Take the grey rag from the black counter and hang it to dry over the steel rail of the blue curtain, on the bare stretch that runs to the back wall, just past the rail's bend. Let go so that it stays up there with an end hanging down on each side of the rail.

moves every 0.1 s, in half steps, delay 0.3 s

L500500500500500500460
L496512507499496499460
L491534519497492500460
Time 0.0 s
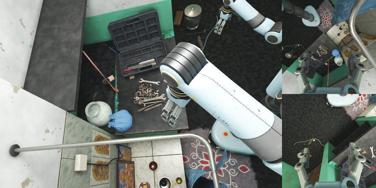C564 R582764473500600500433500426104e638734422 L502635295500600499433499426104e559604247

L482558530496488499460
L477578539493482499460
L474588544493478499466
L476590546494478500500
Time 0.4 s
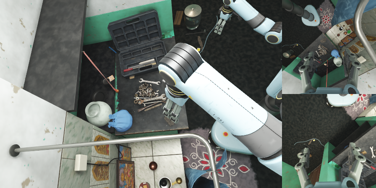C564 R582764473500600500433500426104e638734422 L500642299501600497437498422070e556605248

L478590543494478500500
L478592540496478502500
L480594539497478503500
L480594539497478503500
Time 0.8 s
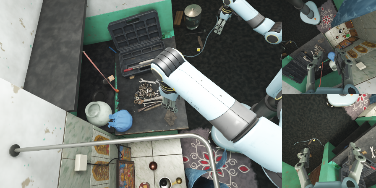C564 R582764473500600500433500426104e638734422 L495661308503600492450494414036e547606254

L480594536499478504500
L482594536497478506500
L484596534499476507500
L482596533502476507500
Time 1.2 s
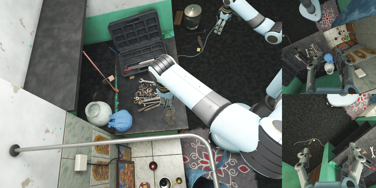C564 R582764473500600500433500426104e638734422 L490681316503599490465491407036e539607263

L484598531502478507500
L485598530502478507500
L485598530503478508500
L485596530504478510500
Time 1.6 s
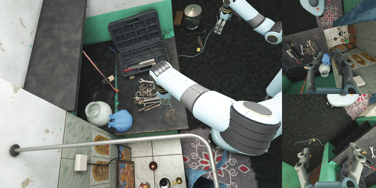C564 R582764473500600500433500426104e638734422 L487702323501599489482489402036e531609274

L487596529504478510500
L488596527504478510500
L489584523504480510500
L491564519503486508500
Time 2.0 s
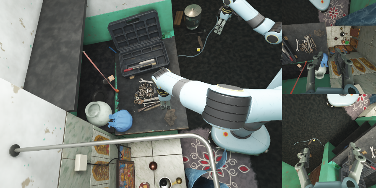C564 R582764473500600500433500426104e638734422 L484723329497599490498490400036e523614288

L495538511503492506500
L499514504
hold
L501498499501500501500
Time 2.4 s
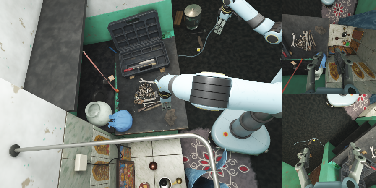C564 R582764473500600500433500426104e638734422 L482738333494599491510492401036e518620299

hold
hold
hold
R501500499 L500500500
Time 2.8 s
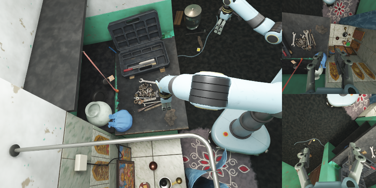C564 R582764473500600500433500426104e638734422 L482738333493599492510493401036e518620299

R500506500e500508500 L500506500e500508500
R500516500e500516500 L500514500e500514500
R500522500e500522500 L501520499e500522500
R500526500e500528500 L500526500e500526500
R500532500e500536500 L501532499e500534500
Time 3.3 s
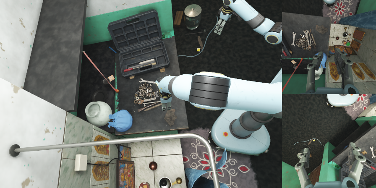C564 R582766473500600500433500426104e638736422 L482740333493599492510493401036e518621299

R501540499e500542500 L501538499e500540500
R500546500e501544499 L500544500e499544501
R500550500e503546497 L500552500e496548504
R500550500e503546497 L500550500e496548504
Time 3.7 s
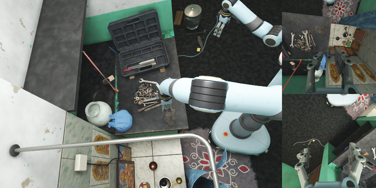C564 R582773473500600500433500426104e638743422 L482747333493599492510493401036e518628299

R501548499e501546499 L500546500e499544501
R503544500e501544499 L501540499e500542500
R503540500e500542500 L501540499e500542500
R500540500e500542500 L500540500e500542500
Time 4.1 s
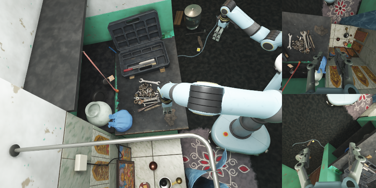C564 R582784473500600500433500426104e638752422 L482758333493599492510493401036e518638300

R500544500e500544500 L500542500e499542501
R501542499e500542500 L500540500e500540500
R501544499e501542499 L503540500e499540501
R501542499e500542500 L503540500e500540500
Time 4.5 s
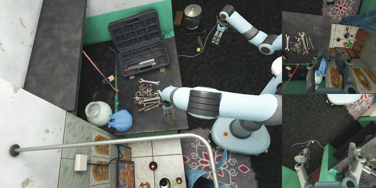C564 R582794473500600500433500426104e638761422 L482768333493599492510493401036e517647299

R501542499e499542501 L501538499e499542499
R501540499499500499500e499542501 L500538500e500540497
R501546499e499542501 L500542500e499542501
R501546499e500544500 L500542500e499542501
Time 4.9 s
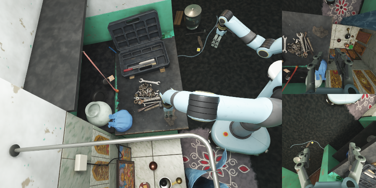C564 R582802473500600500433500426104e638770422 L482776333493599492510493401036e517656299

R503544500e500544500 L500540500e499542499
R501542499e500544500 L501540499e499542499
R501544499499500499500e500542500 L501540499e499542499
R501544499e500542500 L501538499e499540499
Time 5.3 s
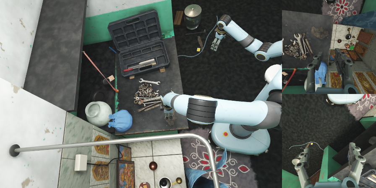C564 R582812473501600500433500426104e638780422 L482784333493599492510493401036e517665299

R503544500e500542500 L500538500e499540499
R501544499e500544500 L500538500e499540499
R503548497499500499500e500544500 L501542499e497542500
R503548497e500544500 L501542499e497542500
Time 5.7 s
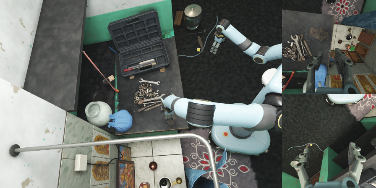C564 R582822473501600499433500426104e638789422 L482793333493599492510493401036e517674299

R501546499e500544500 L500540500e497540500
R501548499499500499500e500544500 L500540500e497542500
R503548497e500544500 L501538499e499540499
R503548497499500499500e501544499 L501540499e497540500
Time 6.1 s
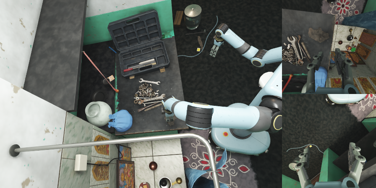C564 R583832472502600498433500426104e638798422 L482802333493599492510493401036e516683299

R504544498e500542500 L503538500e497538500
R504546498499500499500e500542500 L501538501e497540500
R503548497e500544500 L500536500e497540497
R503550497499500499500e499544499 L500540500e497542497
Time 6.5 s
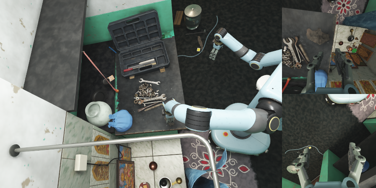C564 R583842472503600497432500426104e638807422 L482811333493599492510493401036e516691298

R503550497499500499500e500546500 L501540499e496542499
R503550497499500499500e500546500 L501540499e497542497
R504550496499500499500e500546500 L500538500e497542497
R504550496497500497500e500546500 L500538500e497542497
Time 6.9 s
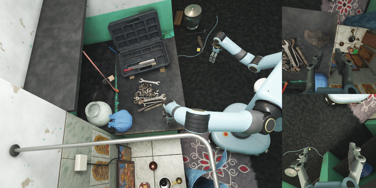C564 R584853472504600496433500426104e639817422 L482819333493599492510493401036e515700298

R506552497e500546500 L501538499e496542496
R504548498499500499500e500544500 L501536499e497540494
R503540497499500499500e497544500 L500530500e498536493
R503530497e496538502 L500522500e500530492
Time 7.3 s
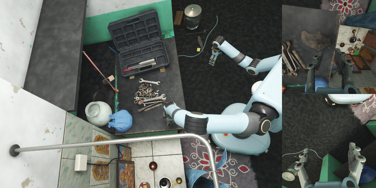C564 R584864471506600494432500426104e639826422 L482828333493599492510493401036e514709296

R503522497499500499500e497526500 L500516500e500522494
R501512499e499512499 L501508499e499510499
hold
hold
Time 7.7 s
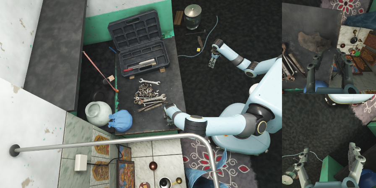C564 R585871470507600494432500426104e639834422 L482833333493599492510493401036e514715295

hold
hold
hold
hold
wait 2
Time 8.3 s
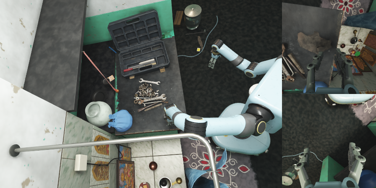C564 R585872470507600493432500426104e638834422 L482833333493599492510493401036e514715295

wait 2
L499518499504498496500
L496542496510496490500
L496556493512496490500
L497554494510496493500
L499546499
L499542499
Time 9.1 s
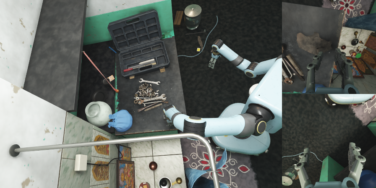C564 R585872470507600493432500426104e638834422 L482839333498600497512497401036e511721294

L500524500
L500504500
hold
L500500500
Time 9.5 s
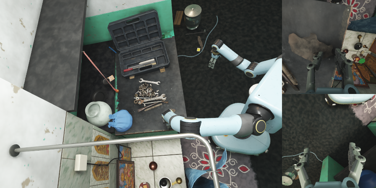C564 R585872470507600493432500426104e638834422 L481849332500600499513499401036e508726298

L500502500
L501504499500500500490
L501504499500500500490
L501504499500500500490
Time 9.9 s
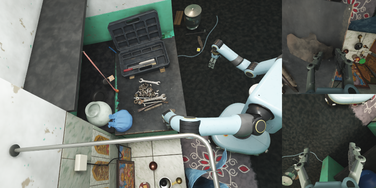C564 R585872470507600493432500426104e638834422 L481849332500600500513500401036e508726298

L501504499500500500490
L501502499500500500490
L501502499499500499490
L501504499499500499492
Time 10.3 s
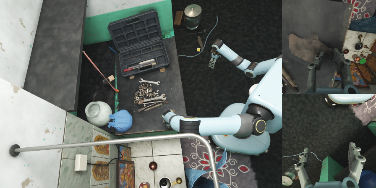C564 R585872470507600493432500426104e638834422 L481849332499600500513500401024e508726297

L501504499499500499495
hold
L500502497
L500502497500500500500
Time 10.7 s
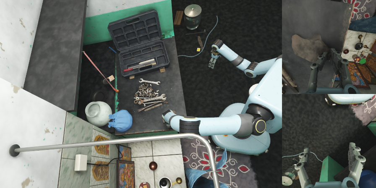C564 R585872470507600493432500426104e638834422 L481849333500600500513500401005e508726298

L501504499
hold
hold
hold
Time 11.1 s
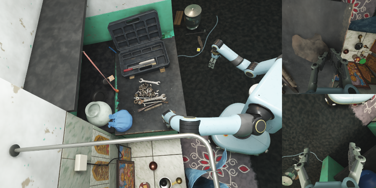C564 R585872470507600493432500426104e638834422 L481849332500600500513500401003e508726298

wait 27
L501502499
hold
L501504499
hold
hold
hold
hold
hold
hold
hold
L500482506500502500500
L499458516500506500500
L496426524500510503500
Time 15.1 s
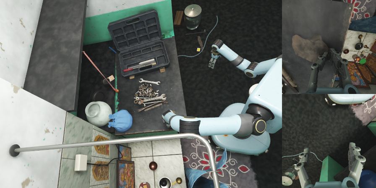C564 R585872470507600493432500426104e638834422 L481849332500600500513500401003e508726298

L498404528499512504500
L498392526497516506500
L499388518496518507500
L497386509492522512500
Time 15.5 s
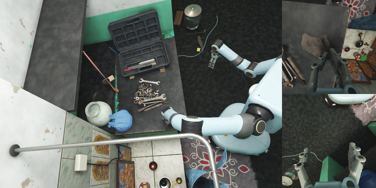C564 R585872470507600493432500426104e638834422 L480835337498600500507500400003e513717296

L497386500488526513500
L497392489483526515500
L494400480481526517500
L491408475479528519500
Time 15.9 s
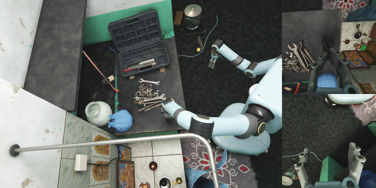C564 R585872470507600493432500426104e638834422 L480812339489599495491494401003e522704292

L491410472481528520500
L492412470479526522500
L495410468479524522500
L498410465479524522500
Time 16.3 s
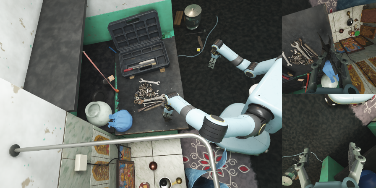C564 R585872470507600493432500426104e638834422 L478789333471595485471477407003e532695287

L502408463478524523500
L505408460478524523500
L505410460478522523500
L502412460478520526500
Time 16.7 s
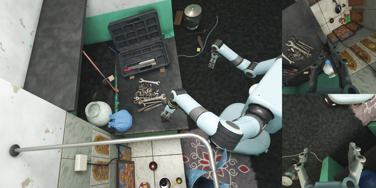C564 R585872470507600493432500426104e638834422 L477772327455587479462460417003e543690278

L502414460477518525500
L503416462475516526500
L501416462475514526500
L496418463472512526500
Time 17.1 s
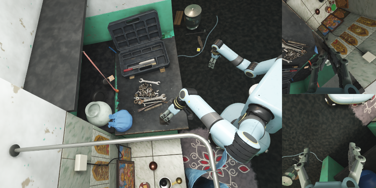C564 R585872470507600493432500426104e638834422 L478753319437573475459441431003e553689267

L494422466471510525500
L491424469469510523500
L487424471469508523500
L482424472469506523500
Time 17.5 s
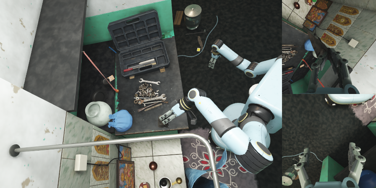C564 R585872470507600493432500426104e638834422 L477736311422554469466422448003e560690260

L482424475469504523500
L483424478468504522500
L484424479467504523500
L485424481467504523500
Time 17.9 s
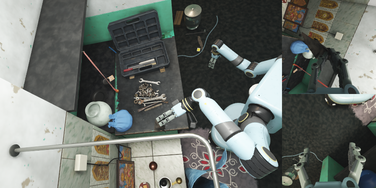C564 R585872470507600493432500426104e638834422 L473718305412530464480406472003e562692257

L488426480471502522500
L493440485476502519500
L497456489482502513500
L498476493490500507500
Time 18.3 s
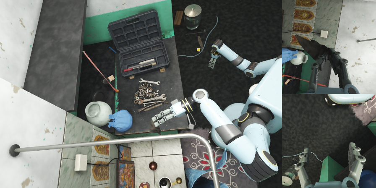C564 R585872470507600493432500426104e638834422 L471704301408510462493401492003e562694254

hold
hold
hold
hold
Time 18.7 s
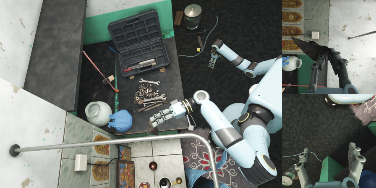C564 R585872470507600493432500426104e638834422 L470698300408501462499400500003e562696252

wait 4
R500496500 L501496499
R500488500e500490500 L501488499e501490499
R500480500e501480499 L503480500e501480499
R500474500e501470499 L503472500e501470499
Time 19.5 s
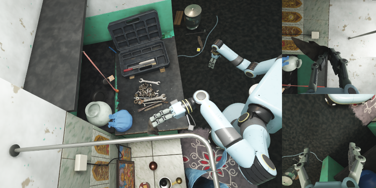C564 R585872470507600493432500426104e638834422 L470698300408501462499400500003e561696252

R503468500e501464499 L503468500e503464500
R500460500e501458499 L501460499e503458500
R500454500e500454497 L501454499e504452501
R500450500e499452499 L501448499e507448504
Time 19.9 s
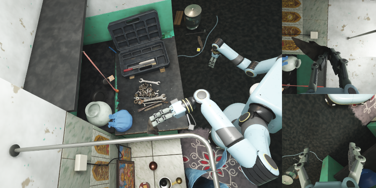C564 R585867470507600493432500426104e638828422 L470693299407500462499400500003e562690252

R500446500e500452500 L501446501e510446507
R500450500e500454500 L501450501e507450504
R500456500e501456499 L501456501e504454501
R501460499e501456499 L500458500e503456500
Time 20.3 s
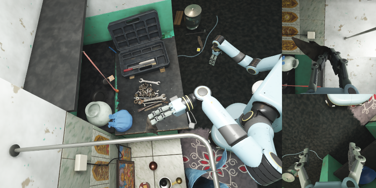C564 R585857470507600493433500426104e638818422 L471683299408501462499400500003e564679253

R501458499e501456499 L500458500e500456500
R501456501e501456499 L501456499e500456500
R501460501e501456499 L501458499e500456500
R500458500e501456499 L501458501e501456501
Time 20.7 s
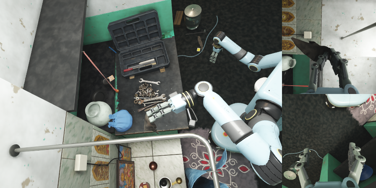C564 R585847470507600493432500426104e638809422 L470673299407501462499400500003e565669254

R500458500e500456497 L501458501e501456501
R500460500e500456497 L500460500e500458500
R501458499e500458497 L500458500e500458500
R501458499e500458497 L500458500e501458501
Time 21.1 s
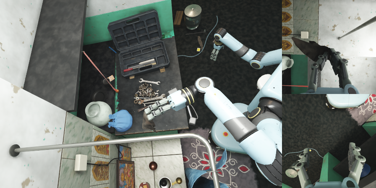C564 R585837471507600493432500426104e638799422 L471663299408501462499400500003e566659254

R500458500e500458497 L501458501e500458500
R500460500e501456499 L501460501e500458500
R500460500e501456499 L500460500e499458499
R500458500e501456499 L500456500e500456500
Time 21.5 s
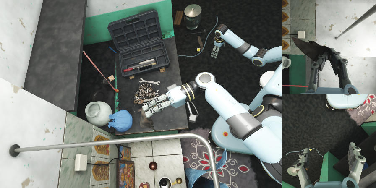C564 R585829470507600493432500426104e639790422 L470656299408501462499400500003e566649254

R500456500e500456500 L500456500e500456500
R501454501e500456500 L503454500e501456501
R500458500e501458499 L501458501e500458500
R500460500e500458497 L500460500e499460499
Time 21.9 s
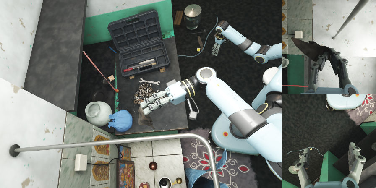C564 R585821470507600493432500426104e639780422 L470647299408501462499400500003e566640255

R501460499e500458497 L500458500e499460499
R501456499e501458499 L500456500e500458500
R500456500e500458500 L503456500e500458500
R500460500e500458500 L503460500e499460499
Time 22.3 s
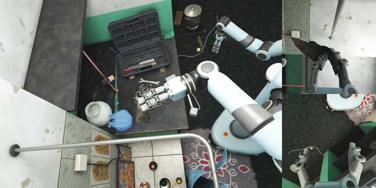C564 R585812470507600493432500426104e639771421 L470638300407501462499400500003e566631255

R500458500e500458500 L500458500e499458499
R501458499e501458499 L500460500e497458500
R500456500e500456500 L500456500e500456500
R501458501e500456500 L501456501e500458500
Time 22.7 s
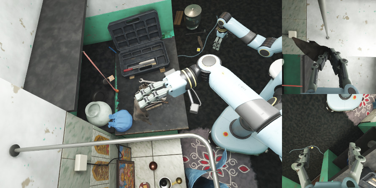C564 R585802470507600493432500426104e639762421 L470628300407501462499400500003e566622255

R501458501e500458500 L501456501e500458500
R501458499e499458499 L500458500e499460499
R501456499e499458499 L501456499e499460499
R500460500e499458499 L501460499e497460497
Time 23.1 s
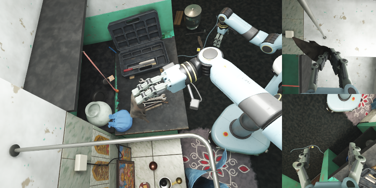C564 R585794471507600493432500426104e639753421 L470620300407501462499400500003e566612255

R500468500e501458499 L503466500e493464496
R500474500e500464497 L501474501e491470495
R500482500e500478497 L500482500e494480497
R500490500e499490499 L499490499e499492499
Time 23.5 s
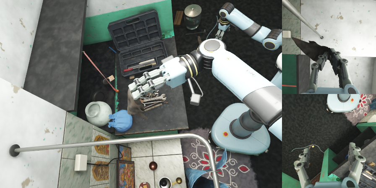C564 R585785470507600493433500426104e639744421 L470611300408501462499400500003e566603255

hold
hold
hold
hold
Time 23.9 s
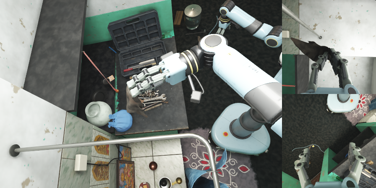C564 R585782470507600493432500426104e639741421 L470608300407501462499400500003e565601254

hold
hold
L501498501
hold
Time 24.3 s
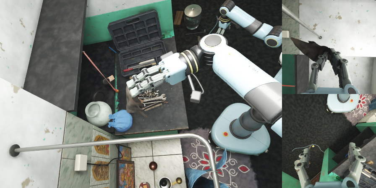C564 R585782470507600493432500426104e639741421 L470608300407501462499400500003e565601254

hold
hold
hold
hold
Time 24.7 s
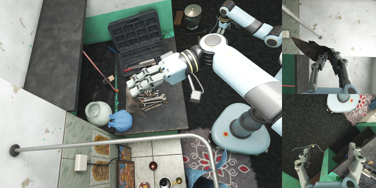C564 R585782470507600493432500426104e639741421 L470608300408501462499400500003e565600255

hold
L514484474503492497500
L528470447505484491500
L541466426507476487500
L543472417510470484500
L541482420512468484500
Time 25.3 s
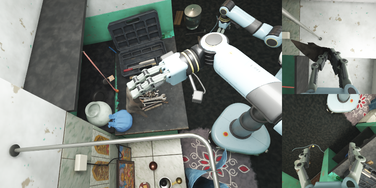C564 R585782471507600493432500426104e639741421 L473605295410504457496400498003e568601253

L537494427515468484500
L535500428515466484500
L535502428514466483500
R501498499 L535508434514468483500
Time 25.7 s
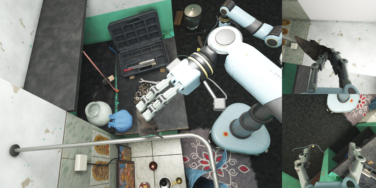C564 R585782470507600493432500426104e639741421 L482601276424520438486402486003e573602250

L531522444517470483500
L519552466521478481500
L507578487525488480500
L499582507521494484500
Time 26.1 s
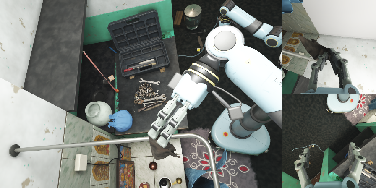C564 R585782470507600493432500426104e639741421 L488603264441534427479406473003e571604247

L499572521512494490500
L501554534497494500500
L500538541486496509500
L500528544482498513500
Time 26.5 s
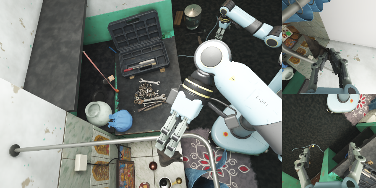C564 R585782470507600493432500426104e639741421 L489619264450550429472413459003e565609244

L500524544482498513500
L500522541483496512500
L499520538485498510500
L499512524
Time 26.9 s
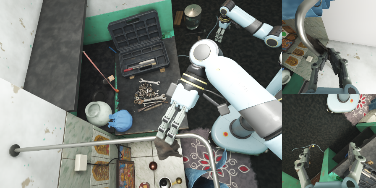C564 R585782470507600493432500426104e639741421 L488626273448537423480407469003e562605251

L500504508497500500500
hold
hold
hold
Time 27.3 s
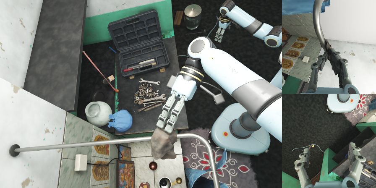C564 R585782471507600493433500426104e639741421 L488629279448529420484404476003e560600258

hold
hold
L501498499
hold
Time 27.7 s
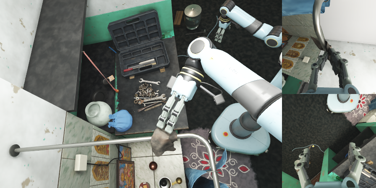C564 R585782470507600493432500426104e639741421 L488629278448529420484404476003e560600258

hold
L501498501
hold
L500502506499500501500
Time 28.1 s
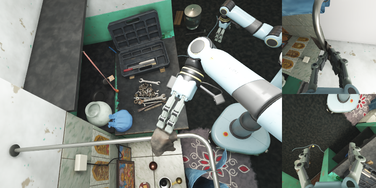C564 R585782470507600493432500426104e639741421 L488629278448529420484404476003e561600258

L500508514497500503500
L500512520496498504500
L500514517496498504500
L500518511
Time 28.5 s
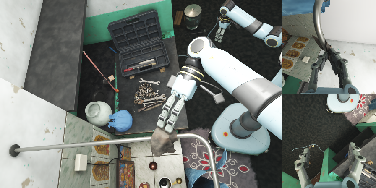C564 R585782470507600493432500426104e639741421 L488630280448528419485404477003e560599261

L502518504497500500500
L501514501497498500500
L500508500
L500502500500500500540
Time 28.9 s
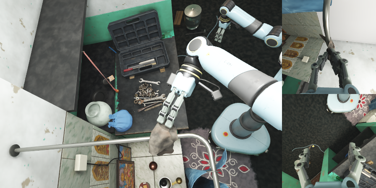C564 R585782470507600493432500426104e639741421 L488634282448525418487403479003e559598265

L501500501500500500540
L501498499501500501540
L501498499500500500540
L501498499500500500540
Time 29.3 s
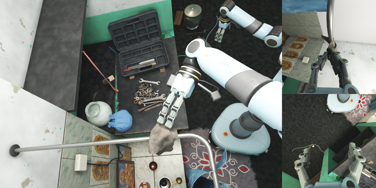C564 R585782470507600493432500426104e639741421 L488635283448524418487403480012e558598265

L500500500500500500540
L500500500500500500540
L503500500500500500538
L503498500
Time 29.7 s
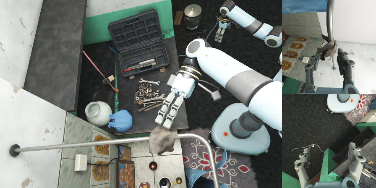C564 R585782470507600493432500426104e639741421 L488635282448524418488403479066e558598265

hold
hold
hold
L497506503500502500500
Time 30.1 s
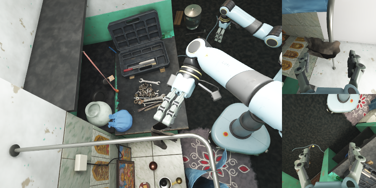C564 R585782470507600493432500426104e639741421 L488634283448524418488403479104e558598265

L493514507500506500500
L489520512500508500500
L488522513500510500500
L485520516500512500500
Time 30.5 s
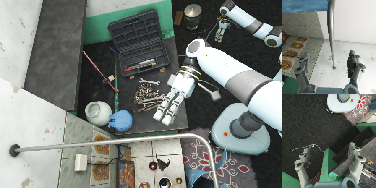C564 R585782470507600493432500426104e639741421 L488636283447524419487403480104e557598265

L482514522500516500500
L474510530500522500500
L464510540500530500500
L459510546500534500500
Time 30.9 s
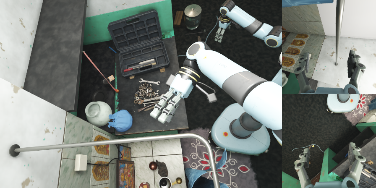C564 R585782470507600493432500426104e639741421 L484640287440524424485403481104e556599266

L459508549500534500500
L457508550501536501500
L457508550501536501500
L463508542500532500500
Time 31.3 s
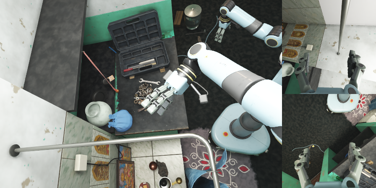C564 R585782470507600493432500426104e639741421 L476642296425524439481403485104e555598267

L470506535500526500500
L481504523500518500500
L493500510
L500498503
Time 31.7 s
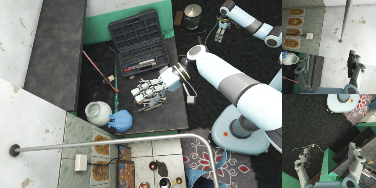C564 R585782470507600493433500426104e639741421 L468644306413524457478403489104e552601265

hold
hold
hold
hold
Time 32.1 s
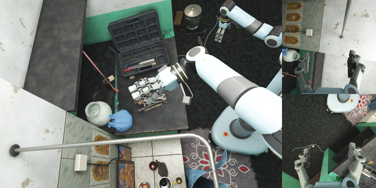C564 R585782470507600493432500426104e639741421 L467644307411524460478403490104e552601264

L503500497
hold
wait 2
L500500500
L499500499500500500460
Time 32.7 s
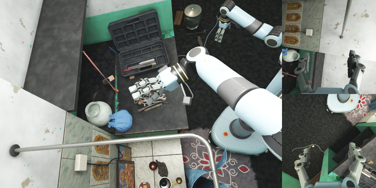C564 R585782470507600493432500426104e639741421 L467645307411524460478403490104e552602264

L491508497496502493460
L482516496488502483460
L472526492484500476460
L466530492481500471460
L466534492478502468466
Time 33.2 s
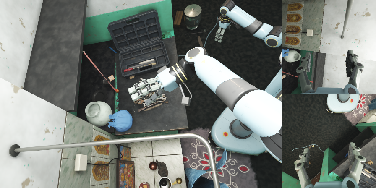C564 R585782470507600493432500426104e639741421 L464647306413529460470405496077e550603264

L466534489478504468500
L466534489479504469500
L466532487479504469500
L466532489477504469500
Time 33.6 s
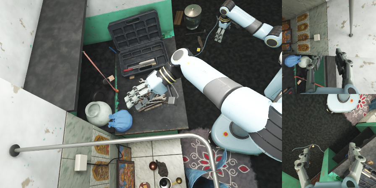C564 R585782470507600493432500426104e639741421 L457654305420540456451413509036e545604268

L466534489477506469500
L466534489479506469500
L467534485479506469500
L467532485479506469500
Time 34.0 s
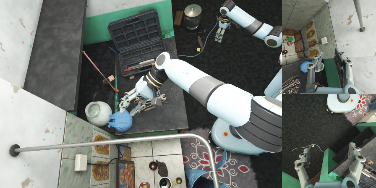C564 R585782470507600493432500426104e639741421 L449661302429550451434429524036e539606274

L467534485479506469500
L467534488479508469500
L467534488479510469500
L467534485479510469500
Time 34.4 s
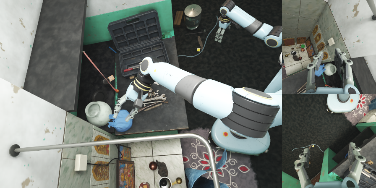C564 R585782470507600493433500426104e639741421 L442668299439558445421451536036e533609281

L469534484479510469500
L467534485478510471500
L470532488480508472500
L474526492483506478500
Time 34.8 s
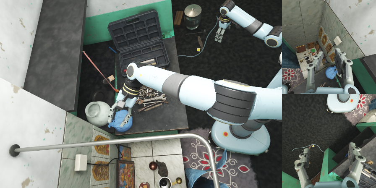C564 R585782470507600493433500426104e639741421 L434677296451562439415480549036e526615290

L483518495487506485500
L493508496491504492500
L500502497
hold
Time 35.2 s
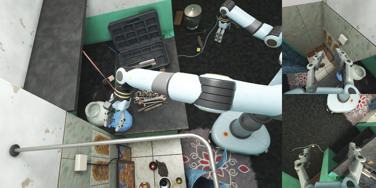C564 R585782470507600493433500426104e639741421 L429682295457562434415498553036e520621298

hold
hold
R500502500 L500502500
R500508500e499508499 L500508500e500508500
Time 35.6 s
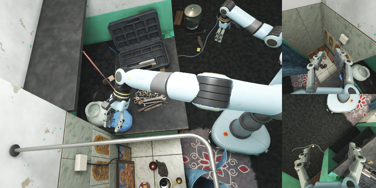C564 R585782470507600493433500426104e639741421 L428683294457561433416500554036e520622299

R500516500e499518499 L503514500e501516499
R501522499e499526499 L503522500e501524499
R501526499e500530500 L500528500e501530499
R500534500e500536500 L500534500e500536500
R500542500e500540500 L501540499e500540500
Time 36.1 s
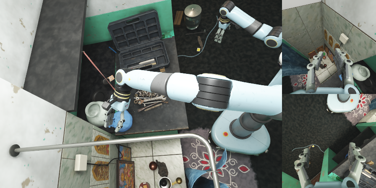C564 R585785470507600493432500426104e639744421 L429685294457561433416500554036e520625299

R501546501e500542500 L501546499e499542499
R503550500e501542499 L500550500e497544500
R501546499e500542497 L500546500e497542500
R500542500e499542499 L500542500e500540500
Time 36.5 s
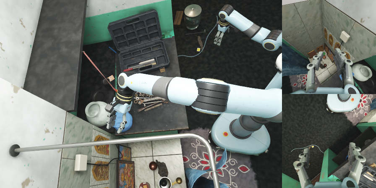C564 R585793470507600493432500426104e639752421 L428693294457561433416500554036e520633299

R500538500e499542499 L501538499e501540499
R501540499e500542500 L503540500e501540499
R501540499e499542499 L503540500e500540500
R500542500e499542499 L500540500e499542499
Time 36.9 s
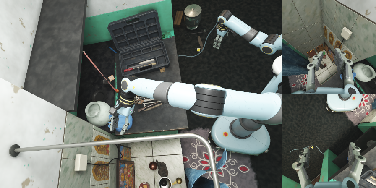C564 R585803470507600493432500426104e639761421 L428703294457561433416500554036e520643299

R500538500e500542500 L500538500e499542499
R500540500e500542500 L500540500e499542499
R503540500e500542500 L501540499e499540499
R503540500e500542500 L501540499e500540497
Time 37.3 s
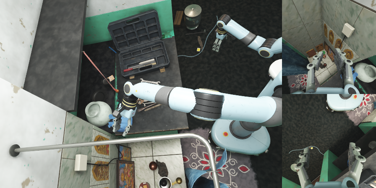C564 R585812470507600493432500426104e639770421 L428712294457561433416500554036e519651299

R500540500e499542499 L503542500e499540499
R500542500e499542499 L501542501e499540499
R500540500e499542499 L500540500e499540499
R501540499e499542499 L500538500e499540499
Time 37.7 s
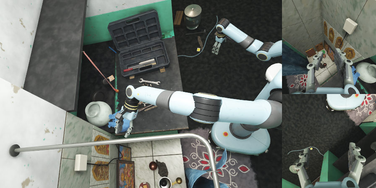C564 R585821470507600493433500426104e639779421 L428721294457561433416500554036e519660299

R501540499e499542499 L501538499e499540499
R501540499e499542499 L501540499e499540499
R500540500e499542501 L500540500e499540499
R500540500e499542501 L500538500e499540499
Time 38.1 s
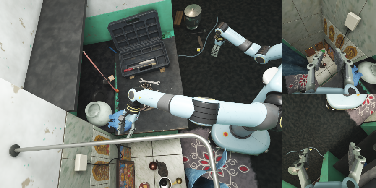C564 R585829470507600493432500426104e639788421 L428730295457561433416500554036e519668298

R501538501e499542501 L500538500e499540499
R503538500e499542501 L501538499e499540499
R501538499e497542500 L503540500e499540499
R500540500e497544500 L501540501e499540499
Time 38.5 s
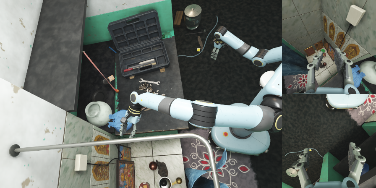C564 R585839470507600493432500426104e639797421 L428740294457561433416500554036e519677298

R500542500e497544500 L500542500e499542499
R500540500e497544500 L500540500e497540497
R501542499e497544500 L501540499e497540497
R501542499e497544500 L501542499e497540497
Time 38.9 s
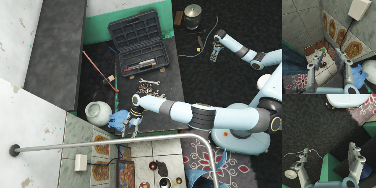C564 R585848470507600493433500426104e639807421 L428749295457561433416500554036e518686298

R500540500e497544500 L501540499e497540497
R500538500e497544500 L500538500e497540497
R501542499e499544501 L500542500e497540497
R503542500e499544501 L501542499e496540499
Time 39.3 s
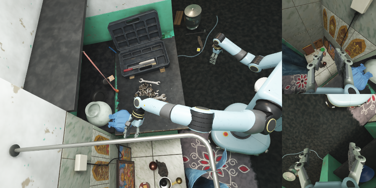C564 R585856470507600493432500426104e639816421 L428757295457561433416500554036e518694297

R500538500e499544501 L501538499e497538497
R500536500e496544502 L501536501e497538497
R501540499e497544500 L501540501e497540497
R500542500e497544500 L500540500e497540497
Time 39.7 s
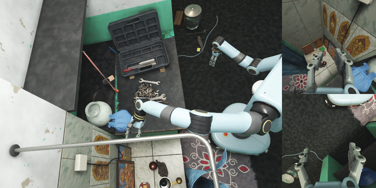C564 R585865470507600493432500426104e639825421 L428765294457561433416500554036e517702296

R500542500e497544500 L501540499e496540496
R500540500e497544500 L501538499e497540494
R503540500e499546501 L501534499e497538494
R503538500499500499500e499546501 L501530499e500536494
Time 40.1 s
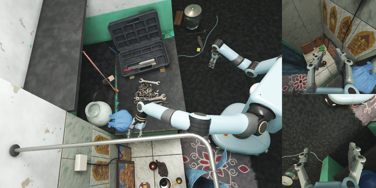C564 R585873470507600493432500426104e639835421 L428774295457561434416500554036e517711296

R503532497e497538500 L501524499e500530494
R503522497e499526499 L501516499e500520497
R501514499e499512499 L501506499e500510500
hold
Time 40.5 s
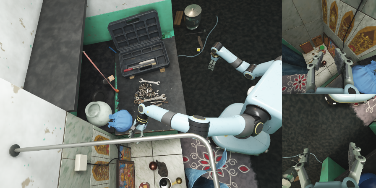C564 R585882470508599493432500426104e639844422 L428781294457561434416500554036e517718294

hold
hold
hold
hold
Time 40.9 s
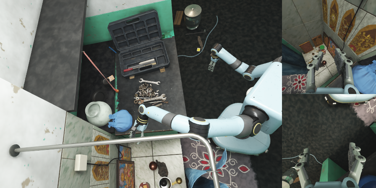C564 R585884470508599493432500426104e639846422 L428782294457561433416500554036e517719294

hold
R501506499e499506499 L500506500e500506500
R501516499e499516499 L500516500e497516500
R501528499499500499500e499528501 L500528500e496526499
R501540499e499538501 L500534500e497534497
R506554497499500499500e500546500 L500542500501500499500e494540497
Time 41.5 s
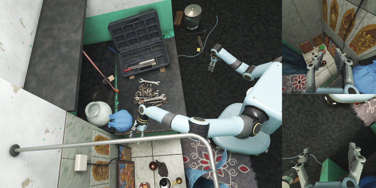C564 R586886470508599493432500426104e639847421 L428784294457561433416500554036e516721294

R508568494498500496500e503548497 L500550500e494544497
R510572493497500494500e501548496 L500552500e491544497
R507564493496500496500e501548499 L500544500e494542497
R507562493497500497500e501548499 L503542500e494542497
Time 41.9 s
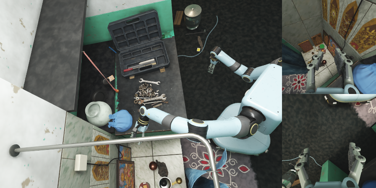C564 R587900469511599491432501426104e639856421 L428795295458562434416500554036e515729293

R507558493497500497500e503548497 L503540500e496542496
R508558491496500496500e503548497 L500542500499500499500e494542497
R510560493496500496500e501548499 L500542500e494544497
R510560493496500496500e503550497 L500540500e494544494
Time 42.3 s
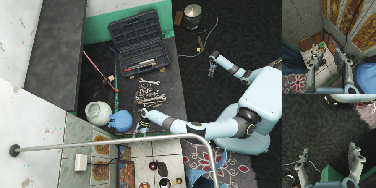C564 R588911468513598489432500426104e639867421 L428803295458562434416500554036e514738292

R511562491497500497500e503550497 L501542499e496544493
R511560491497500497500e504548496 L501542499e494544492
R510560490496500496500e503548497 L500540500e494544494
R510562490496500496500e500548497 L500540500e494544494
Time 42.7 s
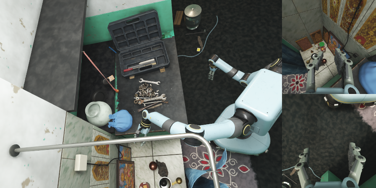C564 R590925466516598486432500426104e640877420 L428812295458562433416501554036e513747291

R511560488496500496500e503548497 L501540499e494544492
R512562490497500494500e503548497 L501542499e494544492
R512560490497500494500e503548497 L501540499e494546492
R514562488496500496500e503548497 L500540500e494546492
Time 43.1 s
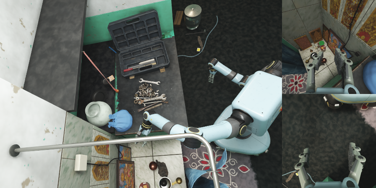C564 R592938464519597483432500426104e641887420 L428821295458562433416501554036e512757289

R514560488496500496500e506548497 L500538500e494546492
R514560488496500496500e503548497 L501540499e494548492
R512558487496500496500e503548497 L501540499e496548490
R512558487496500496500e503546497 L501538499e496548490
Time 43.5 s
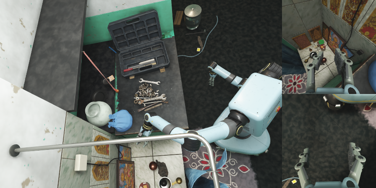C564 R595953461523595479432500426104e641897419 L428831295458562433416501554036e511767287

R515560487494500494500e503546497 L501538499e496548490
R517562485494500494500e504546496 L501540499e494550489
R517560485496500496500e506546494 L501538499e494550489
R515554487497500494500e504546493 L501534499500498500500e495550487
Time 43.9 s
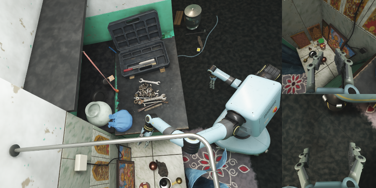C564 R598964459526594476432500426104e642907418 L428838295458562434416501554036e510777284

R512544490497500494500e503548494 L501526499e498550487
R508530491497500497500e503536497 L501518499e498540487
R504514496e501518499 L501508499501500501500e501520490
R501504499 L503498497
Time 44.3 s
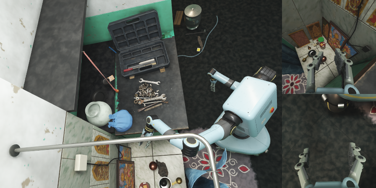C564 R601976456530592473432501426104e643918417 L428846295458562433416501554036e509788281

L501500499
hold
hold
hold
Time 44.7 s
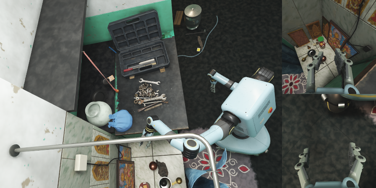C564 R601978456530591473432500426104e643920417 L429846294457562434416499554036e509790280

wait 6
L490514482506504494500
L477532464511510488500
L469556446515514481500
L470570441518516478500
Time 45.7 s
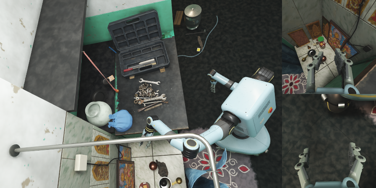C564 R602978455530591473432500426104e644920417 L428847294458562434416500554036e509792279

L473582444519518477500
L478590448519518477500
L485598455519516480500
L491602463518514481500
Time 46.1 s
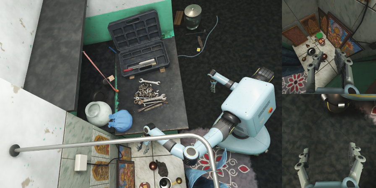C564 R602978455530591473432500426104e644920417 L422859283461575447422504563036e508810267

L497604472515514481500
L502604474514514483500e501590493
L507608479515512484500e503590497
L510612484515512484500
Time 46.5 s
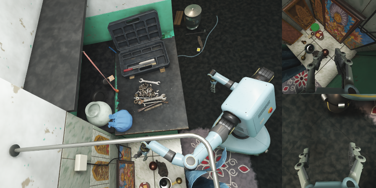C564 R602978455530591473432500426104e644920417 L418879274468587462431506572036e508828262

L517608485512512484500
L521610487512512484500
L527610489512510487500
L530608492512510487500
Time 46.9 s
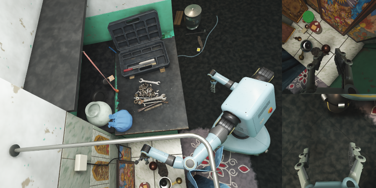C564 R602978455530591473432500426104e644920417 L419902270477594475439506579036e509846261

L534606494511510486500
L538604498511510486500
L544602498511510488500
L548600499511508488500
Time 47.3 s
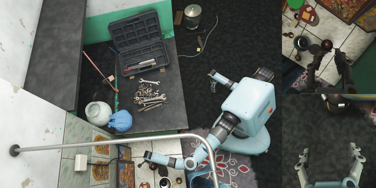C564 R602978455530591473432500426104e644920417 L425926268485598486446504584036e511860264

L552598500511508488500
L552592503510508490500
L545572502507508490500
L531548502504506493500
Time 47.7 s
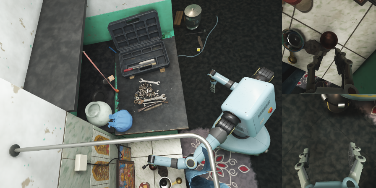C564 R602978455530591473432500426104e644920417 L434948268494600495452502588036e514871266

L516522501503502497500
hold
hold
L500498500
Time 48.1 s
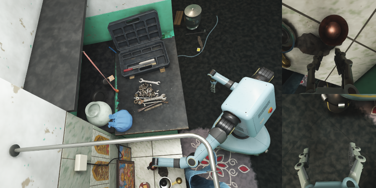C564 R602978455530591473432500426104e644920417 L442963268500600500457500590036e517877268

hold
hold
L500498500
hold
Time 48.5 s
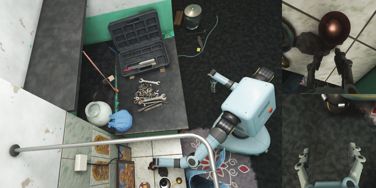C564 R602978455530591473432500426104e644920417 L442963268500600500457500590036e517877268

hold
hold
hold
hold
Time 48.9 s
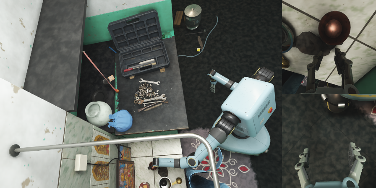C564 R602978455530591473432500426104e644920417 L442963268500600500457500590036e517877268

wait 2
L500498500500500500497
L496500510497496503500
L491502524495492509494
L485510533493488513500
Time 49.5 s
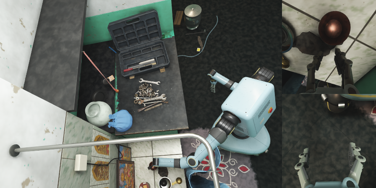C564 R602978455530591473432500426104e644920417 L442963268500600500457500590036e517877268

L479516530492486514500
L477522525495486511500
L476524516495488509500
L482528507
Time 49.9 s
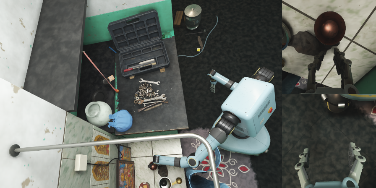C564 R602978455530591473432500426104e644920417 L440964273494600496451501587030e518880269

L489528503499498501497
L494520500
L497510500
hold
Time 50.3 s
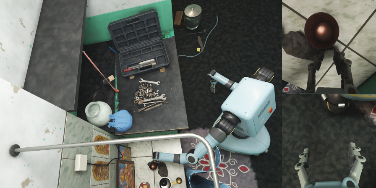C564 R601978455530591473432500426104e643920417 L435970276489599492444500583030e515885278

L500502500
L500502497
L501504499
L500502500
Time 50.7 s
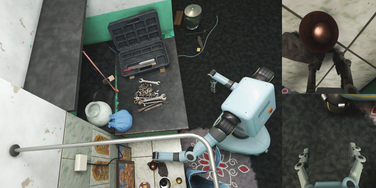C564 R602978455530591473432500426104e644920417 L434972276489599492444500583027e515886280

L500502500
hold
hold
hold
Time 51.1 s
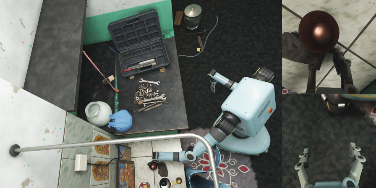C564 R602978455530591473432500426104e644920417 L434972276489599492444500583027e515886280

L500504500499500501473
hold
L500502497500500500500
hold
hold
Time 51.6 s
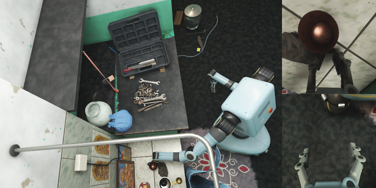C564 R602978455530591473432500426104e644920417 L434972276488599492445500583019e515886280

L500500500
hold
hold
L500502500
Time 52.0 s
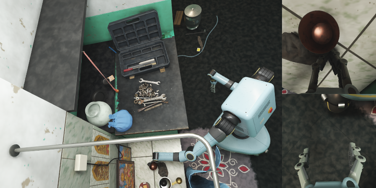C564 R602978455530591473432500426104e644920417 L434972276489599492444500583000e515886280

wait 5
L510490496501500499500
L522476491504500496500
L532474481507502493500
L539482474507502490500
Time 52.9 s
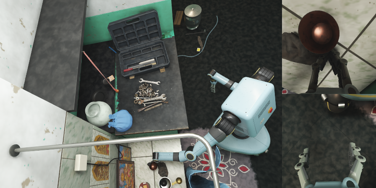C564 R602978455530591473432500426104e644920417 L435972276489599493444500583000e515886279

L542490468508504488500
L540494469508504488500
L532504470505502491500
L522510474
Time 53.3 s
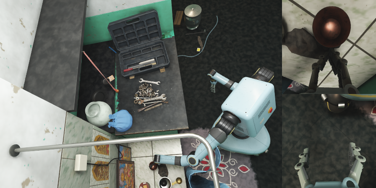C564 R602978455530591473432500426104e644920417 L443968271496600497446500584000e519880269

L511508486
hold
hold
hold
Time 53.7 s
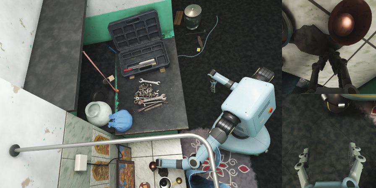C564 R602978455530591473432500426104e644920417 L448970266499600500447500585000e520879266

L503500500
L503500500501502499500
hold
L500500500
L500502500
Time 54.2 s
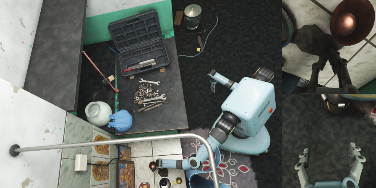C564 R602978455530591473432500426104e644920417 L448970266500600500448500585000e520879266

L500502500
L500502500
L500502500
hold
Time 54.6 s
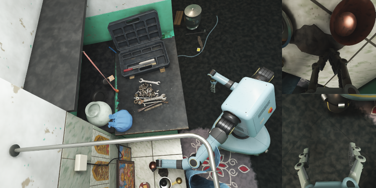C564 R602978455530591473432500426104e644920417 L448971266500600500448500585000e520879267

L500500500
L503500503
L509502511
L512502517
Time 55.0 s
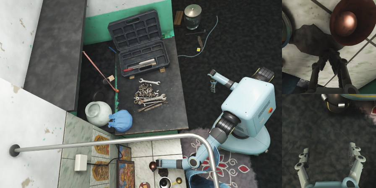C564 R602978455530591473432500426104e644920417 L448971266500600500448500585000e520880267

L513502518
L512500520
L513502521
L515502519
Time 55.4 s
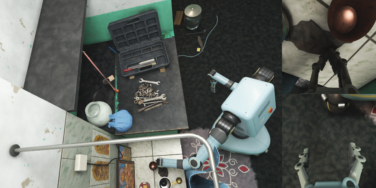C564 R602978455530591473432500426104e644920417 L450972269500600500448500585000e522879265

L513502518
L509500514
L506500508500500500500
hold
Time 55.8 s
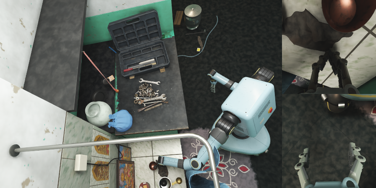C564 R602978455530591473432500426104e644920417 L453972273500600500448500585000e523879263

hold
hold
L497490497500502500515
L491474495500508500500
L483470489500510500527
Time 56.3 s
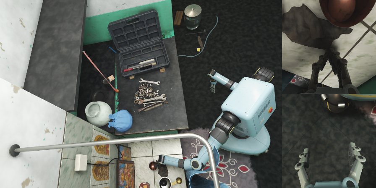C564 R602978455530591473432500426104e644920417 L454972274500600500448500585000e524879263

L476480482500508500500
L477498481500504500509
L480510483500502500500
L486514489
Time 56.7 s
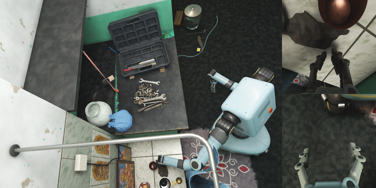C564 R602978455530591473432500426104e644920417 L450968272500600500453500588027e522876263

L494510494
L500506497
L500502500
L500502500
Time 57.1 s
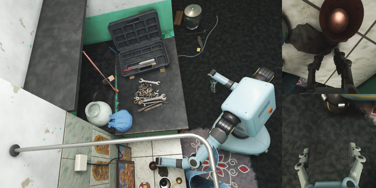C564 R602978455530591473432500426104e644920417 L447970269500600500454500589032e520880268

L500504500
L500504500
L501504501
hold
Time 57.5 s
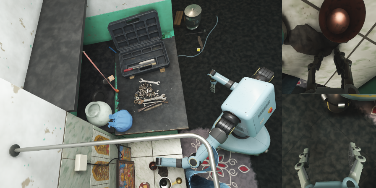C564 R602978455530591473432500426104e644920417 L447971269500600500454500589032e520880268

L500504500
L500502500500500500468
hold
hold
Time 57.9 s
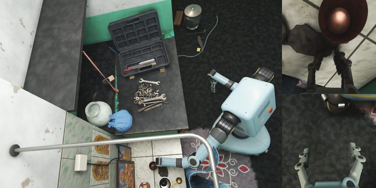C564 R602978455530591473432500426104e644920417 L447971269500600500453500589032e520881269

hold
hold
hold
L500500500
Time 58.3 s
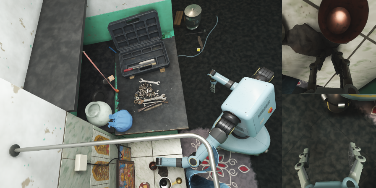C564 R602978455530591473432500426104e644920417 L447972269500600500453500589004e520881269

hold
hold
hold
L500502500
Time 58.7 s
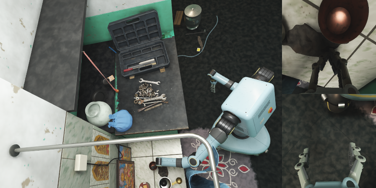C564 R602978455530591473432500426104e644920417 L447972269500600500453500589000e520881269

L500508500
L501510499
L501508499
L503506500
hold
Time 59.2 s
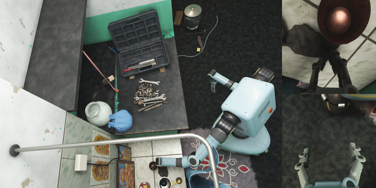C564 R602978455530591473432500426104e644920417 L447973269500600500453500588000e519882270

L501504501
hold
hold
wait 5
L501502501
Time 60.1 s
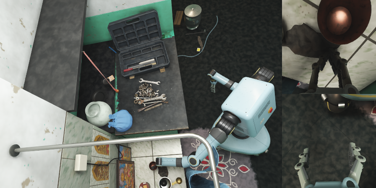C564 R602978455530591473432500426104e644920417 L447973269500600500453500589000e519882270

hold
L504504504501502499500
L510504512501504499500
L516504521500506500500
L519504521500508500500
L519504521501508499500
L517504522501506499500
L517504522501506499500
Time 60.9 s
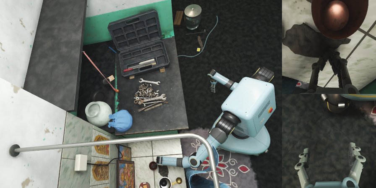C564 R602978455530591473432500426104e644920417 L449973273500600500457500590000e522882268

L519504521501508499500
L515504517
L510504510
hold
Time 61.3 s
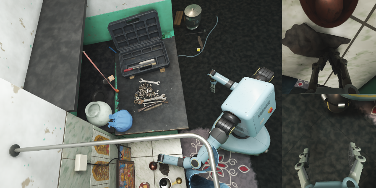C564 R602978455530591473432500426104e644920417 L453973277500600500462500592000e524881265

hold
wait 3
L499492501499500499510
L493474504
L480466509500498500521
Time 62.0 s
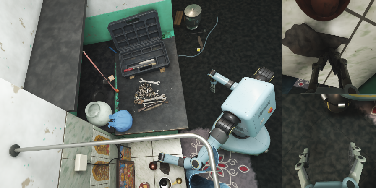C564 R602978455530591473432500426104e644920417 L454973278500600500463500593000e524881265

L465472516
L454486522501498499512
L447496524
L455506521500500500507
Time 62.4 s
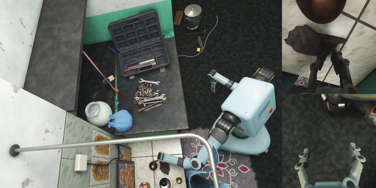C564 R602978455530591473432500426104e644920417 L451968280500600500462500592021e522879266

L472516515
L487522507
L497526503
L500522500
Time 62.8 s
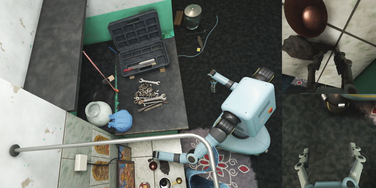C564 R601978455530591473433500426104e643920417 L440969284501600500461500592034e515885278

L500514500
L500506500
L501506501500502500500
L501504501
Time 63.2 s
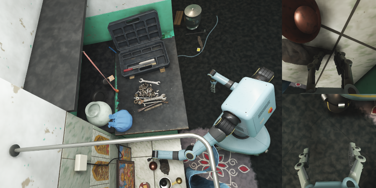C564 R602978455530591473432500426104e644920417 L440973284500600500461500592034e514887283

hold
hold
hold
hold
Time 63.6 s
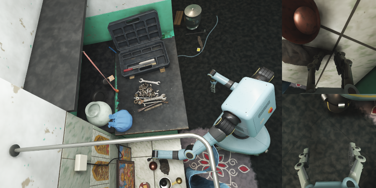C564 R602978455530591473432500426104e644920417 L440973284500600499462501592034e514887283

hold
hold
hold
L501504501501500499466
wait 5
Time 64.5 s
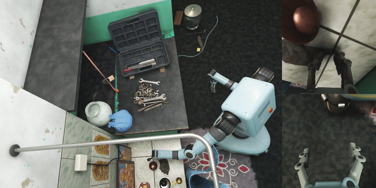C564 R602978455530591473432500426104e644920417 L439973284501600499462501592020e513887284

hold
hold
hold
hold
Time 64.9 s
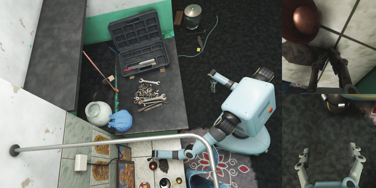C564 R602978455530591473432500426104e644920417 L439973284501600500462501593002e513887284

L508484500500496494500
L516462501498494487500
L518430501498490479500
L518404501497486475500
L513388501492484476500
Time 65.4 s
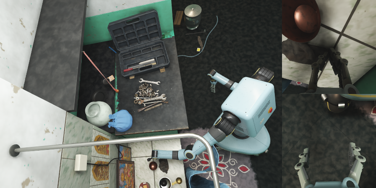C564 R602978455530591473432500426104e644920417 L442968285507600499460504591002e514886282

L508384500491484480500
L500384497491484486500
L491384497488484492500
L483386498489484497500
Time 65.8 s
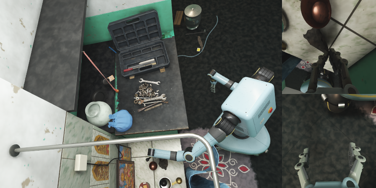C564 R602978455530591473432500426104e644920417 L444948285521598496452514587002e510878277

L477388498487484505500
L470388496489482512500
L466390498489482517500
L460392498491482521500
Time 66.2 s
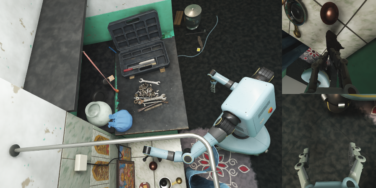C564 R602978455530591473432500426104e643920417 L441924284523597490443521579002e507869274

L456394497489482526500
L452396495491482530500
L452398495492482531500
L453398494494482533500
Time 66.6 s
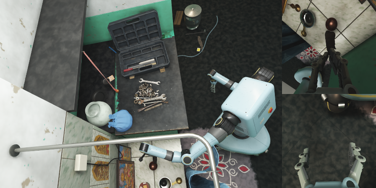C564 R602978455530591473432500426104e644920417 L433902283509598485430517569002e504860273

L455402493492482534500
L456402491492482534500
L459402491492482534500
L464400488491482536500
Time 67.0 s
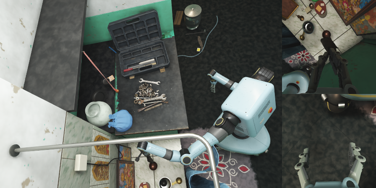C564 R602978455530591473432500426104e643920417 L424880282488597480419502558002e502854273

L469400487491482536500
L473398485492482534500
L477398486494480533500
L483398486492478531500
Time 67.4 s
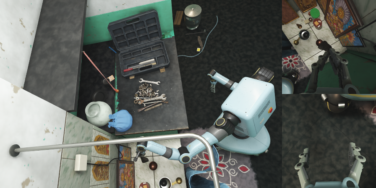C564 R602978455530591473432500426104e643920417 L415856279466589471413481546002e499850276

L488398486492478531500
L495398487492478531500
L501398487492476531500
L508398488494474530500
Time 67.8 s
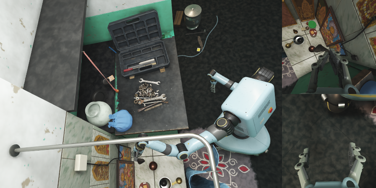C564 R602978455530591473432500426104e644920417 L413837276454580463413465534002e495847283

L514396491492474528500
L522396494494472527500
L528398497494472527500
L535398501495472528500
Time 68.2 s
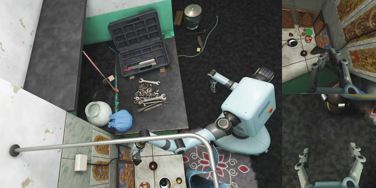C564 R602978455530591473432500426104e644920417 L414816273446568451417448520002e490843293

L541400506495472528500
L547400512495470526500
L553402514495470526500
L558402520494470527500
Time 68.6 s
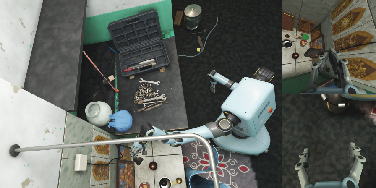C564 R602978455530591473432500426104e643920417 L422795272445556438426432505002e487836305

L563406524494470527500
L566408530492472526500
L570410531491472524500
L573412534491472524500
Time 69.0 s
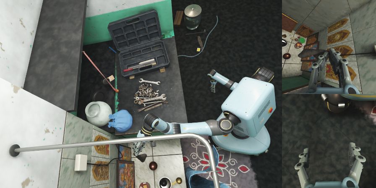C564 R602978455530591473432500426104e643920417 L436773277451543424443418491002e486826320

L577416535489474526500
L579418536489474526500
L580420535489474526500
L581422536488472524500
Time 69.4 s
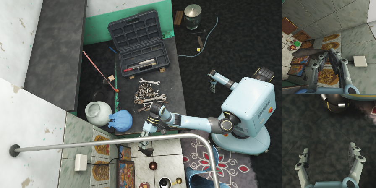C564 R602978455530591473432500426104e643920417 L450757282459532414459410487002e489818334

L583424535486474523500
L584424536485474524500
L586422535484474523500
L581424533482474522500
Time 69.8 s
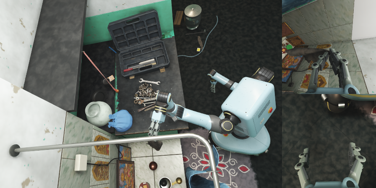C564 R602978455530591473432500426104e644920417 L467742290472519406477403487002e494810347

L576430531482476522500
L559446523486482517500
L539462515489488512500
L517480508
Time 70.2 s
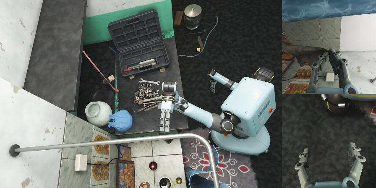C564 R602978455530591473432500426104e644920417 L484727296488505401495400495002e500803355

hold
hold
hold
hold
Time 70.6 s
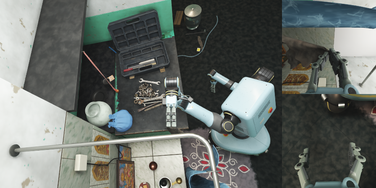C564 R602978455530591473432500426104e644920417 L489722298493500400500400500002e502801357

hold
hold
hold
hold
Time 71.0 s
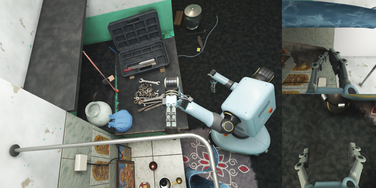C564 R602978455530591473432500426104e644920417 L489722298493500400500400500002e502801357

hold
hold
hold
hold
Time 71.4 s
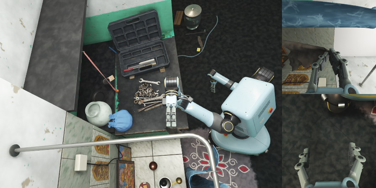C564 R602978455530591473432500426104e644920417 L489722298493500400500400500002e502801357

hold
hold
hold
hold
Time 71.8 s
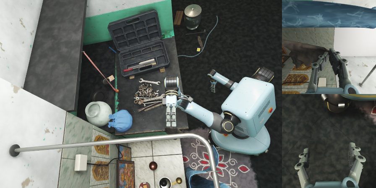C564 R602978455530591473432500426104e644920417 L489722298493500400500400500002e502801357

hold
hold
hold
hold
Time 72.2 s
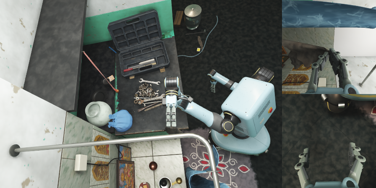C564 R602978455530591473432500426104e644920417 L489722298493500400500400500002e502801357

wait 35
R500498500 L501498499
R500494500 L503494497
R499486501e499488501 L504486496e503488497
R499478501e499478501 L506480497e506480494
R499472501e499470501 L506474497501500501500e508472494
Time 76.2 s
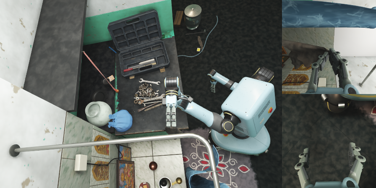C564 R602978455530591473432500426104e644920417 L489721298493500400500400500002e502800357

R500470500e500464500 L503468497e510468493
R499462501501500501500e500458500 L503462497e511460491
R500456500e501454499 L503456497e511456491
R500450500e500454500 L501450499e515450490
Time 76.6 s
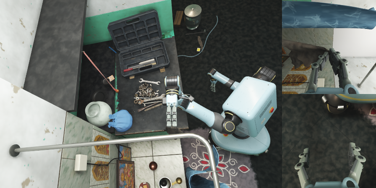C564 R601971456530592473432500426104e643914417 L490715297493501400501400499002e504794356

R500446500e500454500 L501448499e515446490
R500450500e500454500 L501452499e514450491
R500456500e500454500 L501454499e514454491
R500458500e500454500 L501456499500500503500e511456491
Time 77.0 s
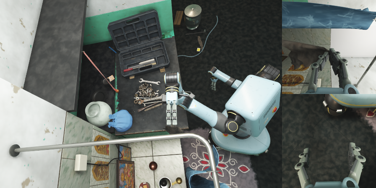C564 R601961456529592474432500426104e643904417 L490705297493501400501400499002e507784354

R500458500e500454500 L501458499e511456491
R500456500e500454500 L501458499500500500500e511456491
R501460499e500454500 L501460499e510458493
R501458499e500454500 L503458500e510456493
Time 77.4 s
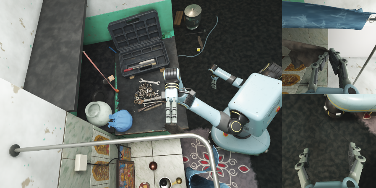C564 R601952456529592474432500426104e643894417 L490696297493501400502400499002e510774352

R500460500e500454500 L500460500e510458493
R500456500e500454500 L501458499e511454491
R500458500e500454500 L501458499e510456493
R500460500e500454500 L503458500e510456493
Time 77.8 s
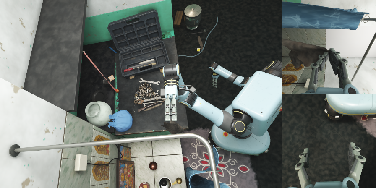C564 R601943456530592473432500426104e643884417 L490687297493501400501400499002e512764350

R500460500e500454500 L501460501e510458493
R500458500e500454500 L500460500e510458493
R501460499e500454500 L500460500e510458493
R501456499e500454500 L500456500e511454491
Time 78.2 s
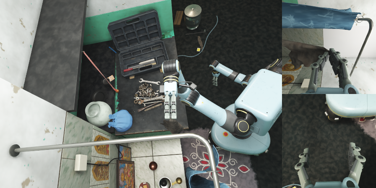C564 R601935456530592473432500426104e643874417 L491678297493501400501400499002e515755349

R501456499e500454500 L500456500e510452493
R500458500e499452501 L501458499e510456493
R500460500e499452501 L500460500e508458494
R500456500e500452500 L500456500e510454493
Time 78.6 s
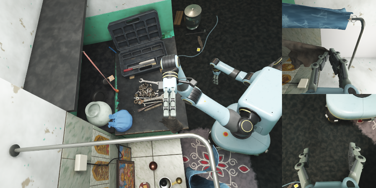C564 R601925456530592473432500426104e643864417 L490669297493501400501400499002e517745347

R501456499e500452500 L500456500e510454493
R501456499e500452500 L501456499e510454493
R501458499e499452501 L500458500e508456494
R500458500e499452501 L500458500e508456494
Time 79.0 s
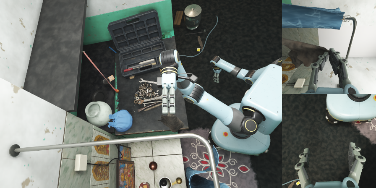C564 R601916456530592473432500426104e643854417 L490660297493501400501400499002e519735346

R500456500e499452501 L500456500e508454494
R501456499e499452501 L500454500e508452494
R501456499e499452501 L500456500e507454496
R501456499e499452501 L500456500e508454494
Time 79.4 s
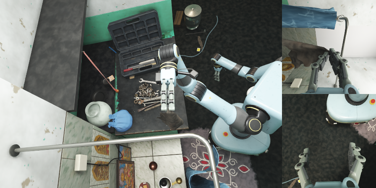C564 R601907456530592473432500426104e643844418 L490651297493501400501400499002e521725344

R500456500e499452501 L499458501e507456496
R500456500e499452501 L500458500499500499500e507456496
R500458500e499452501 L500456500e507456496
R501458499499500499500e499452501 L500456500e507452496
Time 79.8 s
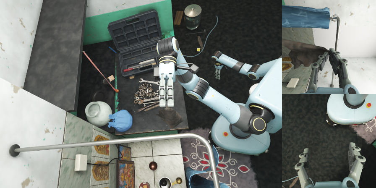C564 R601898456530592473432500426104e643833418 L490642298493501400501400499002e522715343

R501456499e499454501 L501456501e507454496
R500458500e500456500 L500460500e506458497
R501462499e500456500 L500462500e504460496
R501462499e500456500 L500462500e503460497
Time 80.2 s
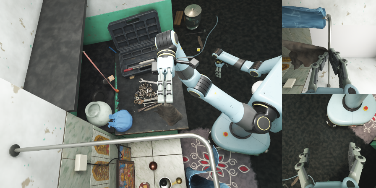C564 R601889456530591473432500426104e642823418 L489633298493500400500400500002e524705342

R500464500e499454501 L500464500e501464499
R500472500e497456503 L500470500e497472500
R501478499e499468501 L500478500e497480500
R501484499e500482500 L500486500e500486500
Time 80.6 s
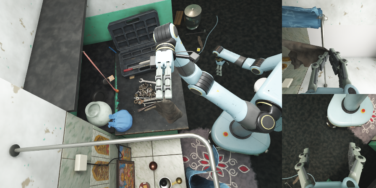C564 R601881455530591473432500426104e642814418 L489625298493500400500400500002e525697342

hold
L501496499
hold
hold
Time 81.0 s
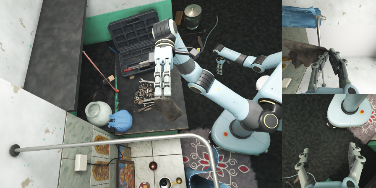C564 R601878455530591473433500426104e642809418 L489622298493500400500400500002e524694342

hold
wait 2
R500496500 L501496499
R500488500e500488500 L501486499e501488499
R500474500e499472501 L504474498e501474499
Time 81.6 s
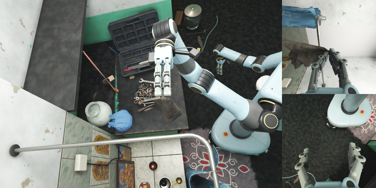C564 R601878455530591473433500426104e642809418 L489622298493500400500400500002e524694342

R500460500e499458501 L504460498e504460498
R500450500e500454500 L503452497e507448496
R500444500e501456499 L501446499e510440493
R500450500e501458499 L501450499e508446494
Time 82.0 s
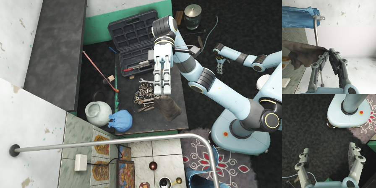C564 R601873455530591473433500426104e642804418 L489617298493500400500400500002e525688341

R503458500e500458500 L500456500e506454497
R503460500e500456500 L500458500e503458497
R500458500e500456500 L500458500e501458499
R500458500e499456501 L501460499e501460499
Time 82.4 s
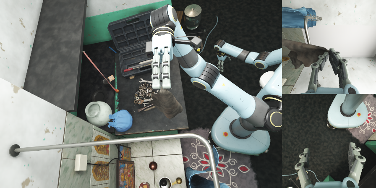C564 R601863456530591473433500426104e642795418 L489606298493500400500400500002e527677340

R500458500e500458500 L500458500e503456497
R500460500e500458500 L500460500e501458499
R501460499e500458500 L501460501e500462500
R501458499e500456500 L500458500e501458499
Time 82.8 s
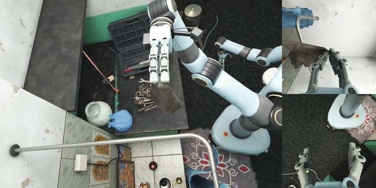C564 R601854456530591473433500426104e642786418 L489598298493500400500400500002e528668339

R501460499e499456501 L500460500e500460500
R500470500e497454503 L501470499e493476504
R500484500e497470503 L500484500e493490504
hold
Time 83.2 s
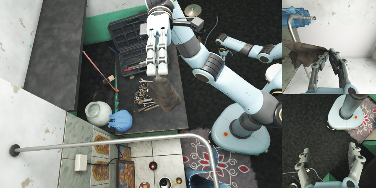C564 R602845455530591473432500426104e642776418 L489589298493500400500400500002e528659339

hold
hold
hold
hold
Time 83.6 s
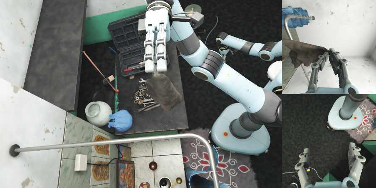C564 R601844456530591473432500426104e642772419 L489587298493500400500400500002e527658340

hold
hold
hold
hold
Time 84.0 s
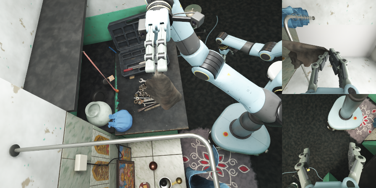C564 R601843455530591473433500426104e642773418 L489587298493500400500400500002e527657340

hold
hold
hold
hold
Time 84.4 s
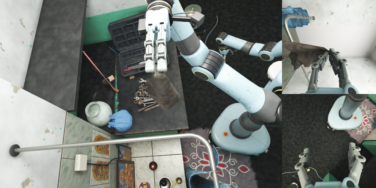C564 R602843455530591473433500426104e642773418 L489587298493500400500400500002e527657340

hold
hold
hold
hold
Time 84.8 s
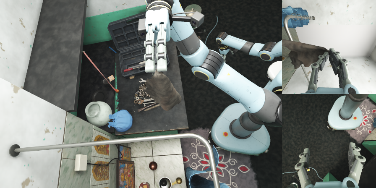C564 R602843455530591473433500426104e642773418 L489587298493500400500400500002e527657340

hold
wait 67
L501498470
L501496441
L501498418
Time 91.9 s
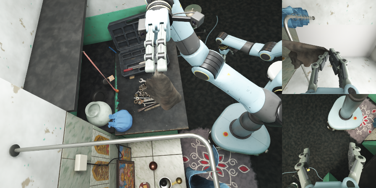C564 R602843455530591473433500426104e642773418 L489587298493500400500400500002e527657340

L501496409
L501496409
L501498412
L502506416499500499500
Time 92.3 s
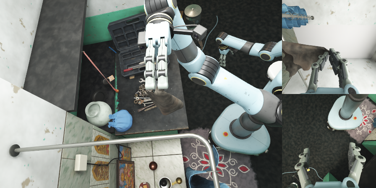C564 R601843455530591473433500426104e642773418 L489587283493500400501400500002e522660334

L502520422
L502546449500500500500
L500568480
L499578501
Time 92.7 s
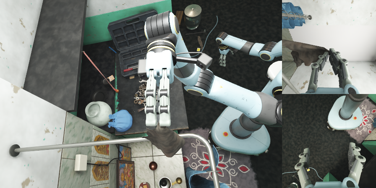C564 R602843455530591473432500426104e642773419 L490588265493500400500400500002e516665325

L500580508
L500572514
L501562523
L501548537
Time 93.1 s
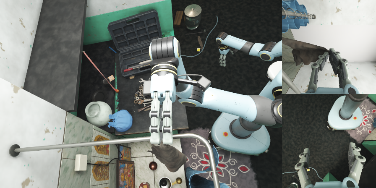C564 R601843456530591473432500426104e642773418 L489604264493499400500400501002e510683321

L501538545
L500532550
L500532547
L500534544
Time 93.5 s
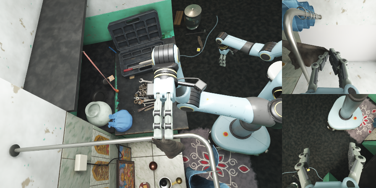C564 R601843455530591473433500426104e642773418 L489615271493499400500400501002e509694323

L500536541
L499540533
L501542523
L500542511
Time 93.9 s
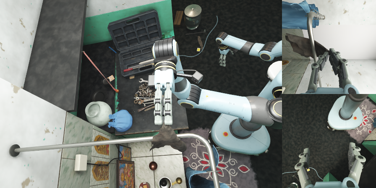C564 R601843455530591473433500426104e642773418 L489622280493499400500400501002e511700328

L500544503
L500544497
L501544496
L501544496
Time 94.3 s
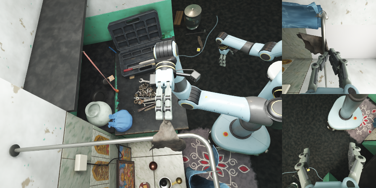C564 R601843456530591473433500426104e642773418 L488632284493499400500400501002e511709327

L503544497
L503544497
L503544497
L500542497503498500500
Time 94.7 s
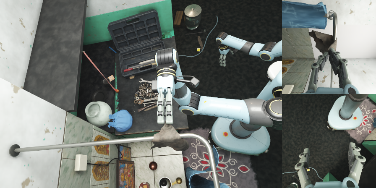C564 R601843455530591473432500426104e642773418 L488641283492499400500400501002e511717323

L500540497
L501524499
L501508499500500500500
hold
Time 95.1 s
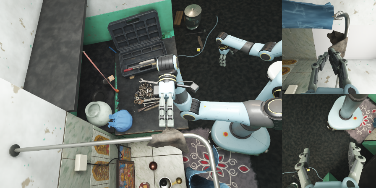C564 R601843455530591473432500426104e642773419 L488650283493500400500400500002e512725318

L503498500
hold
hold
hold
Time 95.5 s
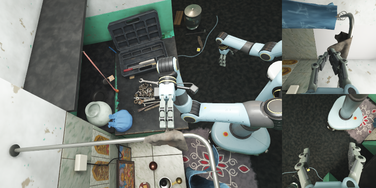C564 R602843456530591473432500426104e642773418 L488651283493500400500400500002e512725317

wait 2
L500472503
L500446508
L502430513
L502426513
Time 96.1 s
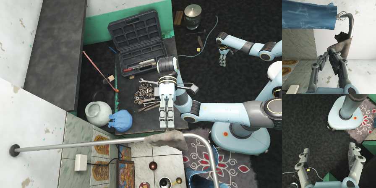C564 R601843455530591473433500426104e642773418 L488650283493500400500400500002e512724319

L500426508
L499426504
L500426494
L503428486
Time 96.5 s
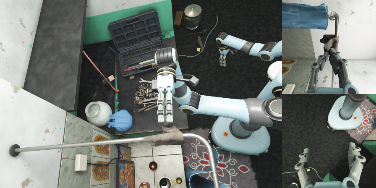C564 R602843456530591473433500426104e642773418 L488636285494501400500400499002e512710328

L502432472
L502436460
L502440455
L503446450
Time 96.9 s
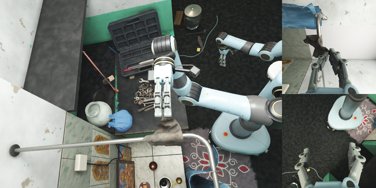C564 R601843456530591473433500426104e642773418 L488621284494501400500400499002e512696331

L503460448499502499500
L503474448
L503488445
L502498446
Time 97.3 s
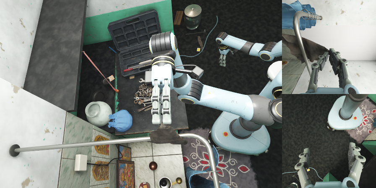C564 R602843456530591473433500426104e642772419 L489609274494501400500400499002e511686326

L503514456
L504528470
L501536490
L500536506
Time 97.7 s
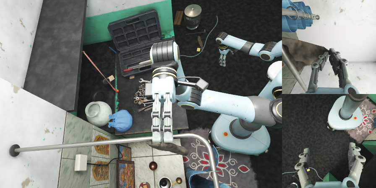C564 R602843455530591473432500426104e642772419 L489608262493500400499400500002e509687318

L501528523501500501500
L502520532
L501512540
L500510541
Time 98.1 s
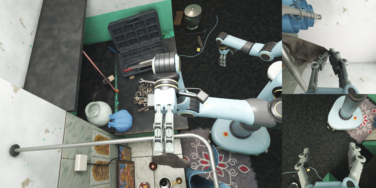C564 R601843455530591473432500426104e642773418 L489615261493499400499400501002e507694315

L498510540
L499514538
L501518537
L501522537
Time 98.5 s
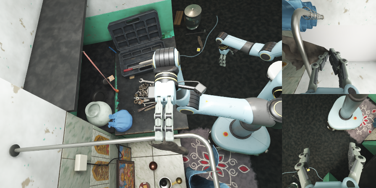C564 R601843456530591473433500426104e642773418 L489618271493500400500400500002e509696321

L499528535
L501532531
L499534524
L500536517
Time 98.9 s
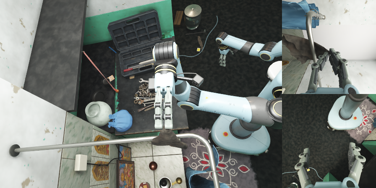C564 R602843455530591473433500426104e642773418 L489622278493500400500400500002e510700326

L502540510
L502542504
L501540499
L501540496
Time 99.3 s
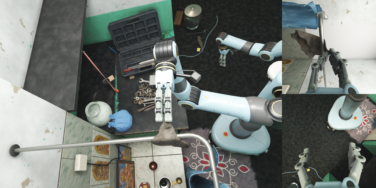C564 R601843455530591473433500426104e642773418 L488630283492500400500400500002e511708327

L501540496
L501540496
L501540496
L503536497
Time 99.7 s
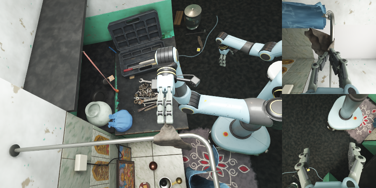C564 R601843455530591473432500426104e642773418 L488639283492500400500400500002e511716323

L501522499
hold
hold
L503500500
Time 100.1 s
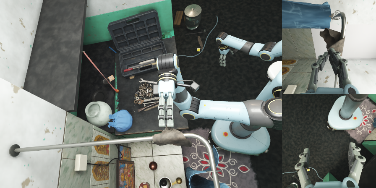C564 R601843455530591473432500426104e642773419 L488647282492500400500400500002e512722319

hold
L501500499500498500500
hold
hold
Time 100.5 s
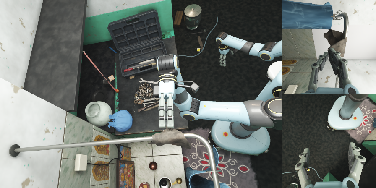C564 R602843455530591473432500426104e642773418 L489647282492500400500400500002e512722319

hold
hold
hold
hold
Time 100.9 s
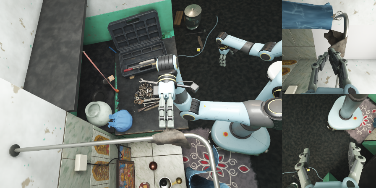C564 R601843455530591473433500426104e642773418 L488647282493500400500400500002e512722319

L500498500500500500540
L501500501500500500540
L503510506500500500540
L502520510500500500540
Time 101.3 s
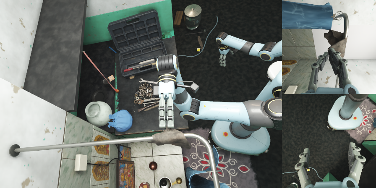C564 R601843455530591473433500426104e642773418 L488647282493500400500400500002e512722319

L500522514500500500540
L503522520500500500540
L505520535500500500540
L504518554500500500540
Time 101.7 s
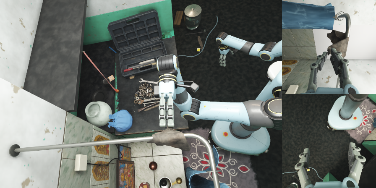C564 R601843455530591473433500426104e642773418 L489651285493500400500400500030e513725319

L505516573499500501540
L508516582499500501539
L507514573
L507510556
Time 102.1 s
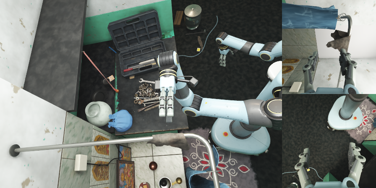C564 R601843455530591473433500426104e642773418 L489655295493500400500400500079e517728329

L502506530
L500502508
hold
hold
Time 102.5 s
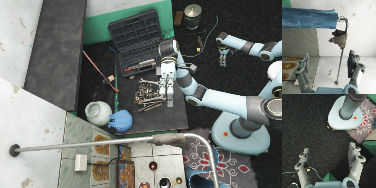C564 R602843456530591473433500426104e642773418 L490657308493500400500400500104e522728340

hold
hold
L501498499
hold
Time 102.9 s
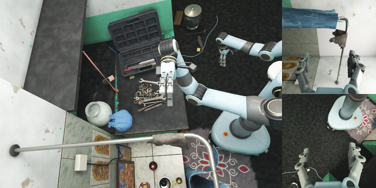C564 R601843455530591473433500426104e642773418 L490657307493500400500400500104e522728340

hold
hold
hold
hold
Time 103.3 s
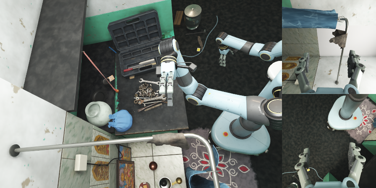C564 R602843455530591473432500426104e642773418 L490657307493500400500400500104e522728340

hold
hold
hold
hold
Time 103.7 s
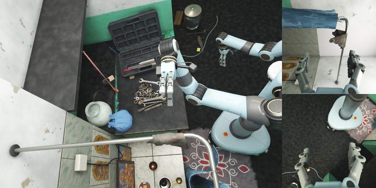C564 R602843456530591473432500426104e642773419 L490657307493500400500400500104e522728340

hold
hold
hold
hold
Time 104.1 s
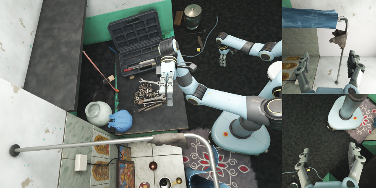C564 R602843456530591473432500426104e642773419 L490657307493500400500400500104e522728340

hold
hold
hold
hold
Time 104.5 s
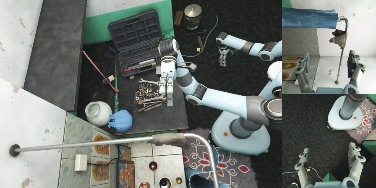C564 R602843456530591473432500426104e642773418 L490657307493500400500400500104e522728340

done
